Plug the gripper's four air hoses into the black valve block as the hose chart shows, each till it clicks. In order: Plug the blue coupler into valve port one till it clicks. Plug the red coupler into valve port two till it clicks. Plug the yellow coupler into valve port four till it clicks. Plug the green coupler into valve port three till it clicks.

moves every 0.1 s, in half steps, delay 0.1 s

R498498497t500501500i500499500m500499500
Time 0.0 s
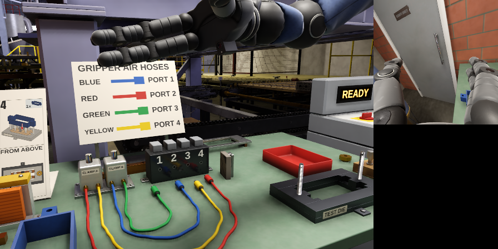C512 R491485330431507428433532567152t500408677i515590678m485590678e647424404

R498498501498500497500t500509500i500491500m500491500
R499498505498502492500t500512500i500488500m500488500
R501500513493504483500t500511499i500489499m500489499
R500502521488506475500t500508499i500490499m500490499e526500494
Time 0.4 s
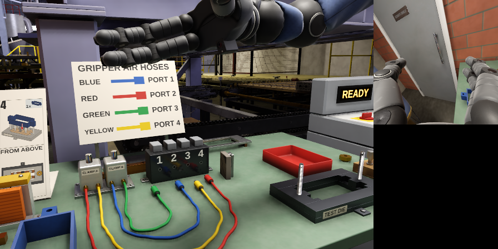C512 R491485331430508429435536567138t500419677i515579679m485579679e648424403

R501506530483510463500t500506500i500489500m500489500e541516499
R502508538478512455500t500506500i500488500m500488500
R503510549474518448500t500506500i500488500m500488500
R502514550471522443500t500507500i500488500m500488500
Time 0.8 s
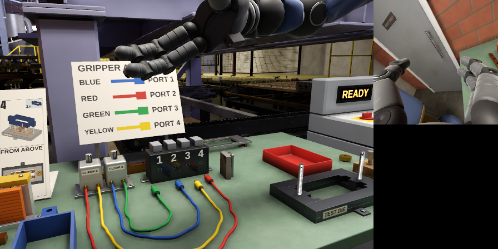C512 R492487339429518432454561564115t500427677i515565678m485565678e654425402

R502516550471524443500t500508500i500488500m500488500e521470476
R503520552469526444500t500509500i500488500m500488500e515470477
R503522552469530444500t500509500i500488500m500488500
R502522550470532446500t500509500i500488500m500488500
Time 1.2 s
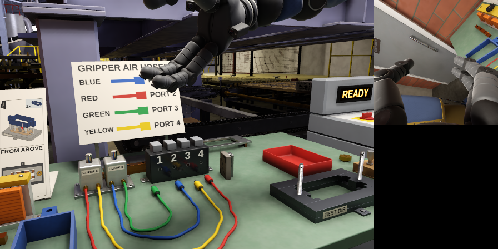C512 R493492350428533439496586551091t500437677i515551678m485551678e658419398

R502524547471534447500t500510500i500488500m500488500
R501524546472536449500t500510500i500488500m500488500e499472482
R501526546471538450500t500511500i500488500m500488500e494470482
R501528546472540452500t500512500i500488500m500488500e494482490
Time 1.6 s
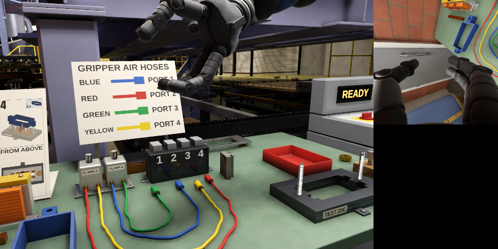C512 R493497361429548448539588527064t500450677i515536678m485536678e659414395

R501530546473544453500t500512500i500494500m500494500e502508503
R501530546473546453500t500512500i500495500m500495500e501510506
R503530545474548455500t500512500i500496500m500496500e490496499
R501530541476550459500i500499500m500499500e480482493
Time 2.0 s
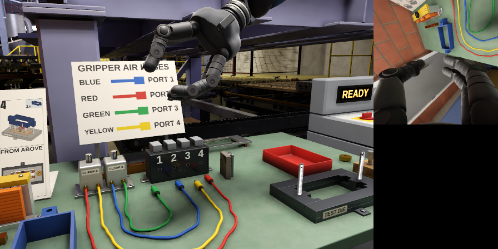C512 R494505372432561458570571491040t500465677i515527678m485527678e658414394

R500532539475552461500t500507498i500493498m500493498e475480494
R500534539476552463500t500504500i500499500m500499500
R500536539477554465500t500507498i500495499m500495499
R500536539478558467500t500515495i500490497m500490497
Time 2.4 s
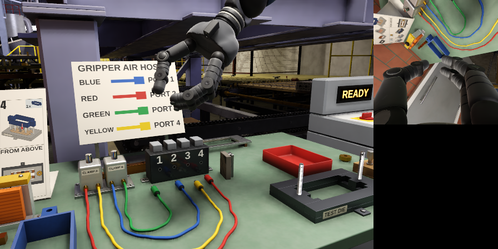C512 R495511380437571469576549457027t500473676i515522677m485522677e653410393

R501536537479558468500t500502500i500499500m500499500e461484497
R500536535482560469500t500495503i500505502m500505502
R499538533483562471500t500492503i500507502m500507502
R500540532482562473500e456496505
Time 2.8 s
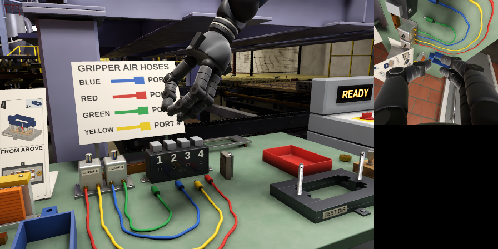C512 R495520390444580481558522422019t500478675i515520677m485520677e646407393

R500540532484564477500e455496503
R500540532485566479500e451496503
R498540529489566481500e448500507
R500542528490566483500e444502507
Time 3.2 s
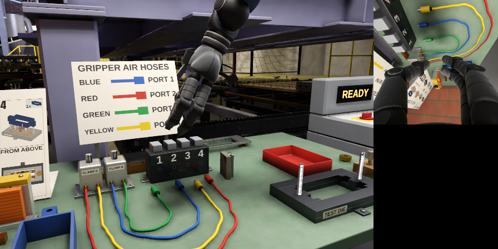C512 R496529397453588494518503402027t500474676i515524678m485524678e637406394

R499544526491568484500e442506508
R498544524493568488500e440508508
R499544522494568490500e438510509
R499544519495568491500e435514508
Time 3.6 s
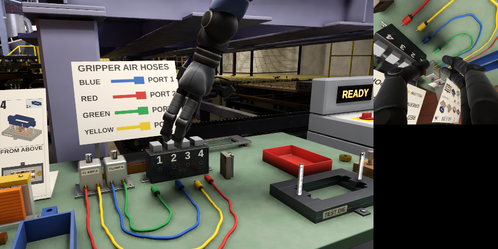C512 R496540405464593509464495407027t500474676i515524678m485524678e625407395

R498544517499566494500e435516508
R498542513500562496500e435518508
R498534508501554497500e441518507
R499528505502544499500e452516505
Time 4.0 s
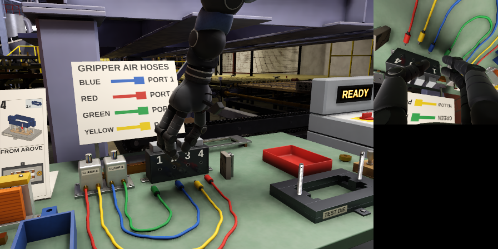C512 R496549409475594521426495433027t500474676i515524678m485524678e612410397

R498520501502530499500
R499512498502520499500
R498504497503510501500
R499500498
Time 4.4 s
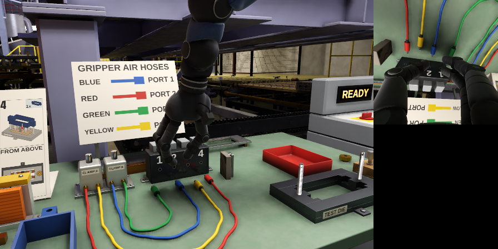C512 R496553410480594526414495450027t500474676i515524678m485524678e604412397

hold
hold
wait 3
R498496497
R497496495
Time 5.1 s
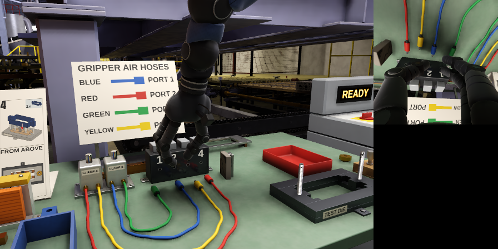C512 R496553410479594527414495450027t500474676i515524678m485524678e604412397

hold
hold
R499500498499500498500
R498510501491502493500t500502500i500499500m500499500
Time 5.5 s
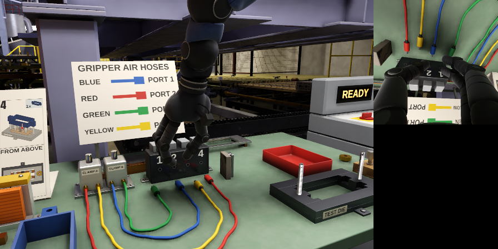C512 R496553410479594527414495450027t500474676i515524678m485524678e604412397

R498524504484502489500t500507498i500495499m500495499
R497538506478500483500t500502500i500498500m500498500
R496548509473500478500t500507498i500494498m500494498e454542516
R496552509472502479500t500498501i500501500m500501500e445546514
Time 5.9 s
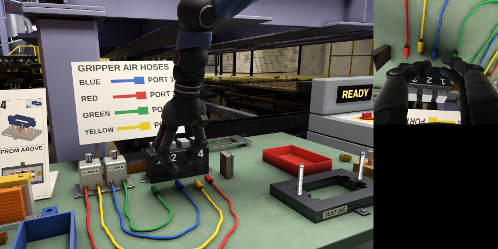C512 R496560411489598515413498451020t500478676i515521677m485521677e600416399

R497550506474502480500t500497501i500502501m500502501e448548514
R498540501486500488500
R499532498494500494500
R501524497
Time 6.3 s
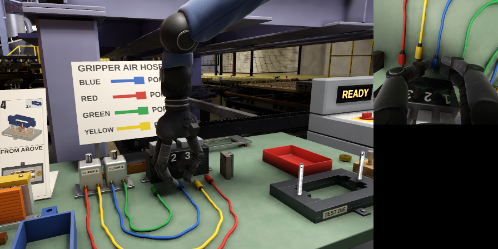C512 R496570412500600500413500452023t500477676i515522678m485522678e590425401

R501518497
R499510498
hold
Ri500501500
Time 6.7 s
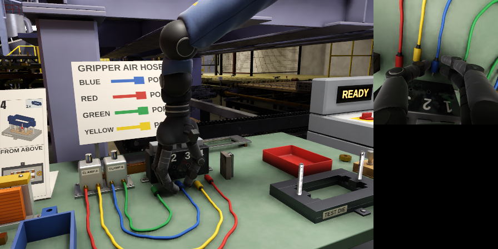C512 R496573412501600500412500452023t500476676i515522678m485521678e589428403

hold
Rm500502501
Ri500502501
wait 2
Rt500504500i500496500m500496500
hold
Rt500504500i500495500
Rt500504500i500496500m500496500
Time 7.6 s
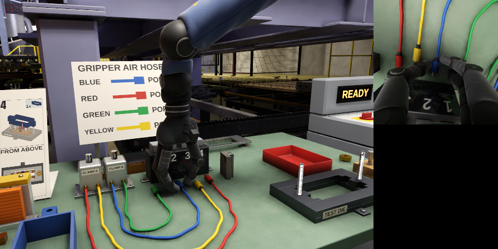C512 R496573412501600500412500452017t500479676i515519678m485519677e589428403

Rt500504500i500496500
Rt500504500i500496500m500496500
Rt500499500i500499500m500496500
Rt500501500m500501500
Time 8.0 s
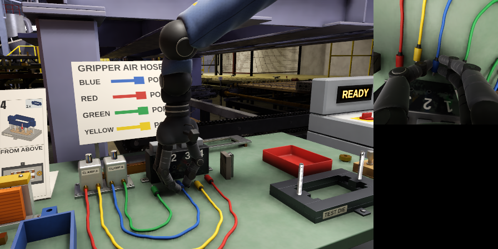C512 R496573412501600500412501452012t500481677i515516678m485516678e589428403

Rt500507497i500495498m500497498
Rt500514495i500491497m500493497
Rt500518493i500488495m500488496
Ri500488495
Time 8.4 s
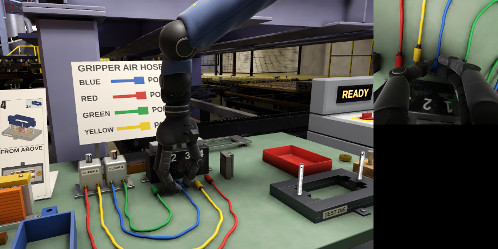C512 R496573412501600500412501452009t500483676i515515677m485515677e588428403

hold
hold
R496500498500502500500
R488496495500506500500
R474494495500512500500
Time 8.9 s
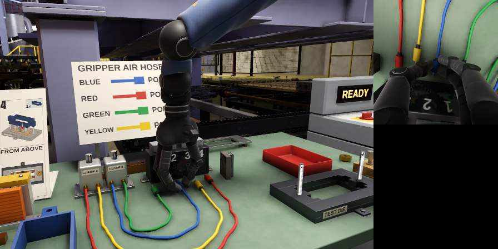C512 R496573412501600500412501452008t500484676i515514677m485514677e589428403

R459496494500518500500
R452496489500518500500e460516496
R447498485500514500500e455512491
R449494484
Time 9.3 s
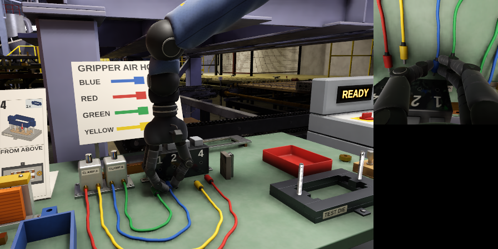C512 R487573411501600499407500463008t500484676i515515677m485515678e583430402

R452490482
R467480487
R485464495
R508460505501492502500t500511496i500491497m500492497
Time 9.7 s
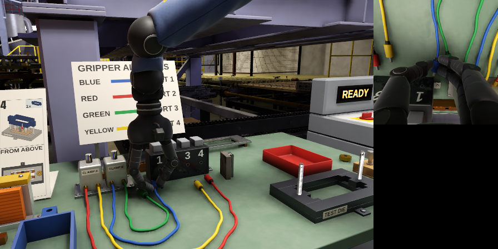C512 R479571408501600499406501465008t500484676i515515677m485515678e576431400

R527470514501484502500t500510496
R534484519500480500500e522480498
R531494517499482498500t500512495m500491497
R518498508499488498500t500511496m500492497
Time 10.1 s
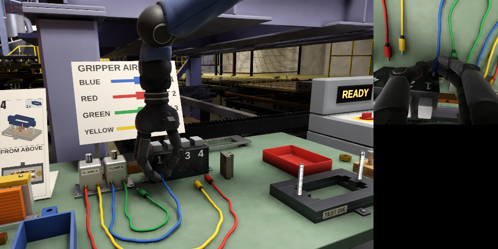C512 R484565411500600500410500456009t500483676i515515678m485515678e580426399

R506498503500494500500
hold
hold
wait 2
R497498502
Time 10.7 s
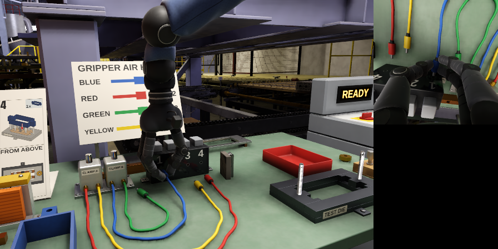C512 R486565413500600500413500451009t500483676i515515678m485515678e582424399

R495500508
R495500508
R495498508
R494496510
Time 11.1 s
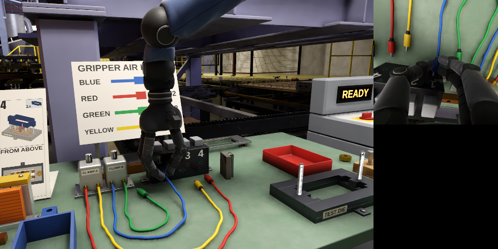C512 R485565414500600500413500451009t500483676i515515678m485515678e581425399

R494498510
R493498509
R493498509t500513494i500489496m500490496
R495498508t500515494i500488496m500489496
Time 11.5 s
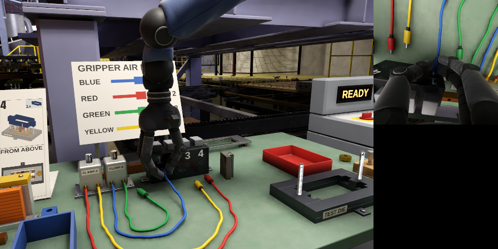C512 R485565416501600499413500451009t500483676i515515678m485515678e581426399

Rt500516493i500487495m500488495
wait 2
Rt500514494i500488495m500489496
Rt500507497i500494498m500495498
Rt500499500i500501500m500501500
Rt500496500i500504500m500504500
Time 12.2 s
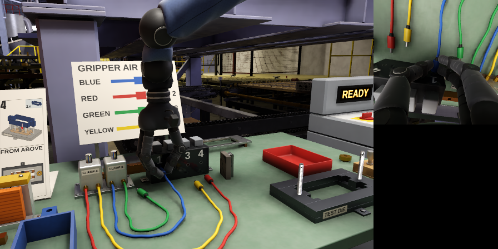C512 R484565417501600499413500451009t500484676i515515678m485515677e580426399

Ri500504500m500504501
Rt500497501i500503500
R501502495499500503500t500499500m500501500
R506504490498500508500i500499500
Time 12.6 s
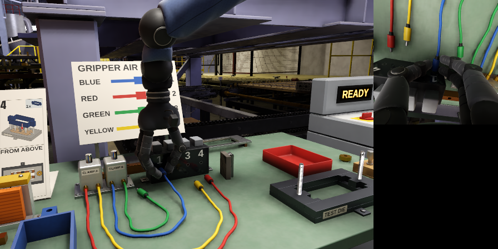C512 R484565417501600500413500451017t500480676i515519678m485519678e580426399

R507504489496500509500t500501500i500499500
R504502491
hold
hold
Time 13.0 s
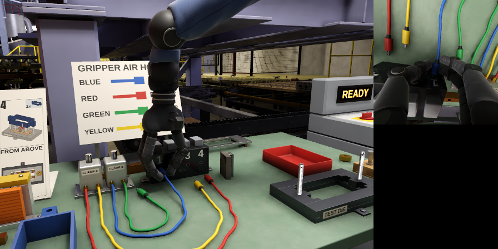C512 R485566416496600498413495451016t500480677i515519678m485519678e586427402

hold
Rt500502500i500495500m500496500
Rt500501500
Ri500495500m500496500
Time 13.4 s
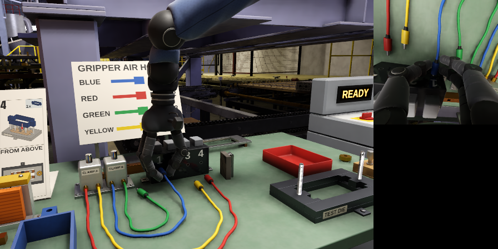C512 R485566416496600497413495451015t500480677i515518678m485518678e586427402

Ri500494500m500501500
Rt500505499i500496499m500497499
Rt500514494i500490495m500490496
Rt500522490i500484492m500483493
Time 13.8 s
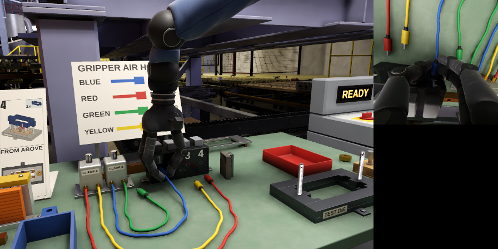C512 R485566416496600497413495451012t500480677i515514679m485516678e586427402

Rt500518492i500487494m500487495
R497496499499500498500t500517493
R497494502494500497500
R495494503492500498500t500518492i500486494m500486495
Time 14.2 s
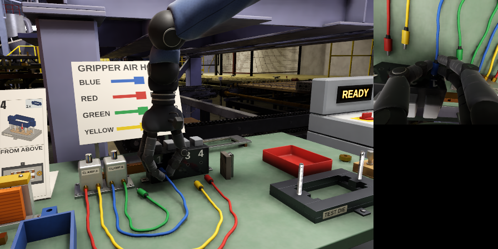C512 R485566416496600497413495451009t500482676i515513678m485515677e585428402

R495496508t500520491i500485493m500485494
R494496510t500523489i500483492m500483493
R493496511t500524489i500482492m500482493
R492496514
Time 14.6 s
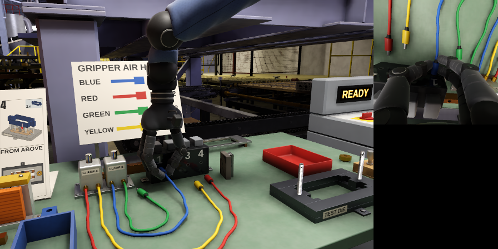C512 R485566416497600493413494451009t500482676i515513678m485514677e585429402

R491496517
R493498511
hold
hold
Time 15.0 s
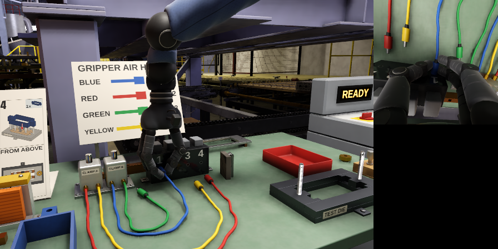C512 R484566417498600493413494451009t500483676i515513678m485514678e584429402

R495496508e492496495
R498496501e495494496
R498496497e499498498
R500496493e501502502
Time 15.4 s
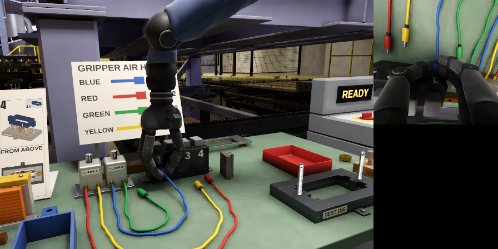C512 R484566417497600493413494451009t500483676i515513678m485514678e583428401

Re501502502
hold
hold
R499496498t500523489
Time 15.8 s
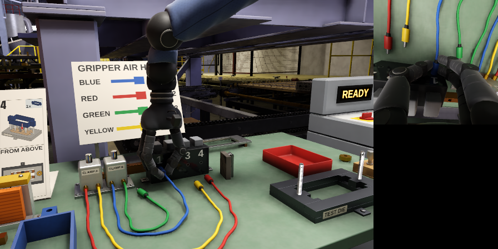C512 R484566417497600493413494451008t500483676i515513678m485514678e584428401

Rt500517493i500488495m500488495
R499496498t500505498i500499498m500498498
R499494498t500496500i500506500m500505500
R499484498t500495500i500507500m500506500
R499472498i500507500m500505500
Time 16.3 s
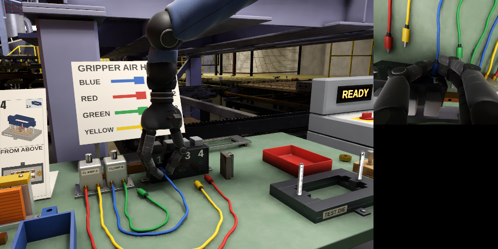C512 R484565417497600493413494451014t500480676i515517678m485518678e584428401

R507460496503500501500i500503500
R521458492505502501500m500501500
R551472488515504505500
R579492484522508510500m500499500e586472505
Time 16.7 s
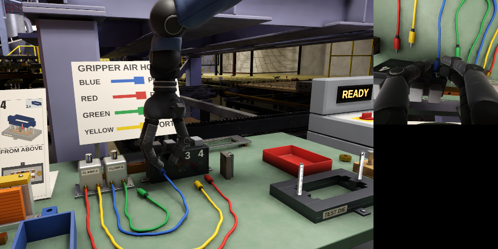C512 R487558417496600497412495452021t500477676i515521678m485521678e588423400

R594502482525510511500e597474503
R593502480525508511500t500501500e592478502
R588504481525508511500e583484500
R579502481524508509500e573486499
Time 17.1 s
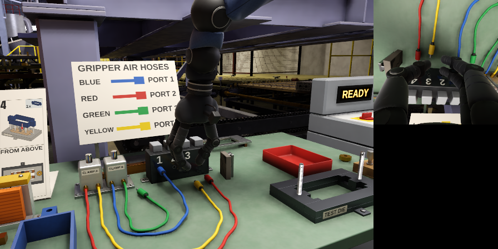C512 R507558414488598515410495457020t500478676i515521678m485520678e608417400

R561502485517506506500e551494500
R539500491511504503500e532496500
R518500494505502501500e514500501
hold
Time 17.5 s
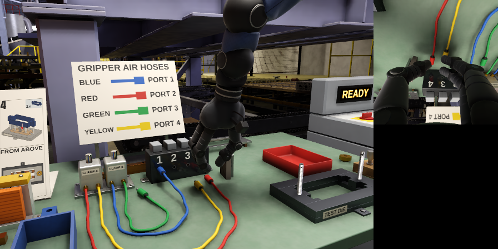C512 R518559412484595527409496460020t500478676i515521678m485520678e619414400

hold
hold
hold
R500504500494502497500t500501500i500499500
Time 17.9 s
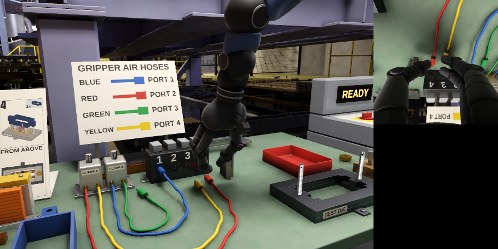C512 R518559412484595527409496460020t500478676i515521678m485520678e620414400

R498510501486504492500t500508497i500494498m500494498
R499518503479506487500t500502500i500499500m500499500
R499522503475508485500t500509497i500493498m500493498
R499528503472510484500t500498502i500500501m500500501e471532517
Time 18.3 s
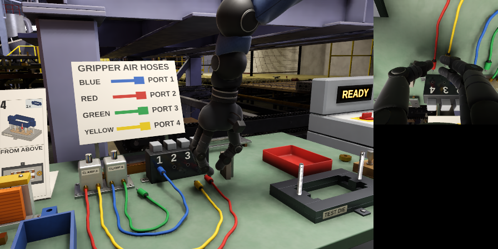C512 R519562413491598517407497463013t500483675i515518677m485518677e618416401

R499528503473510486500t500503499i500497499m500497499e468534517
R498528501481506491500t500495502i500502501m500502501e474532515
R499528498490502494500m500502501
R499524498
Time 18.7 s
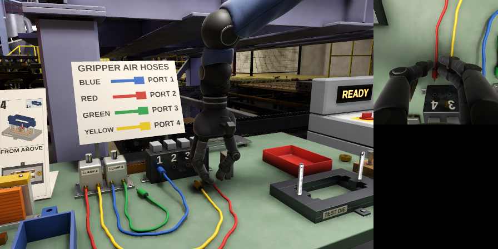C512 R519569413500600500405500468011t500483676i515516677m485516677e612422404

R499520498i500501501
R499512498
hold
hold
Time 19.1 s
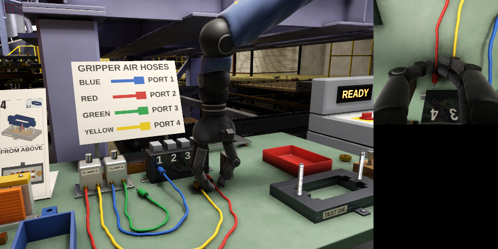C512 R519573413500600500405500468014t500481676i515518678m485517678e610426406

hold
Rt500504500i500495500m500496500
hold
Rt500505500i500495500m500496500
Rt500504500i500495500m500496500
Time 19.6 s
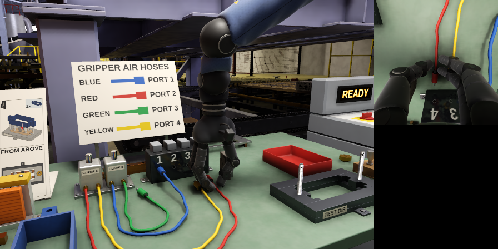C512 R519573413500600500405500468009t500483676i515514678m485515678e610426406

Rt500504500i500495500m500496500
Rt500504500i500495500m500496500
Rt500505500i500495500m500501500
Rt500506500i500494500m500501500
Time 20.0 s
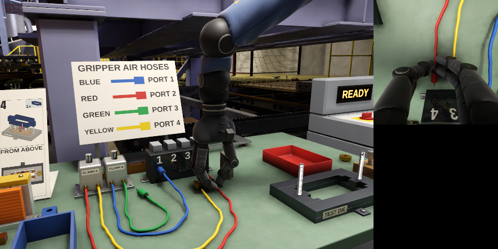C512 R519573413500600500405500469002t500487677i515510679m485512678e610426406

Rt500507499i500493499
Rt500504498i500495498m500495499
Rt500508497i500493497m500492498
Rt500511495i500490496m500490497
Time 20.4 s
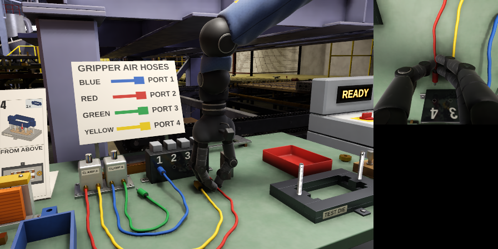C512 R519572413500600500405500469000t500489678i515509680m485514679e610426406

hold
Rt500507497i500493497m500494498
R502500492
R507500484t500508497
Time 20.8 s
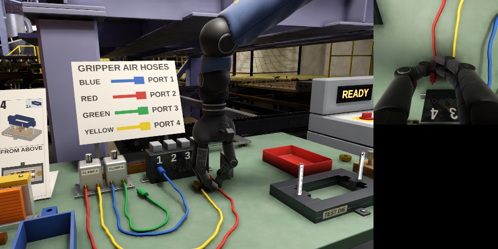C512 R519572413500600500405500469000t500489678i515508679m485511679e610426406

R514498476i500492497m500493498
R519498466t500509496m500493497
R521498465t500510495i500491496m500492497
R515496470e509496499
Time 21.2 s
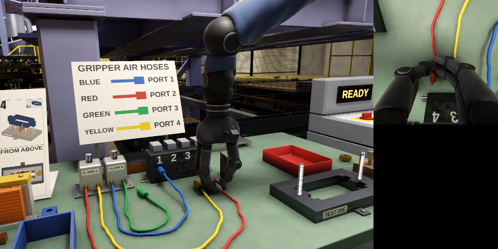C512 R521572410500600500405500469000t500489678i515508679m485511679e613425406

R509496481t500508497i500493497m500495498
R503498489499500498500m500494498
Rm500495498
Rm500494498
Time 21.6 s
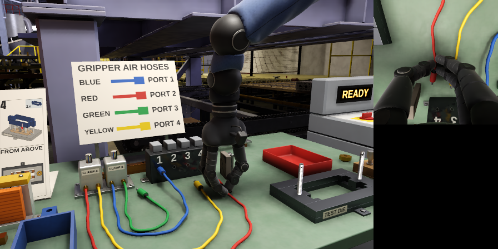C512 R524572405500600500405500469000t500488678i515508679m485511679e614424405

Rt500509496
Rt500510496i500492497
Ri500491496m500492497
Rt500508496i500493497m500494497
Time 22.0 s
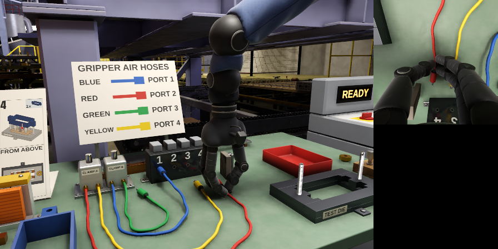C512 R524572405501600500405501469000t500488678i515508679m485511679e614424405

Rt500500498i500502498m500501499
Rt500491499i500511499m500509500
Rt500488499i500514499m500511500
Rt500489500i500512500m500510500
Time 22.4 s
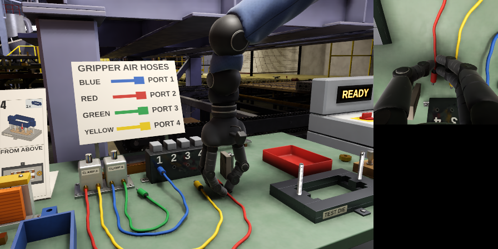C512 R524572405501600500405501469001t500487677i515510678m485512678e614424405

Rt500495500i500506500m500505500
hold
hold
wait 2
R497496506500498500500
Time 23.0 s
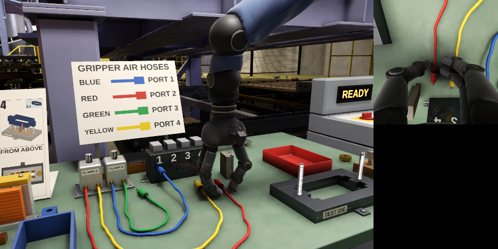C512 R524572405501600500405501469024t500476677i515522678m485522678e614424405

R496496516500494500500
R492498530500488500500
R491500536500486500500e501520509
R492502530500490500500e506532515
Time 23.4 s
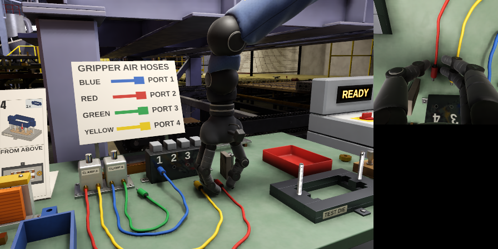C512 R523572410501600500407500463024t500476677i515522678m485522678e614424406

R496506516500494500500e508536518
R497504506
hold
hold
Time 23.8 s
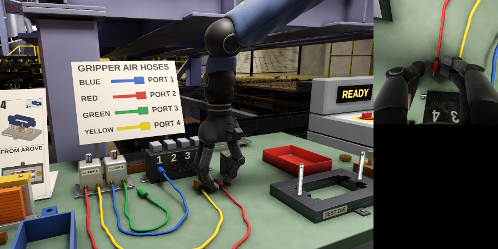C512 R522573414500600499409500459023t500476676i515522678m485522678e615429408

hold
Rm500502501
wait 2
Rt500504500i500496500m500496500
hold
Rt500504500i500496500
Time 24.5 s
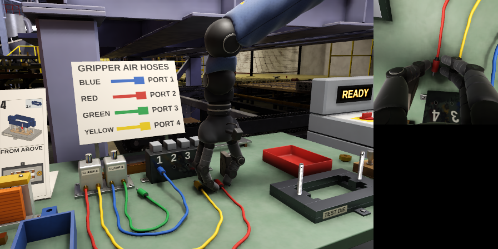C512 R522573414500600500409500459022t500477676i515522678m485521678e615429408

Rt500504500i500496500m500496500
Rt500504500i500496500
Rt500504500i500496500m500496500
Rt500499500i500501500m500496500
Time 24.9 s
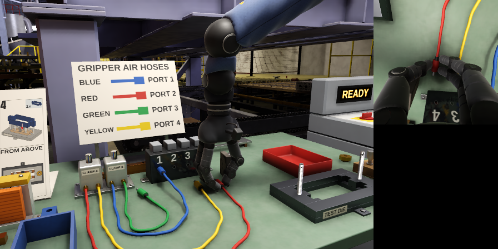C512 R522573414501600500409501459013t500481677i515517678m485516678e615429408

Rt500501500i500499500m500501500
Rt500507497i500495498m500497498
Rt500514495i500490497m500493497
Rt500518493i500487495m500488496
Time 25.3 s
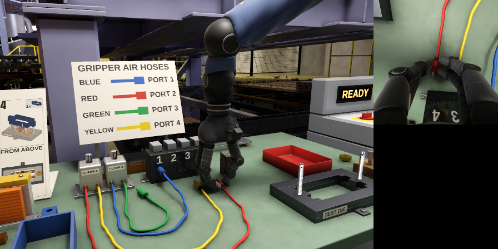C512 R522573414501600500409501459012t500481676i515516678m485515677e615429408

hold
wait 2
R498496497
R498486497
R498468497t500513494i500489496m500490496
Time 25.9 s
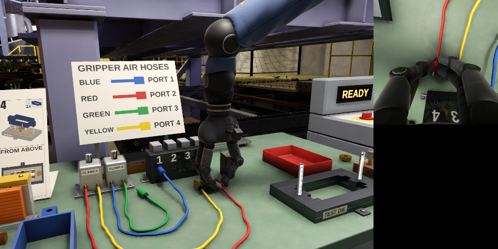C512 R522573414501600500409500459009t500484676i515515677m485514677e615429408

R498448497t500510496i500491497m500492497
R485442495
R464448493500496500500e475474485
R444466491500494500500t500511496e451484487
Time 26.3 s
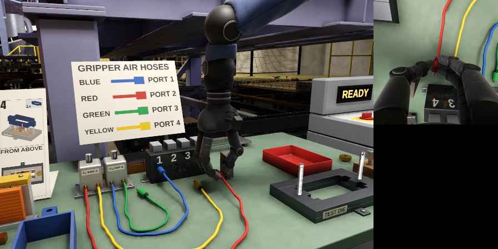C512 R521564414500600500409500459009t500483676i515515678m485515677e617425406

R429484490502492499500e435498492
R422496490500490500500e428510496
R424500493500490500500e430512495
R436506501500494500500e438516497
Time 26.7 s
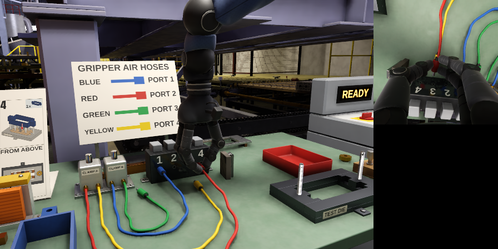C512 R510560412501600500411501455009t500483676i515515678m485515677e604422403

R450516513501496502500
R467520522
R483518522t500512495i500490497m500491497
R492510514t500511496i500491497m500492497
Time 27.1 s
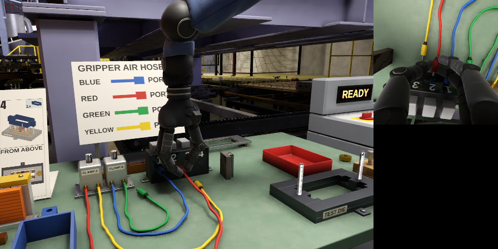C512 R497563414501600499413500451009t500483676i515515678m485515677e594426403

R496502505
hold
hold
hold
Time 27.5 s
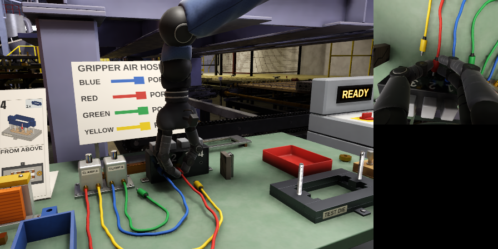C512 R496565417500600500413500451009t500483676i515515678m485515677e593427403

hold
R497498502
R495500508
R493500509
R493498509
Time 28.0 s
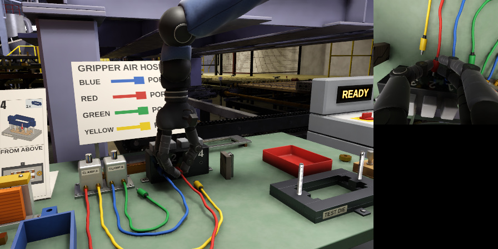C512 R495565417500600500413500451009t500483676i515515678m485515677e592428404

R493496509
R493498509
R493498509
R494498510t500513495i500489496m500490497
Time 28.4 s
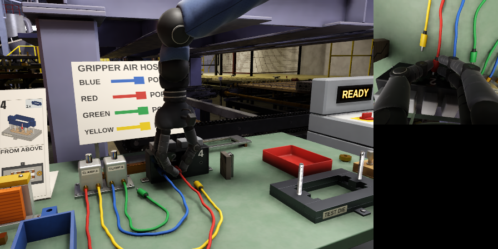C512 R494565420500600500413500451009t500483676i515515678m485514677e591428404

Rt500515493i500488495m500489496
R497498502502502499500t500517492i500486494m500488495
hold
hold
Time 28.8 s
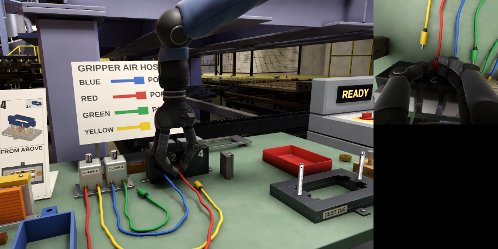C512 R494565421500600499413500451008t500484676i515515678m485514678e591429404

Rt500516493i500487495
Rt500512495i500491496m500492497
Rt500503499i500498499m500499499
Rt500497500i500503500m500504500
Rt500496500i500503500
Ri500503500m500504501
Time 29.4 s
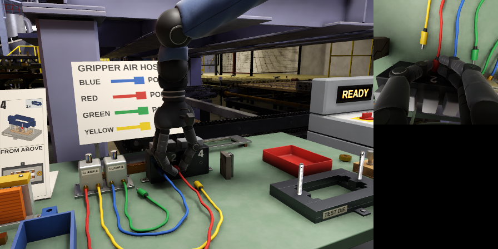C512 R494565421501600500412501452011t500482676i515516678m485516677e591429404

Rm500504501
R502502492499500505500
R505506488496500509500m500505502
R505506488i500499500e525510511
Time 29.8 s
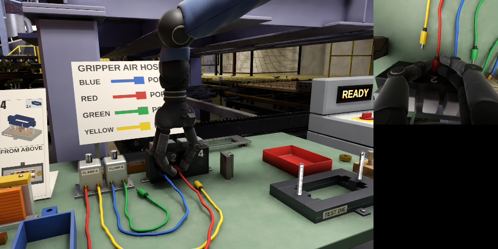C512 R494565421498600499412498452016t500479676i515519678m485516677e592429404

R500502493498498504500t500501500m500505502e506504503
Rm500505502e498504501
hold
Rt500503500i500496500m500499501
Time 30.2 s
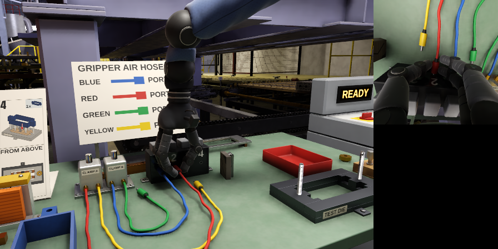C512 R494566420495600498413495452015t500480676i515518678m485517678e596429405

Rt500504500i500495500m500497500
Rt500499500i500495500m500501500
Ri500495500m500501500
Rt500505499i500497499m500496499
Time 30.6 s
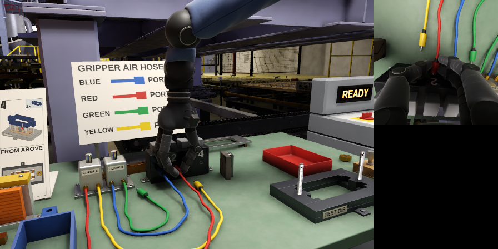C512 R494566420495600498413495451012t500481677i515515678m485516678e596429405

Rt500515495i500491496m500490497
Rt500523490i500485492m500484493
Rt500525488i500483491m500482492
Ri500483492
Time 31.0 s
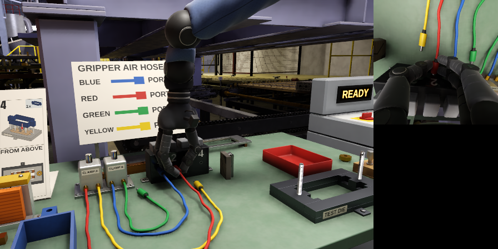C512 R494566420495600498413495451009t500482676i515513678m485514678e596429405

R497498499496500498500
R496496500492500495500t500523489
R495496503494500497500
R493498509
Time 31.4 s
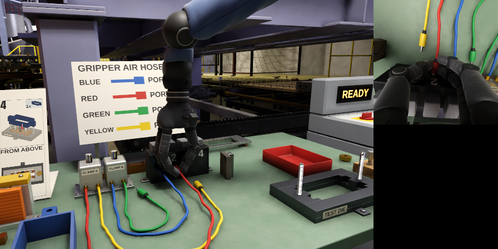C512 R494566420497600495413495452008t500483676i515513677m485514677e595430405

R494498513
R492498514
R490498518
R491498517
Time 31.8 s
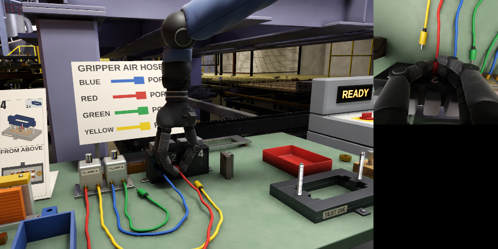C512 R494565421497600493413495452008t500483676i515513677m485514677e594431405

R492498514
hold
hold
R493498509
R495498503
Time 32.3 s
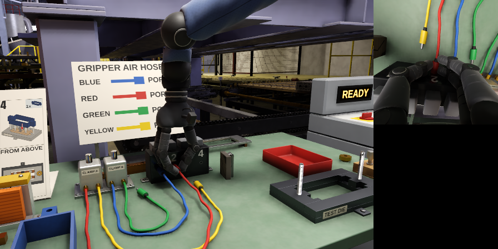C512 R494566422498600493413495451008t500483676i515513677m485514677e593431405

R499498498
R499498494
R499498494
hold
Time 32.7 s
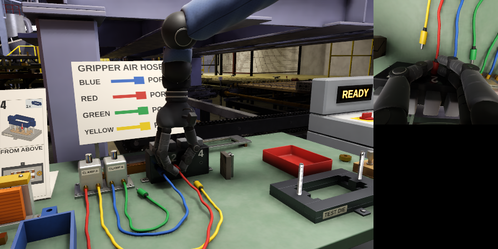C512 R494566422497600494413495451008t500483676i515513677m485514677e594431406

hold
R498498497t500521491i500485494m500484494
R497498499t500511495i500494497m500493497
Rt500500499i500504500m500503500
R497496499t500495501i500507501m500506501
R497486499i500507501m500506501
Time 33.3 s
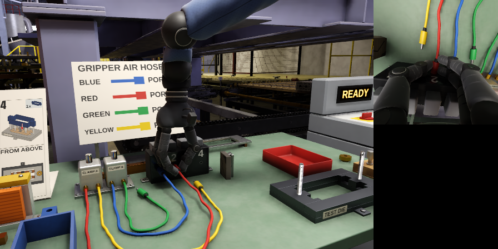C512 R494566422497600494413495451010t500482676i515514677m485515678e594431406

R499472498t500496501m500507501
R505460492505502501500t500499500i500502500e514474492
R515456486510504506500m500503500e532466491
R530468476519504509500m500500499
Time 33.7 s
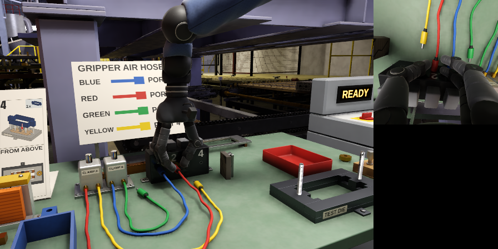C512 R494562422497600494413495451021t500478677i515521678m485521678e596428404

R543488466526506513500m500498500
R548498460531506514500m500498500
R547502461531506514500
R536500467526504513500
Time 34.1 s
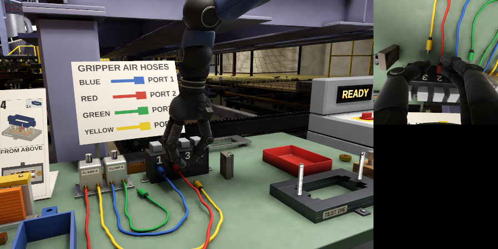C512 R501557417490599510411495454021t500478677i515521678m485522678e609421403

R526500473517504509500
R514500485509502504500e510494497
hold
hold
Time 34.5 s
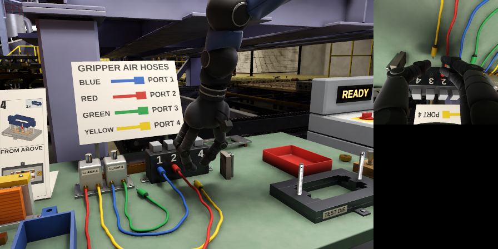C512 R508558411482595527410495456020t500478677i515521678m485521678e614419402

hold
hold
R499504498495500496500t500498500i500502500m500502500
R499512498488500491500
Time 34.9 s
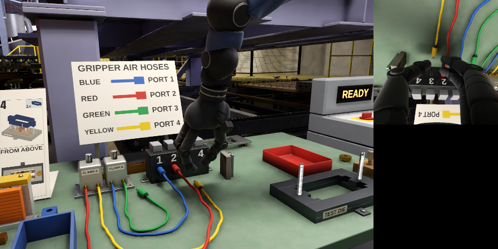C512 R508558411482595527410496456020t500478677i515521678m485521678e614418402

R498522501480498486500
R498528504476498484500
R498532504474498483500
R498532501474498483500e460532512
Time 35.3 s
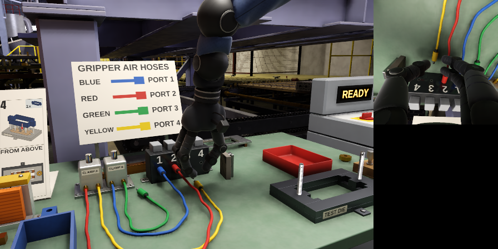C512 R508562411489598517410498456024t500476677i515522678m485523678e610422404

R499532498480498486500
R497528499488498491500
R499524498
R502520496
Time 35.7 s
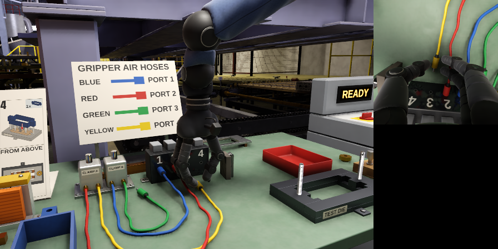C512 R508569412500600500411500455024t500476677i515522678m485522678e604428406

R507512500502502499500
R513506502502506499500
R516502504502508499500
R516500504501508497500
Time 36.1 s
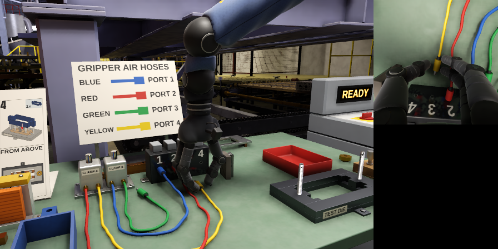C512 R509572412500600500411500455024t500476677i515522678m485522678e604430407

R508504502
R500508500m500498500
R499508498500502500500
Rm500497500
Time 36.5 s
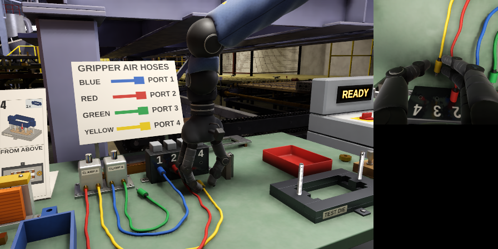C512 R511573413500600500409500459025t500476677i515523678m485524678e606431408

hold
hold
Rm500496500
Rm500496499
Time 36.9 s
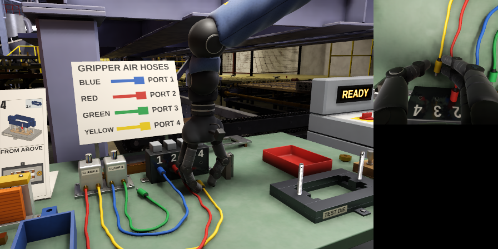C512 R512573413499600499409499459025t500476677i515523678m485524678e607431408

hold
Rm500496499
Rm500496499
R499504498t500504500i500495500m500494500
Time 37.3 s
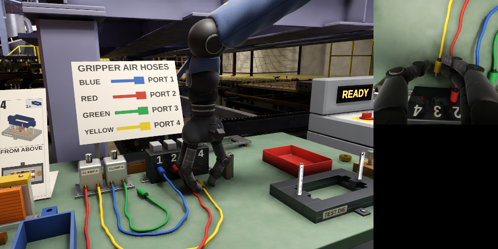C512 R512573413499600499409499459024t500476676i515523678m485523678e607431408

R494504497m500495500
R491504496t500505500i500495500m500495500
R494504497t500505500i500495500m500495500
Ri500495500m500495500
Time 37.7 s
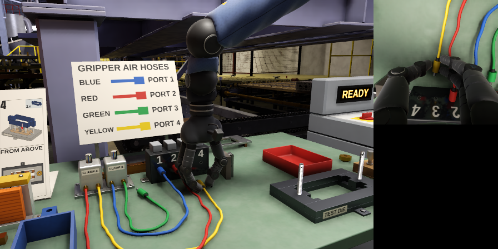C512 R511573413500600499409499459016t500480676i515518678m485520678e606431408

R502494499t500505500i500495500m500495500e494494497
R504482502501500497500t500499500i500500499m500495500
R509466511501498497500i500500499m500494499
R514456520502496499500m500493500
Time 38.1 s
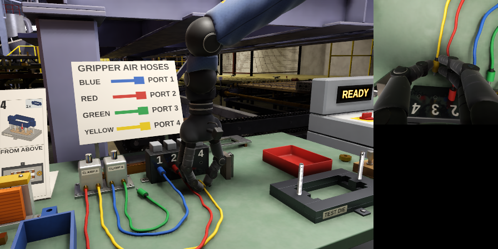C512 R511571413500600499409500459009t500484677i515514678m485517679e605429407

R519464536500490500500m500494500
R519482549500486500500m500495500
R513494546500490500500m500494499
R505496532502494499500t500503499i500498500m500498499e497500499
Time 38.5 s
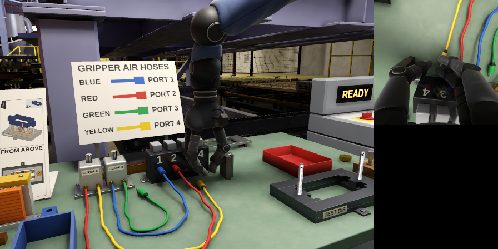C512 R514565420500600499412500453008t500481677i515515678m485509678e610426406

R502496515t500510497i500493498m500494497e492498498
Rt500505500i500496500m500500501
Rt500503501i500496501m500501501
Rt500502501i500497501
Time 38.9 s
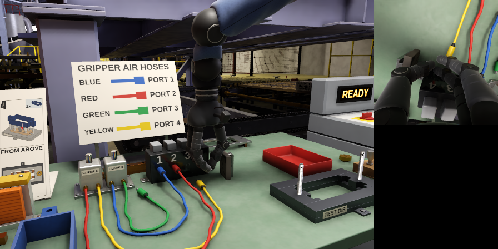C512 R515565425501600500413501451000t500488675i515511677m485504677e610425405

Rt500504500i500496500
Rt500503499i500497499m500498499
Rt500508496i500493497m500493497
Rt500514493i500489495m500488495
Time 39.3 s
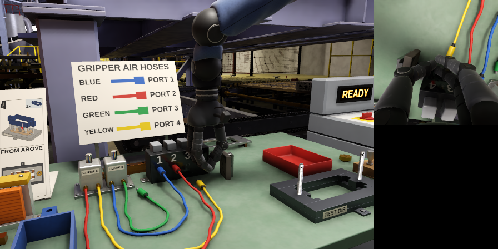C512 R515565425501600500413501451000t500491676i515507678m485506678e610425405

R497498495500502500500t500514493i500489495m500489495
R494498485500506500500t500506496i500497497m500496497
R488500472500510500500t500492500i500509500m500509500
R481502460500514500500t500483502i500518502m500517501
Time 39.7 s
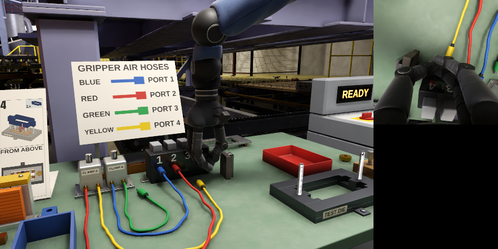C512 R515565424501600500412501452000t500494674i515504676m485503677e609425405

R479504452500516500500t500484503m500517502
R482508457500512500500
R488512468
R492518482m500502500e486512504
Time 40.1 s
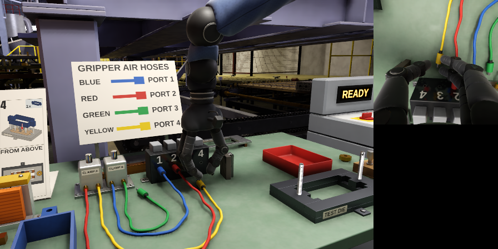C512 R511566415501600500408501461021t500477676i515521678m485520678e607427406

R495520491
R500522496
R502520496
R506514499500502500500m500501500
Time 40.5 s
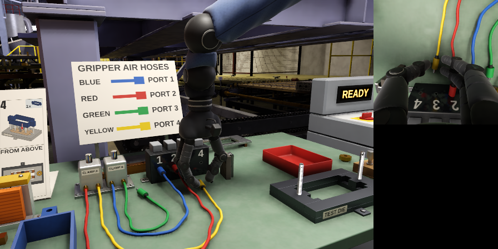C512 R510570413500600500408500462023t500476677i515522678m485522678e605429407

R509506499499504498500
R512502500501504497500
R509502499501504497500
R504504500m500499500
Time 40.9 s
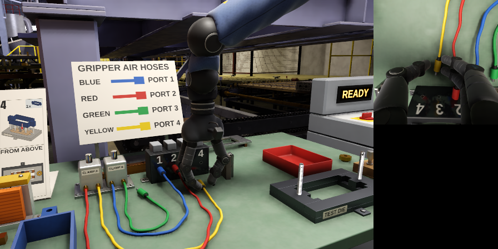C512 R512572413500600500407500464024t500476677i515522678m485524678e607431408

R499508498m500499500
R496506498
hold
Ri500501500
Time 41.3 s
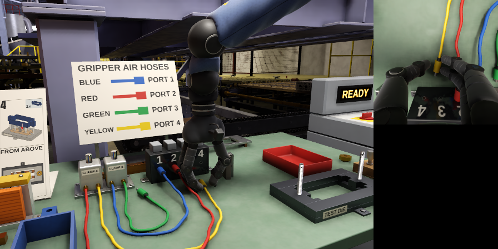C512 R512573414500600500406500465024t500476677i515522678m485522678e607431408

hold
hold
Rt500505500i500496500m500496500
hold
Rt500505500i500496500
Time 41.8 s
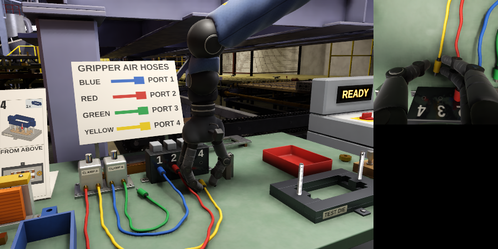C512 R512573414501600500406501465022t500476677i515522678m485521678e606431408

Rt500505500i500496500m500496500
Rt500505500i500496500m500496500
Rt500505500i500495500m500496500
Rt500501500i500501500m500496500
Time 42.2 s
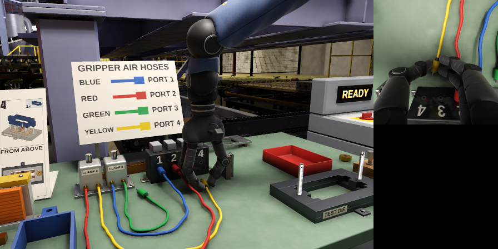C512 R512573414501600500406501465013t500481677i515517678m485516678e606431408

Rt500502499i500499500m500499500
Rt500509497i500494498m500495498
Rt500516494i500489496m500491496
Rt500519492i500486495m500488495
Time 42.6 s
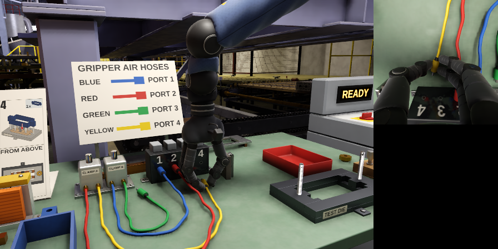C512 R512573414501600500406501465011t500482677i515516678m485514678e606431408

hold
hold
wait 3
R498498497
R499488498
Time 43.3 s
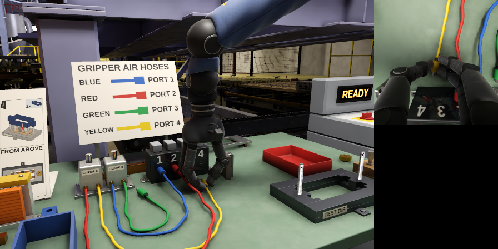C512 R512573414501600500406501465008t500483676i515514678m485514677e606431408

R501472502
R502454508500496500500e510474489
R506456522500488500500e512472488
R510472541500478500500e512482493
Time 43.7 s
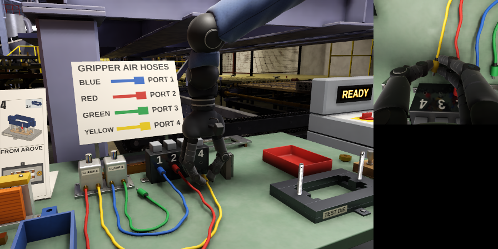C512 R513568415501600500407501464008t500484676i515515678m485514677e608428407

R514490547500478500500e509496499
R509496539500486500500e503502501
R504496523500494500500
hold
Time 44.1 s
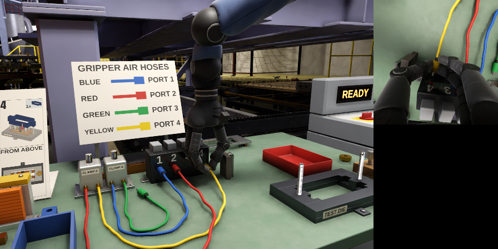C512 R515565424500600500412500452008t500484676i515515678m485514677e610425405

R499496498
hold
hold
hold
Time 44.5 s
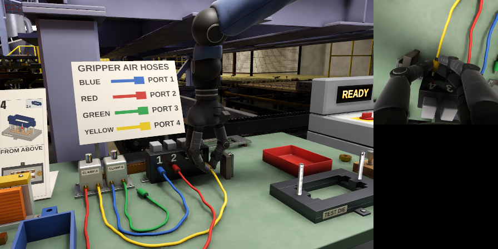C512 R515565425501600499413500451008t500484676i515515678m485514677e610425405

R497498502500498500500
R495498508500496500500
R493498509
R493498509
R493498509
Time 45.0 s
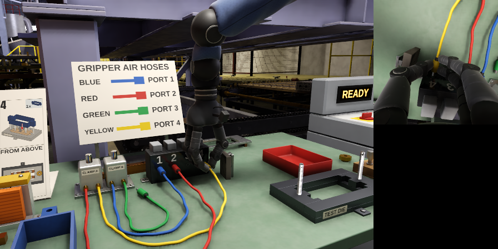C512 R514565426501600499414500450008t500484676i515515678m485514677e609426406

R493498509
R493498509
R494496510
hold
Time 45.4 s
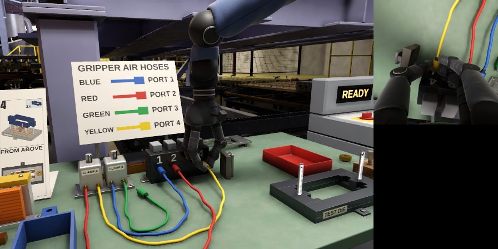C512 R514565428501600499414500450008t500484676i515515678m485514677e608426406

R497498502
hold
hold
Rt500515493i500489495m500490496
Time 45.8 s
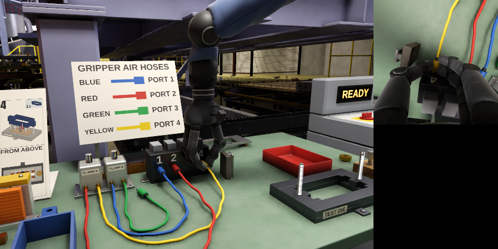C512 R513565429501600499414500450008t500484676i515515678m485514677e607427406

Rt500508497i500495498m500495498
Rt500499500i500501500m500502500
Rt500497500i500503500m500504500
Rt500497500i500503500m500504500
Rt500497501i500503500m500503501
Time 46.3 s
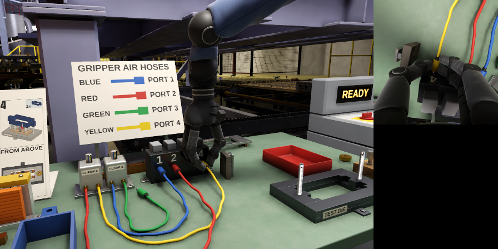C512 R513565429501600499414500450014t500481676i515518678m485517677e607426406

R501500495m500501501
R505504488499498503500t500499500
R505504488499498505500t500501500i500499500
hold
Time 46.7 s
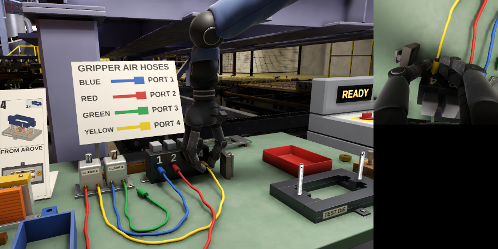C512 R514566428499600499414499449018t500479677i515520678m485519678e609427406

Rt500501500
hold
R498498497
Rt500506500i500495500m500494500
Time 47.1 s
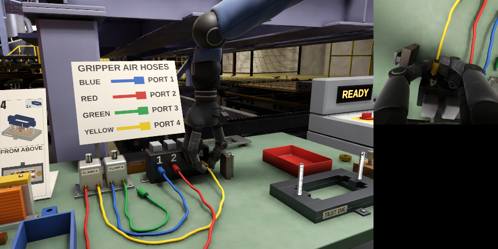C512 R514566428498600499414498449016t500480677i515519678m485519678e610427407

hold
Rt500501500i500495500m500494500
Rt500506497i500495498m500495498
Rt500516493i500488495m500488495
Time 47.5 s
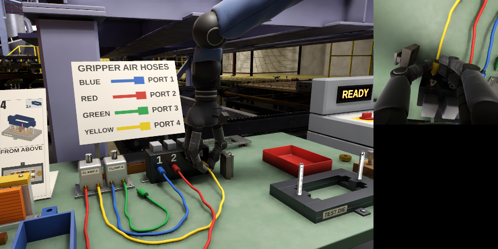C512 R514566428498600499414498449012t500481678i515516679m485515679e611427407

Rt500525489i500482492m500482492
R499496498497500499500t500527487i500481491m500480491
R497494502494500497500
R496494505494500497500i500481492
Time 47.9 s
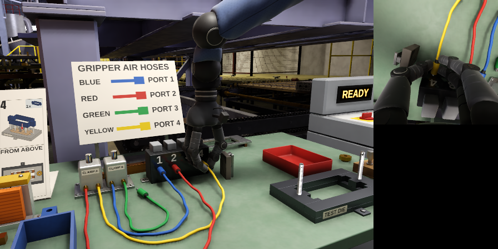C512 R514566428499600497414497449009t500484677i515515678m485515678e610428407

R492496507496500498500
R492496510
R492496514
R491496517
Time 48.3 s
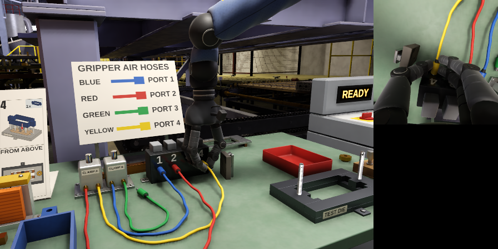C512 R514566429500600494414497449009t500484677i515515678m485514678e608429407

R491498517e488500500
R491496512
hold
R491496512
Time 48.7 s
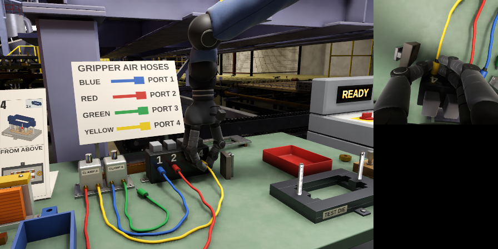C512 R513566430501600494414497449008t500484677i515515678m485515678e607428407

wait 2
R492496507
R495496503
R496496498
R499496494
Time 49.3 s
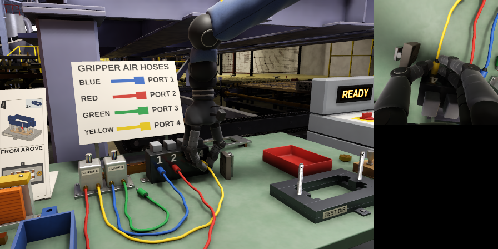C512 R513566430501600494414497449008t500484677i515515678m485515678e607428407

hold
hold
R496494498
Rt500519492i500487495m500486494
R495496499t500505497i500498498m500497498
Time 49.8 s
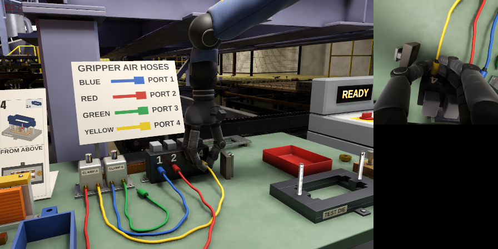C512 R513566430500600494414497449009t500483677i515515678m485515678e608428407

R495494499t500496500i500505500m500505500
R496482498t500495500i500506500m500506500
R496468498t500495500i500506501m500506500
R487458489504500502500i500503500m500503499
R473458478506498506500t500499500m500501500
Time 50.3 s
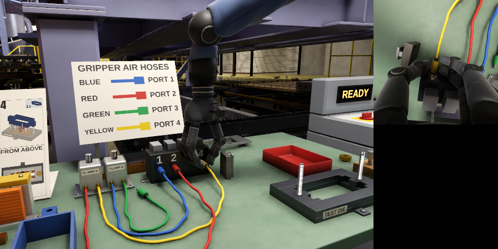C512 R513564430500600494414497449018t500479677i515519678m485519678e608426406

R450470462511494507500t500501500e486482488
R428488449516490511500e471490489
R415500438518488515500m500499500e461498493
R416502440518490515500e462500494
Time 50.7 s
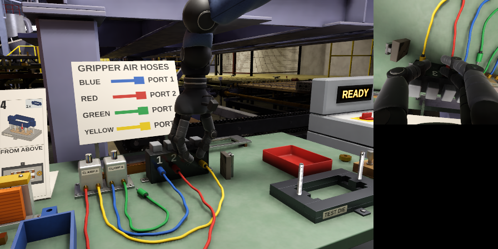C512 R505557424496600500416496446021t500477677i515521678m485521678e605422403

R418500439519490517500e457502493
R420500438519488517500e457504493
R418500439519488517500e451504492
R424500445518490515500e450506490
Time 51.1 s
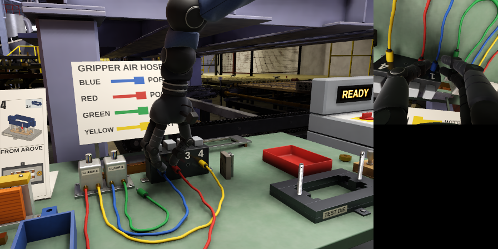C512 R486558411483598514421495438020t500478677i515521678m485521678e596421401

R442500457513492511500e461506493
R462500471510494508500e475506496
R482500485i500499500
hold
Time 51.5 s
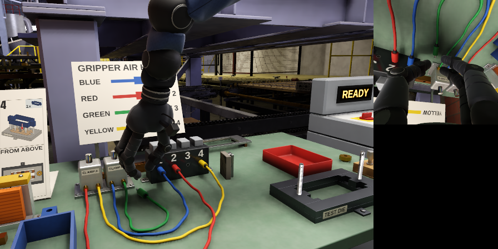C512 R473558402475594523425496433020t500478677i515521678m485520678e587421398

R499498498
hold
hold
R499506498493500492500t500498500i500502500m500502500
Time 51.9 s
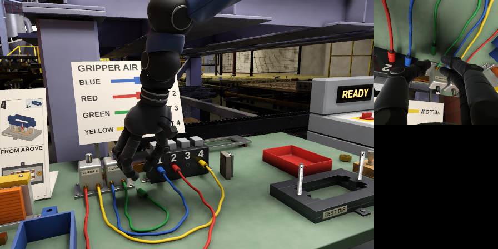C512 R472558402474594523426495433020t500478677i515520678m485520678e587421399

R500514500487498487500
R501524502482496478500
R502530503479494473500
R500534504478496471500
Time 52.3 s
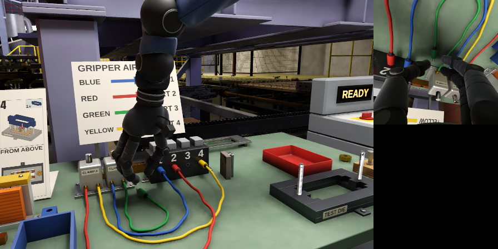C512 R473561402482597515427497432023t500476677i515522678m485522678e583424399

R499534503479496473500e434532490
R499532498484496481500e449528493
R498528497
R501524497
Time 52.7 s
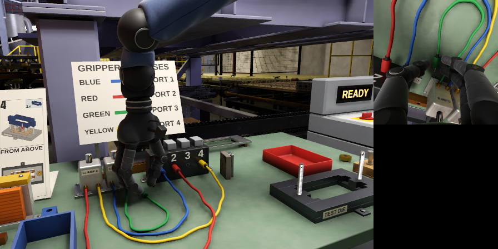C512 R473569402499600500429500430024t500476677i515522678m485522678e571429397

R501520497
R499512498
hold
hold
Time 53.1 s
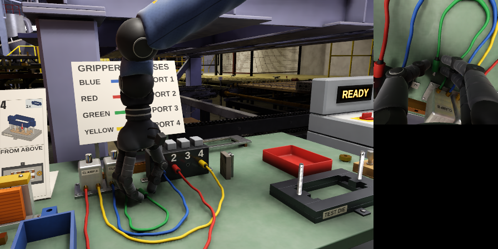C512 R474573402500600500429500430023t500476677i515522678m485522678e570432398

R499504498499500498500m500501500
hold
hold
Rt500504500i500496500m500497500
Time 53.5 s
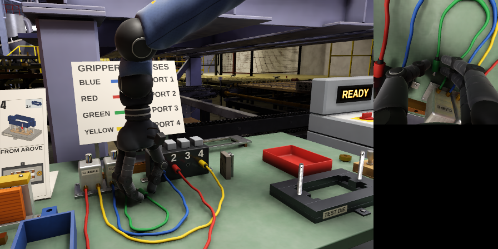C512 R474573402501600500429500430024t500476677i515522678m485522678e569432398

Rt500505500m500496500
Ri500495500
R498504497t500505500i500495500m500496500
Rt500505500i500495500m500496500
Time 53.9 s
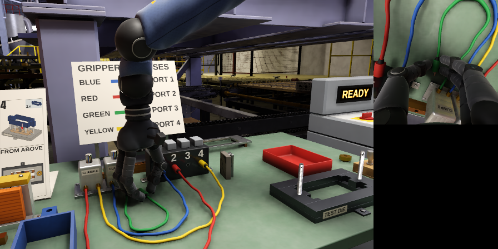C512 R474573402501600500429501430017t500479677i515518678m485519678e569432398

Rt500505500i500495500m500496500
Rt500500499i500501500m500496501
Rt500500499m500496500
Rt500504499i500497499m500499499
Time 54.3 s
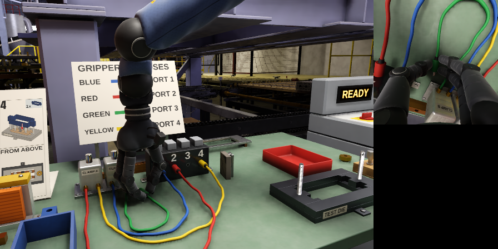C512 R474573403501600500429501430012t500481677i515516679m485516678e569432398

Rt500512496i500491497m500495497
Rt500518493i500486495m500490495
R498504497500500500500t500519492i500486494m500488495
Ri500486495m500489496
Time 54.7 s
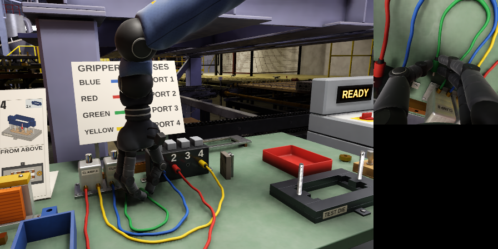C512 R474573403501600500429501430009t500483676i515514678m485514677e569432398

Rt500517493
R500502496
R500494496
R498482497
R498462497
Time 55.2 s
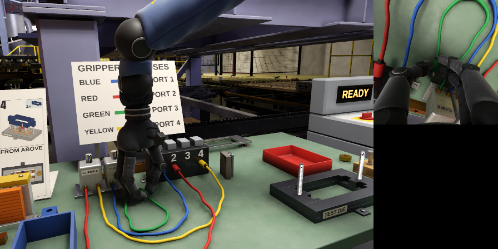C512 R474572402501600500429500430008t500483676i515514678m485514677e570432398

R501446497e510470489
R511442503500502500500e518466492
R522448510500506500500e528472497
R541464518500510500500e542484508
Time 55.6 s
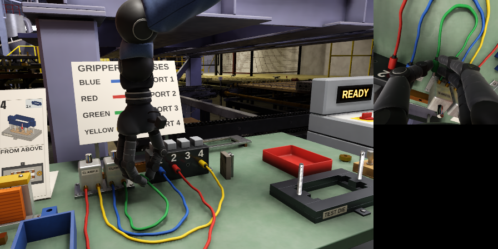C512 R475562403501600500428501431008t500483676i515514678m485514677e572426396

R554482524500512500500e553492515
R564492530500514500500e558498519
R566496529499516498500e556502520
R565498527499516498500e555504519
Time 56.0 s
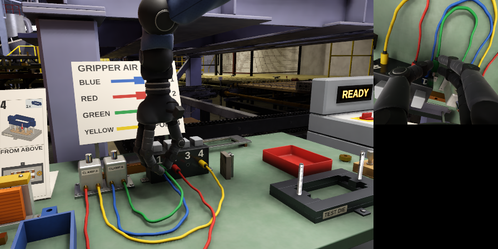C512 R487559409500600500422500438008t500483676i515514678m485514677e584423398

R563498528500514500500e554504517
R561500529500514500500e556504516
R559502530501514497500
R546514526501512497500
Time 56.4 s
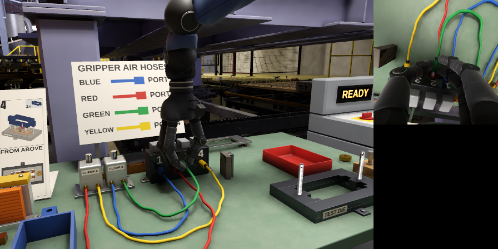C512 R500559415500600500415500447008t500483676i515514678m485514677e597422402

R528524523499508498500
R511526515
R501520509
hold
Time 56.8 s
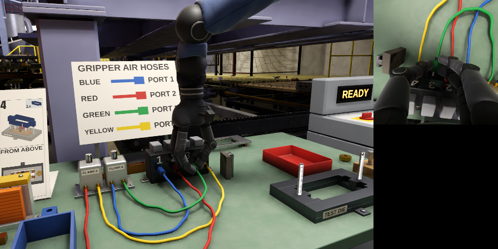C512 R505563420501600499413500451008t500483676i515514678m485514677e601426405

R497500499503500501500
hold
R501498497
hold
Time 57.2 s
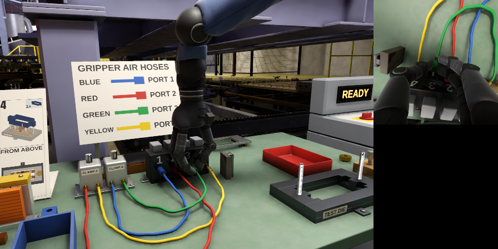C512 R505565421500600500413500451008t500483676i515514678m485514677e601426405

R499498498
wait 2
R497498502500498500500
R495498508
R494498510500498500500
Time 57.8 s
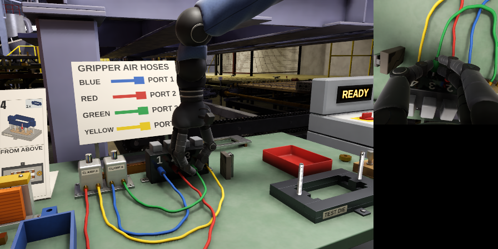C512 R505565421500600500413500450008t500483676i515514678m485514677e601427405

R493498509
R493498509
R493498509
R493496509
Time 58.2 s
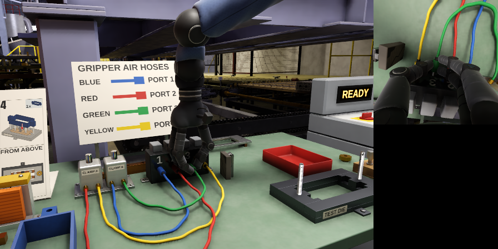C512 R504565423501600500414500450008t500483676i515514678m485514677e600427405

R493496509e490500499
hold
R497498502
hold
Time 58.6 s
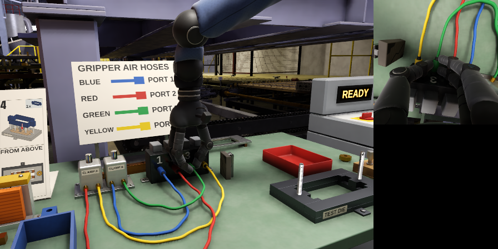C512 R504565425501600500414500450008t500483676i515515678m485514677e599427405

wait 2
Rt500512495i500490496m500493497
Rt500503499i500498499m500499500
Rt500497501i500503500m500504501
Rt500497501i500504500m500504501
Rt500497501m500504501
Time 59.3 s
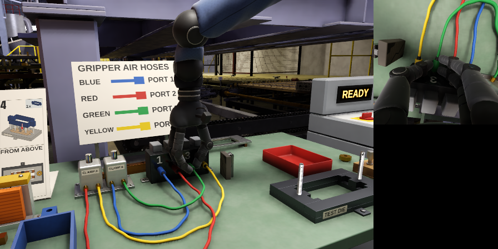C512 R504565425500600500414500450011t500482676i515516678m485515678e599427405

Rt500498500m500504501
R502502492499500505500t500499500m500504501
R504506486496500509500m500505501
R505504488t500501500
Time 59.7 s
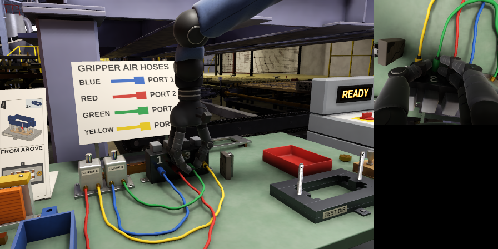C512 R503565425500600500414500450016t500479677i515519678m485516678e601427405

R500502493499500503500i500499500m500506501
hold
hold
Rt500505500i500495500m500505502
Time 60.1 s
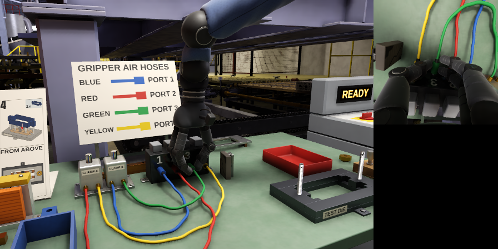C512 R504566424495600498414495450015t500480677i515519678m485517677e605429407

Ri500494500m500503502
Rt500500499i500494500m500503501
Rt500506498i500495498m500498500
Rt500516494i500488495m500491497
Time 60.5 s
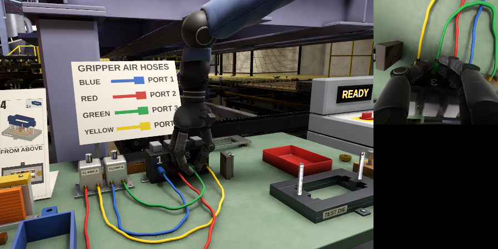C512 R504566424495600498414495450012t500482677i515516679m485517678e605429407

Rt500525489i500483492m500485494
Rt500526487i500481491m500484493
R497496499496498498500t500525488
R496494500491498496500
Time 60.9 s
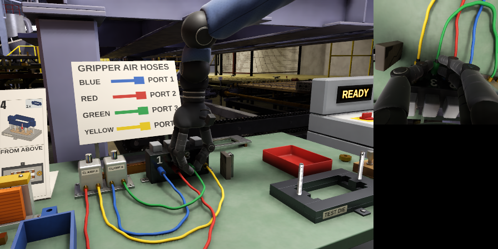C512 R504566424495600498414495450008t500484677i515515678m485515677e605429407

R493496504
R492498507
R493498511
R492498514
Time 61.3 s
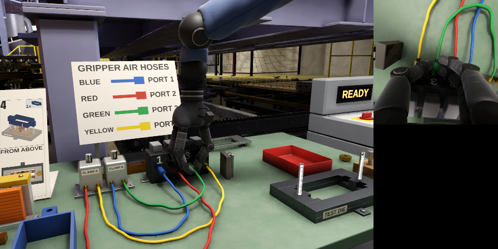C512 R504566424497600494414494450008t500484677i515515678m485515677e603430407

R490498515
R489498513
hold
R490498511
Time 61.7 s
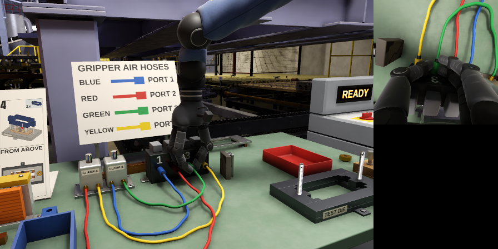C512 R504566426498600494414495449008t500484677i515515678m485515677e602430407

hold
hold
R494498506
R496498500
R498498497
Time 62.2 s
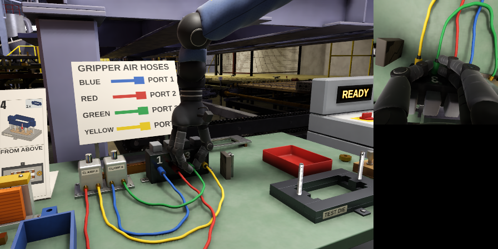C512 R504566426498600494414495449008t500484677i515515678m485515677e602430407

R498498492
hold
R499498494500500500500
hold
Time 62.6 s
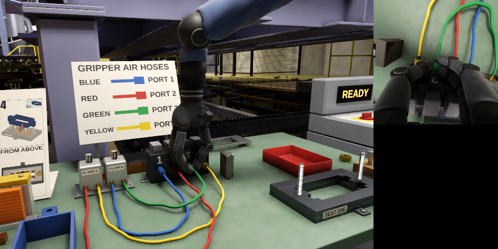C512 R504566426497600494414495450008t500484677i515514678m485515677e603430407

hold
R495496496t500520490i500485493m500488495
R496496498t500501497i500503498m500504500
Rt500480500i500517500m500519501
R496496498t500474501i500526501m500528502
R496486498t500472501i500526501m500531502
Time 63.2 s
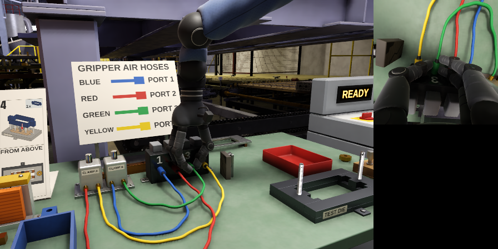C512 R504565426497600494414495450016t500480675i515519677m485518676e603430407

R499478498t500471501i500516500m500533502e496488493
R501466497502500499500t500471501i500509500m500533502e502478487
R501454490504502500500t500474501m500529501e511472487
R504438475512506505500t500487500i500501500m500506500e530462485
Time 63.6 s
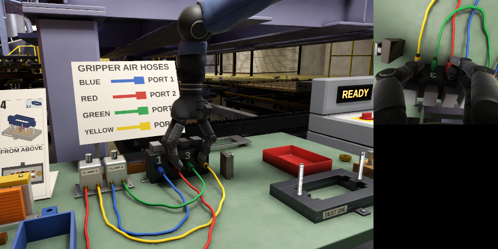C512 R503560425497600495414495450068t500455675i515544678m485547678e603426405

R503422459519508509500t500506501i500499500m500492501e544446476
R504418444525510511500t500512501m500488501e546442471
R503420442528512512500m500491500e539442468
R502424443526512513500t500505500e533444465
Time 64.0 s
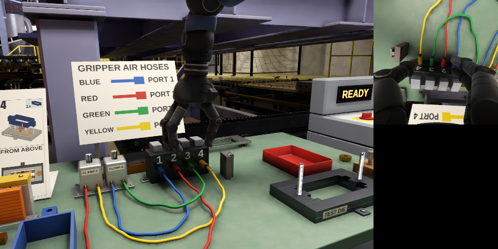C512 R504546418491599508411496454075t500449677i515545678m485549678e612415400

R503430450523510512500
R503446461518508508500t500501500
R501464474512506505500
R499484487
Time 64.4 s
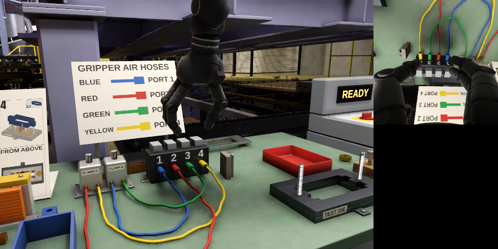C512 R505532409484595526408495460068t500454677i515544678m485545678e617404393

hold
hold
hold
hold
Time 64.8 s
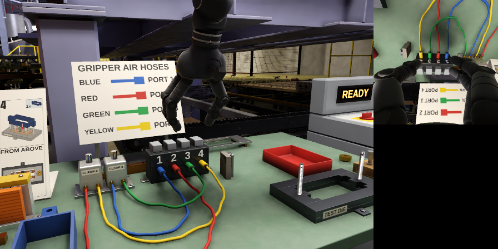C512 R505530408484595528408495461068t500454677i515544678m485545678e617403392

R498496497
hold
hold
hold
hold
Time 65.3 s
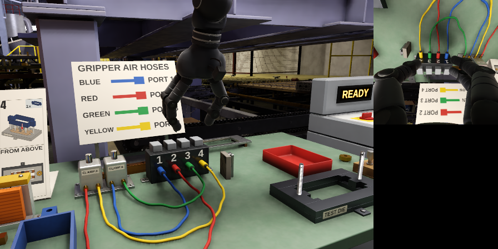C512 R505530407484595528408495461068t500454677i515544678m485545678e617403391

hold
hold
hold
hold
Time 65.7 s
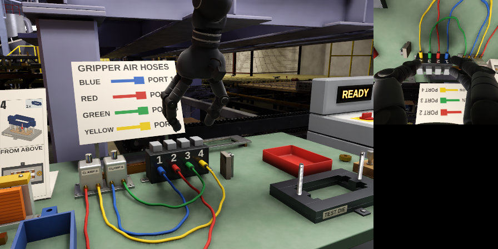C512 R505530407484595528408495461068t500454677i515544678m485545678e617403391

done
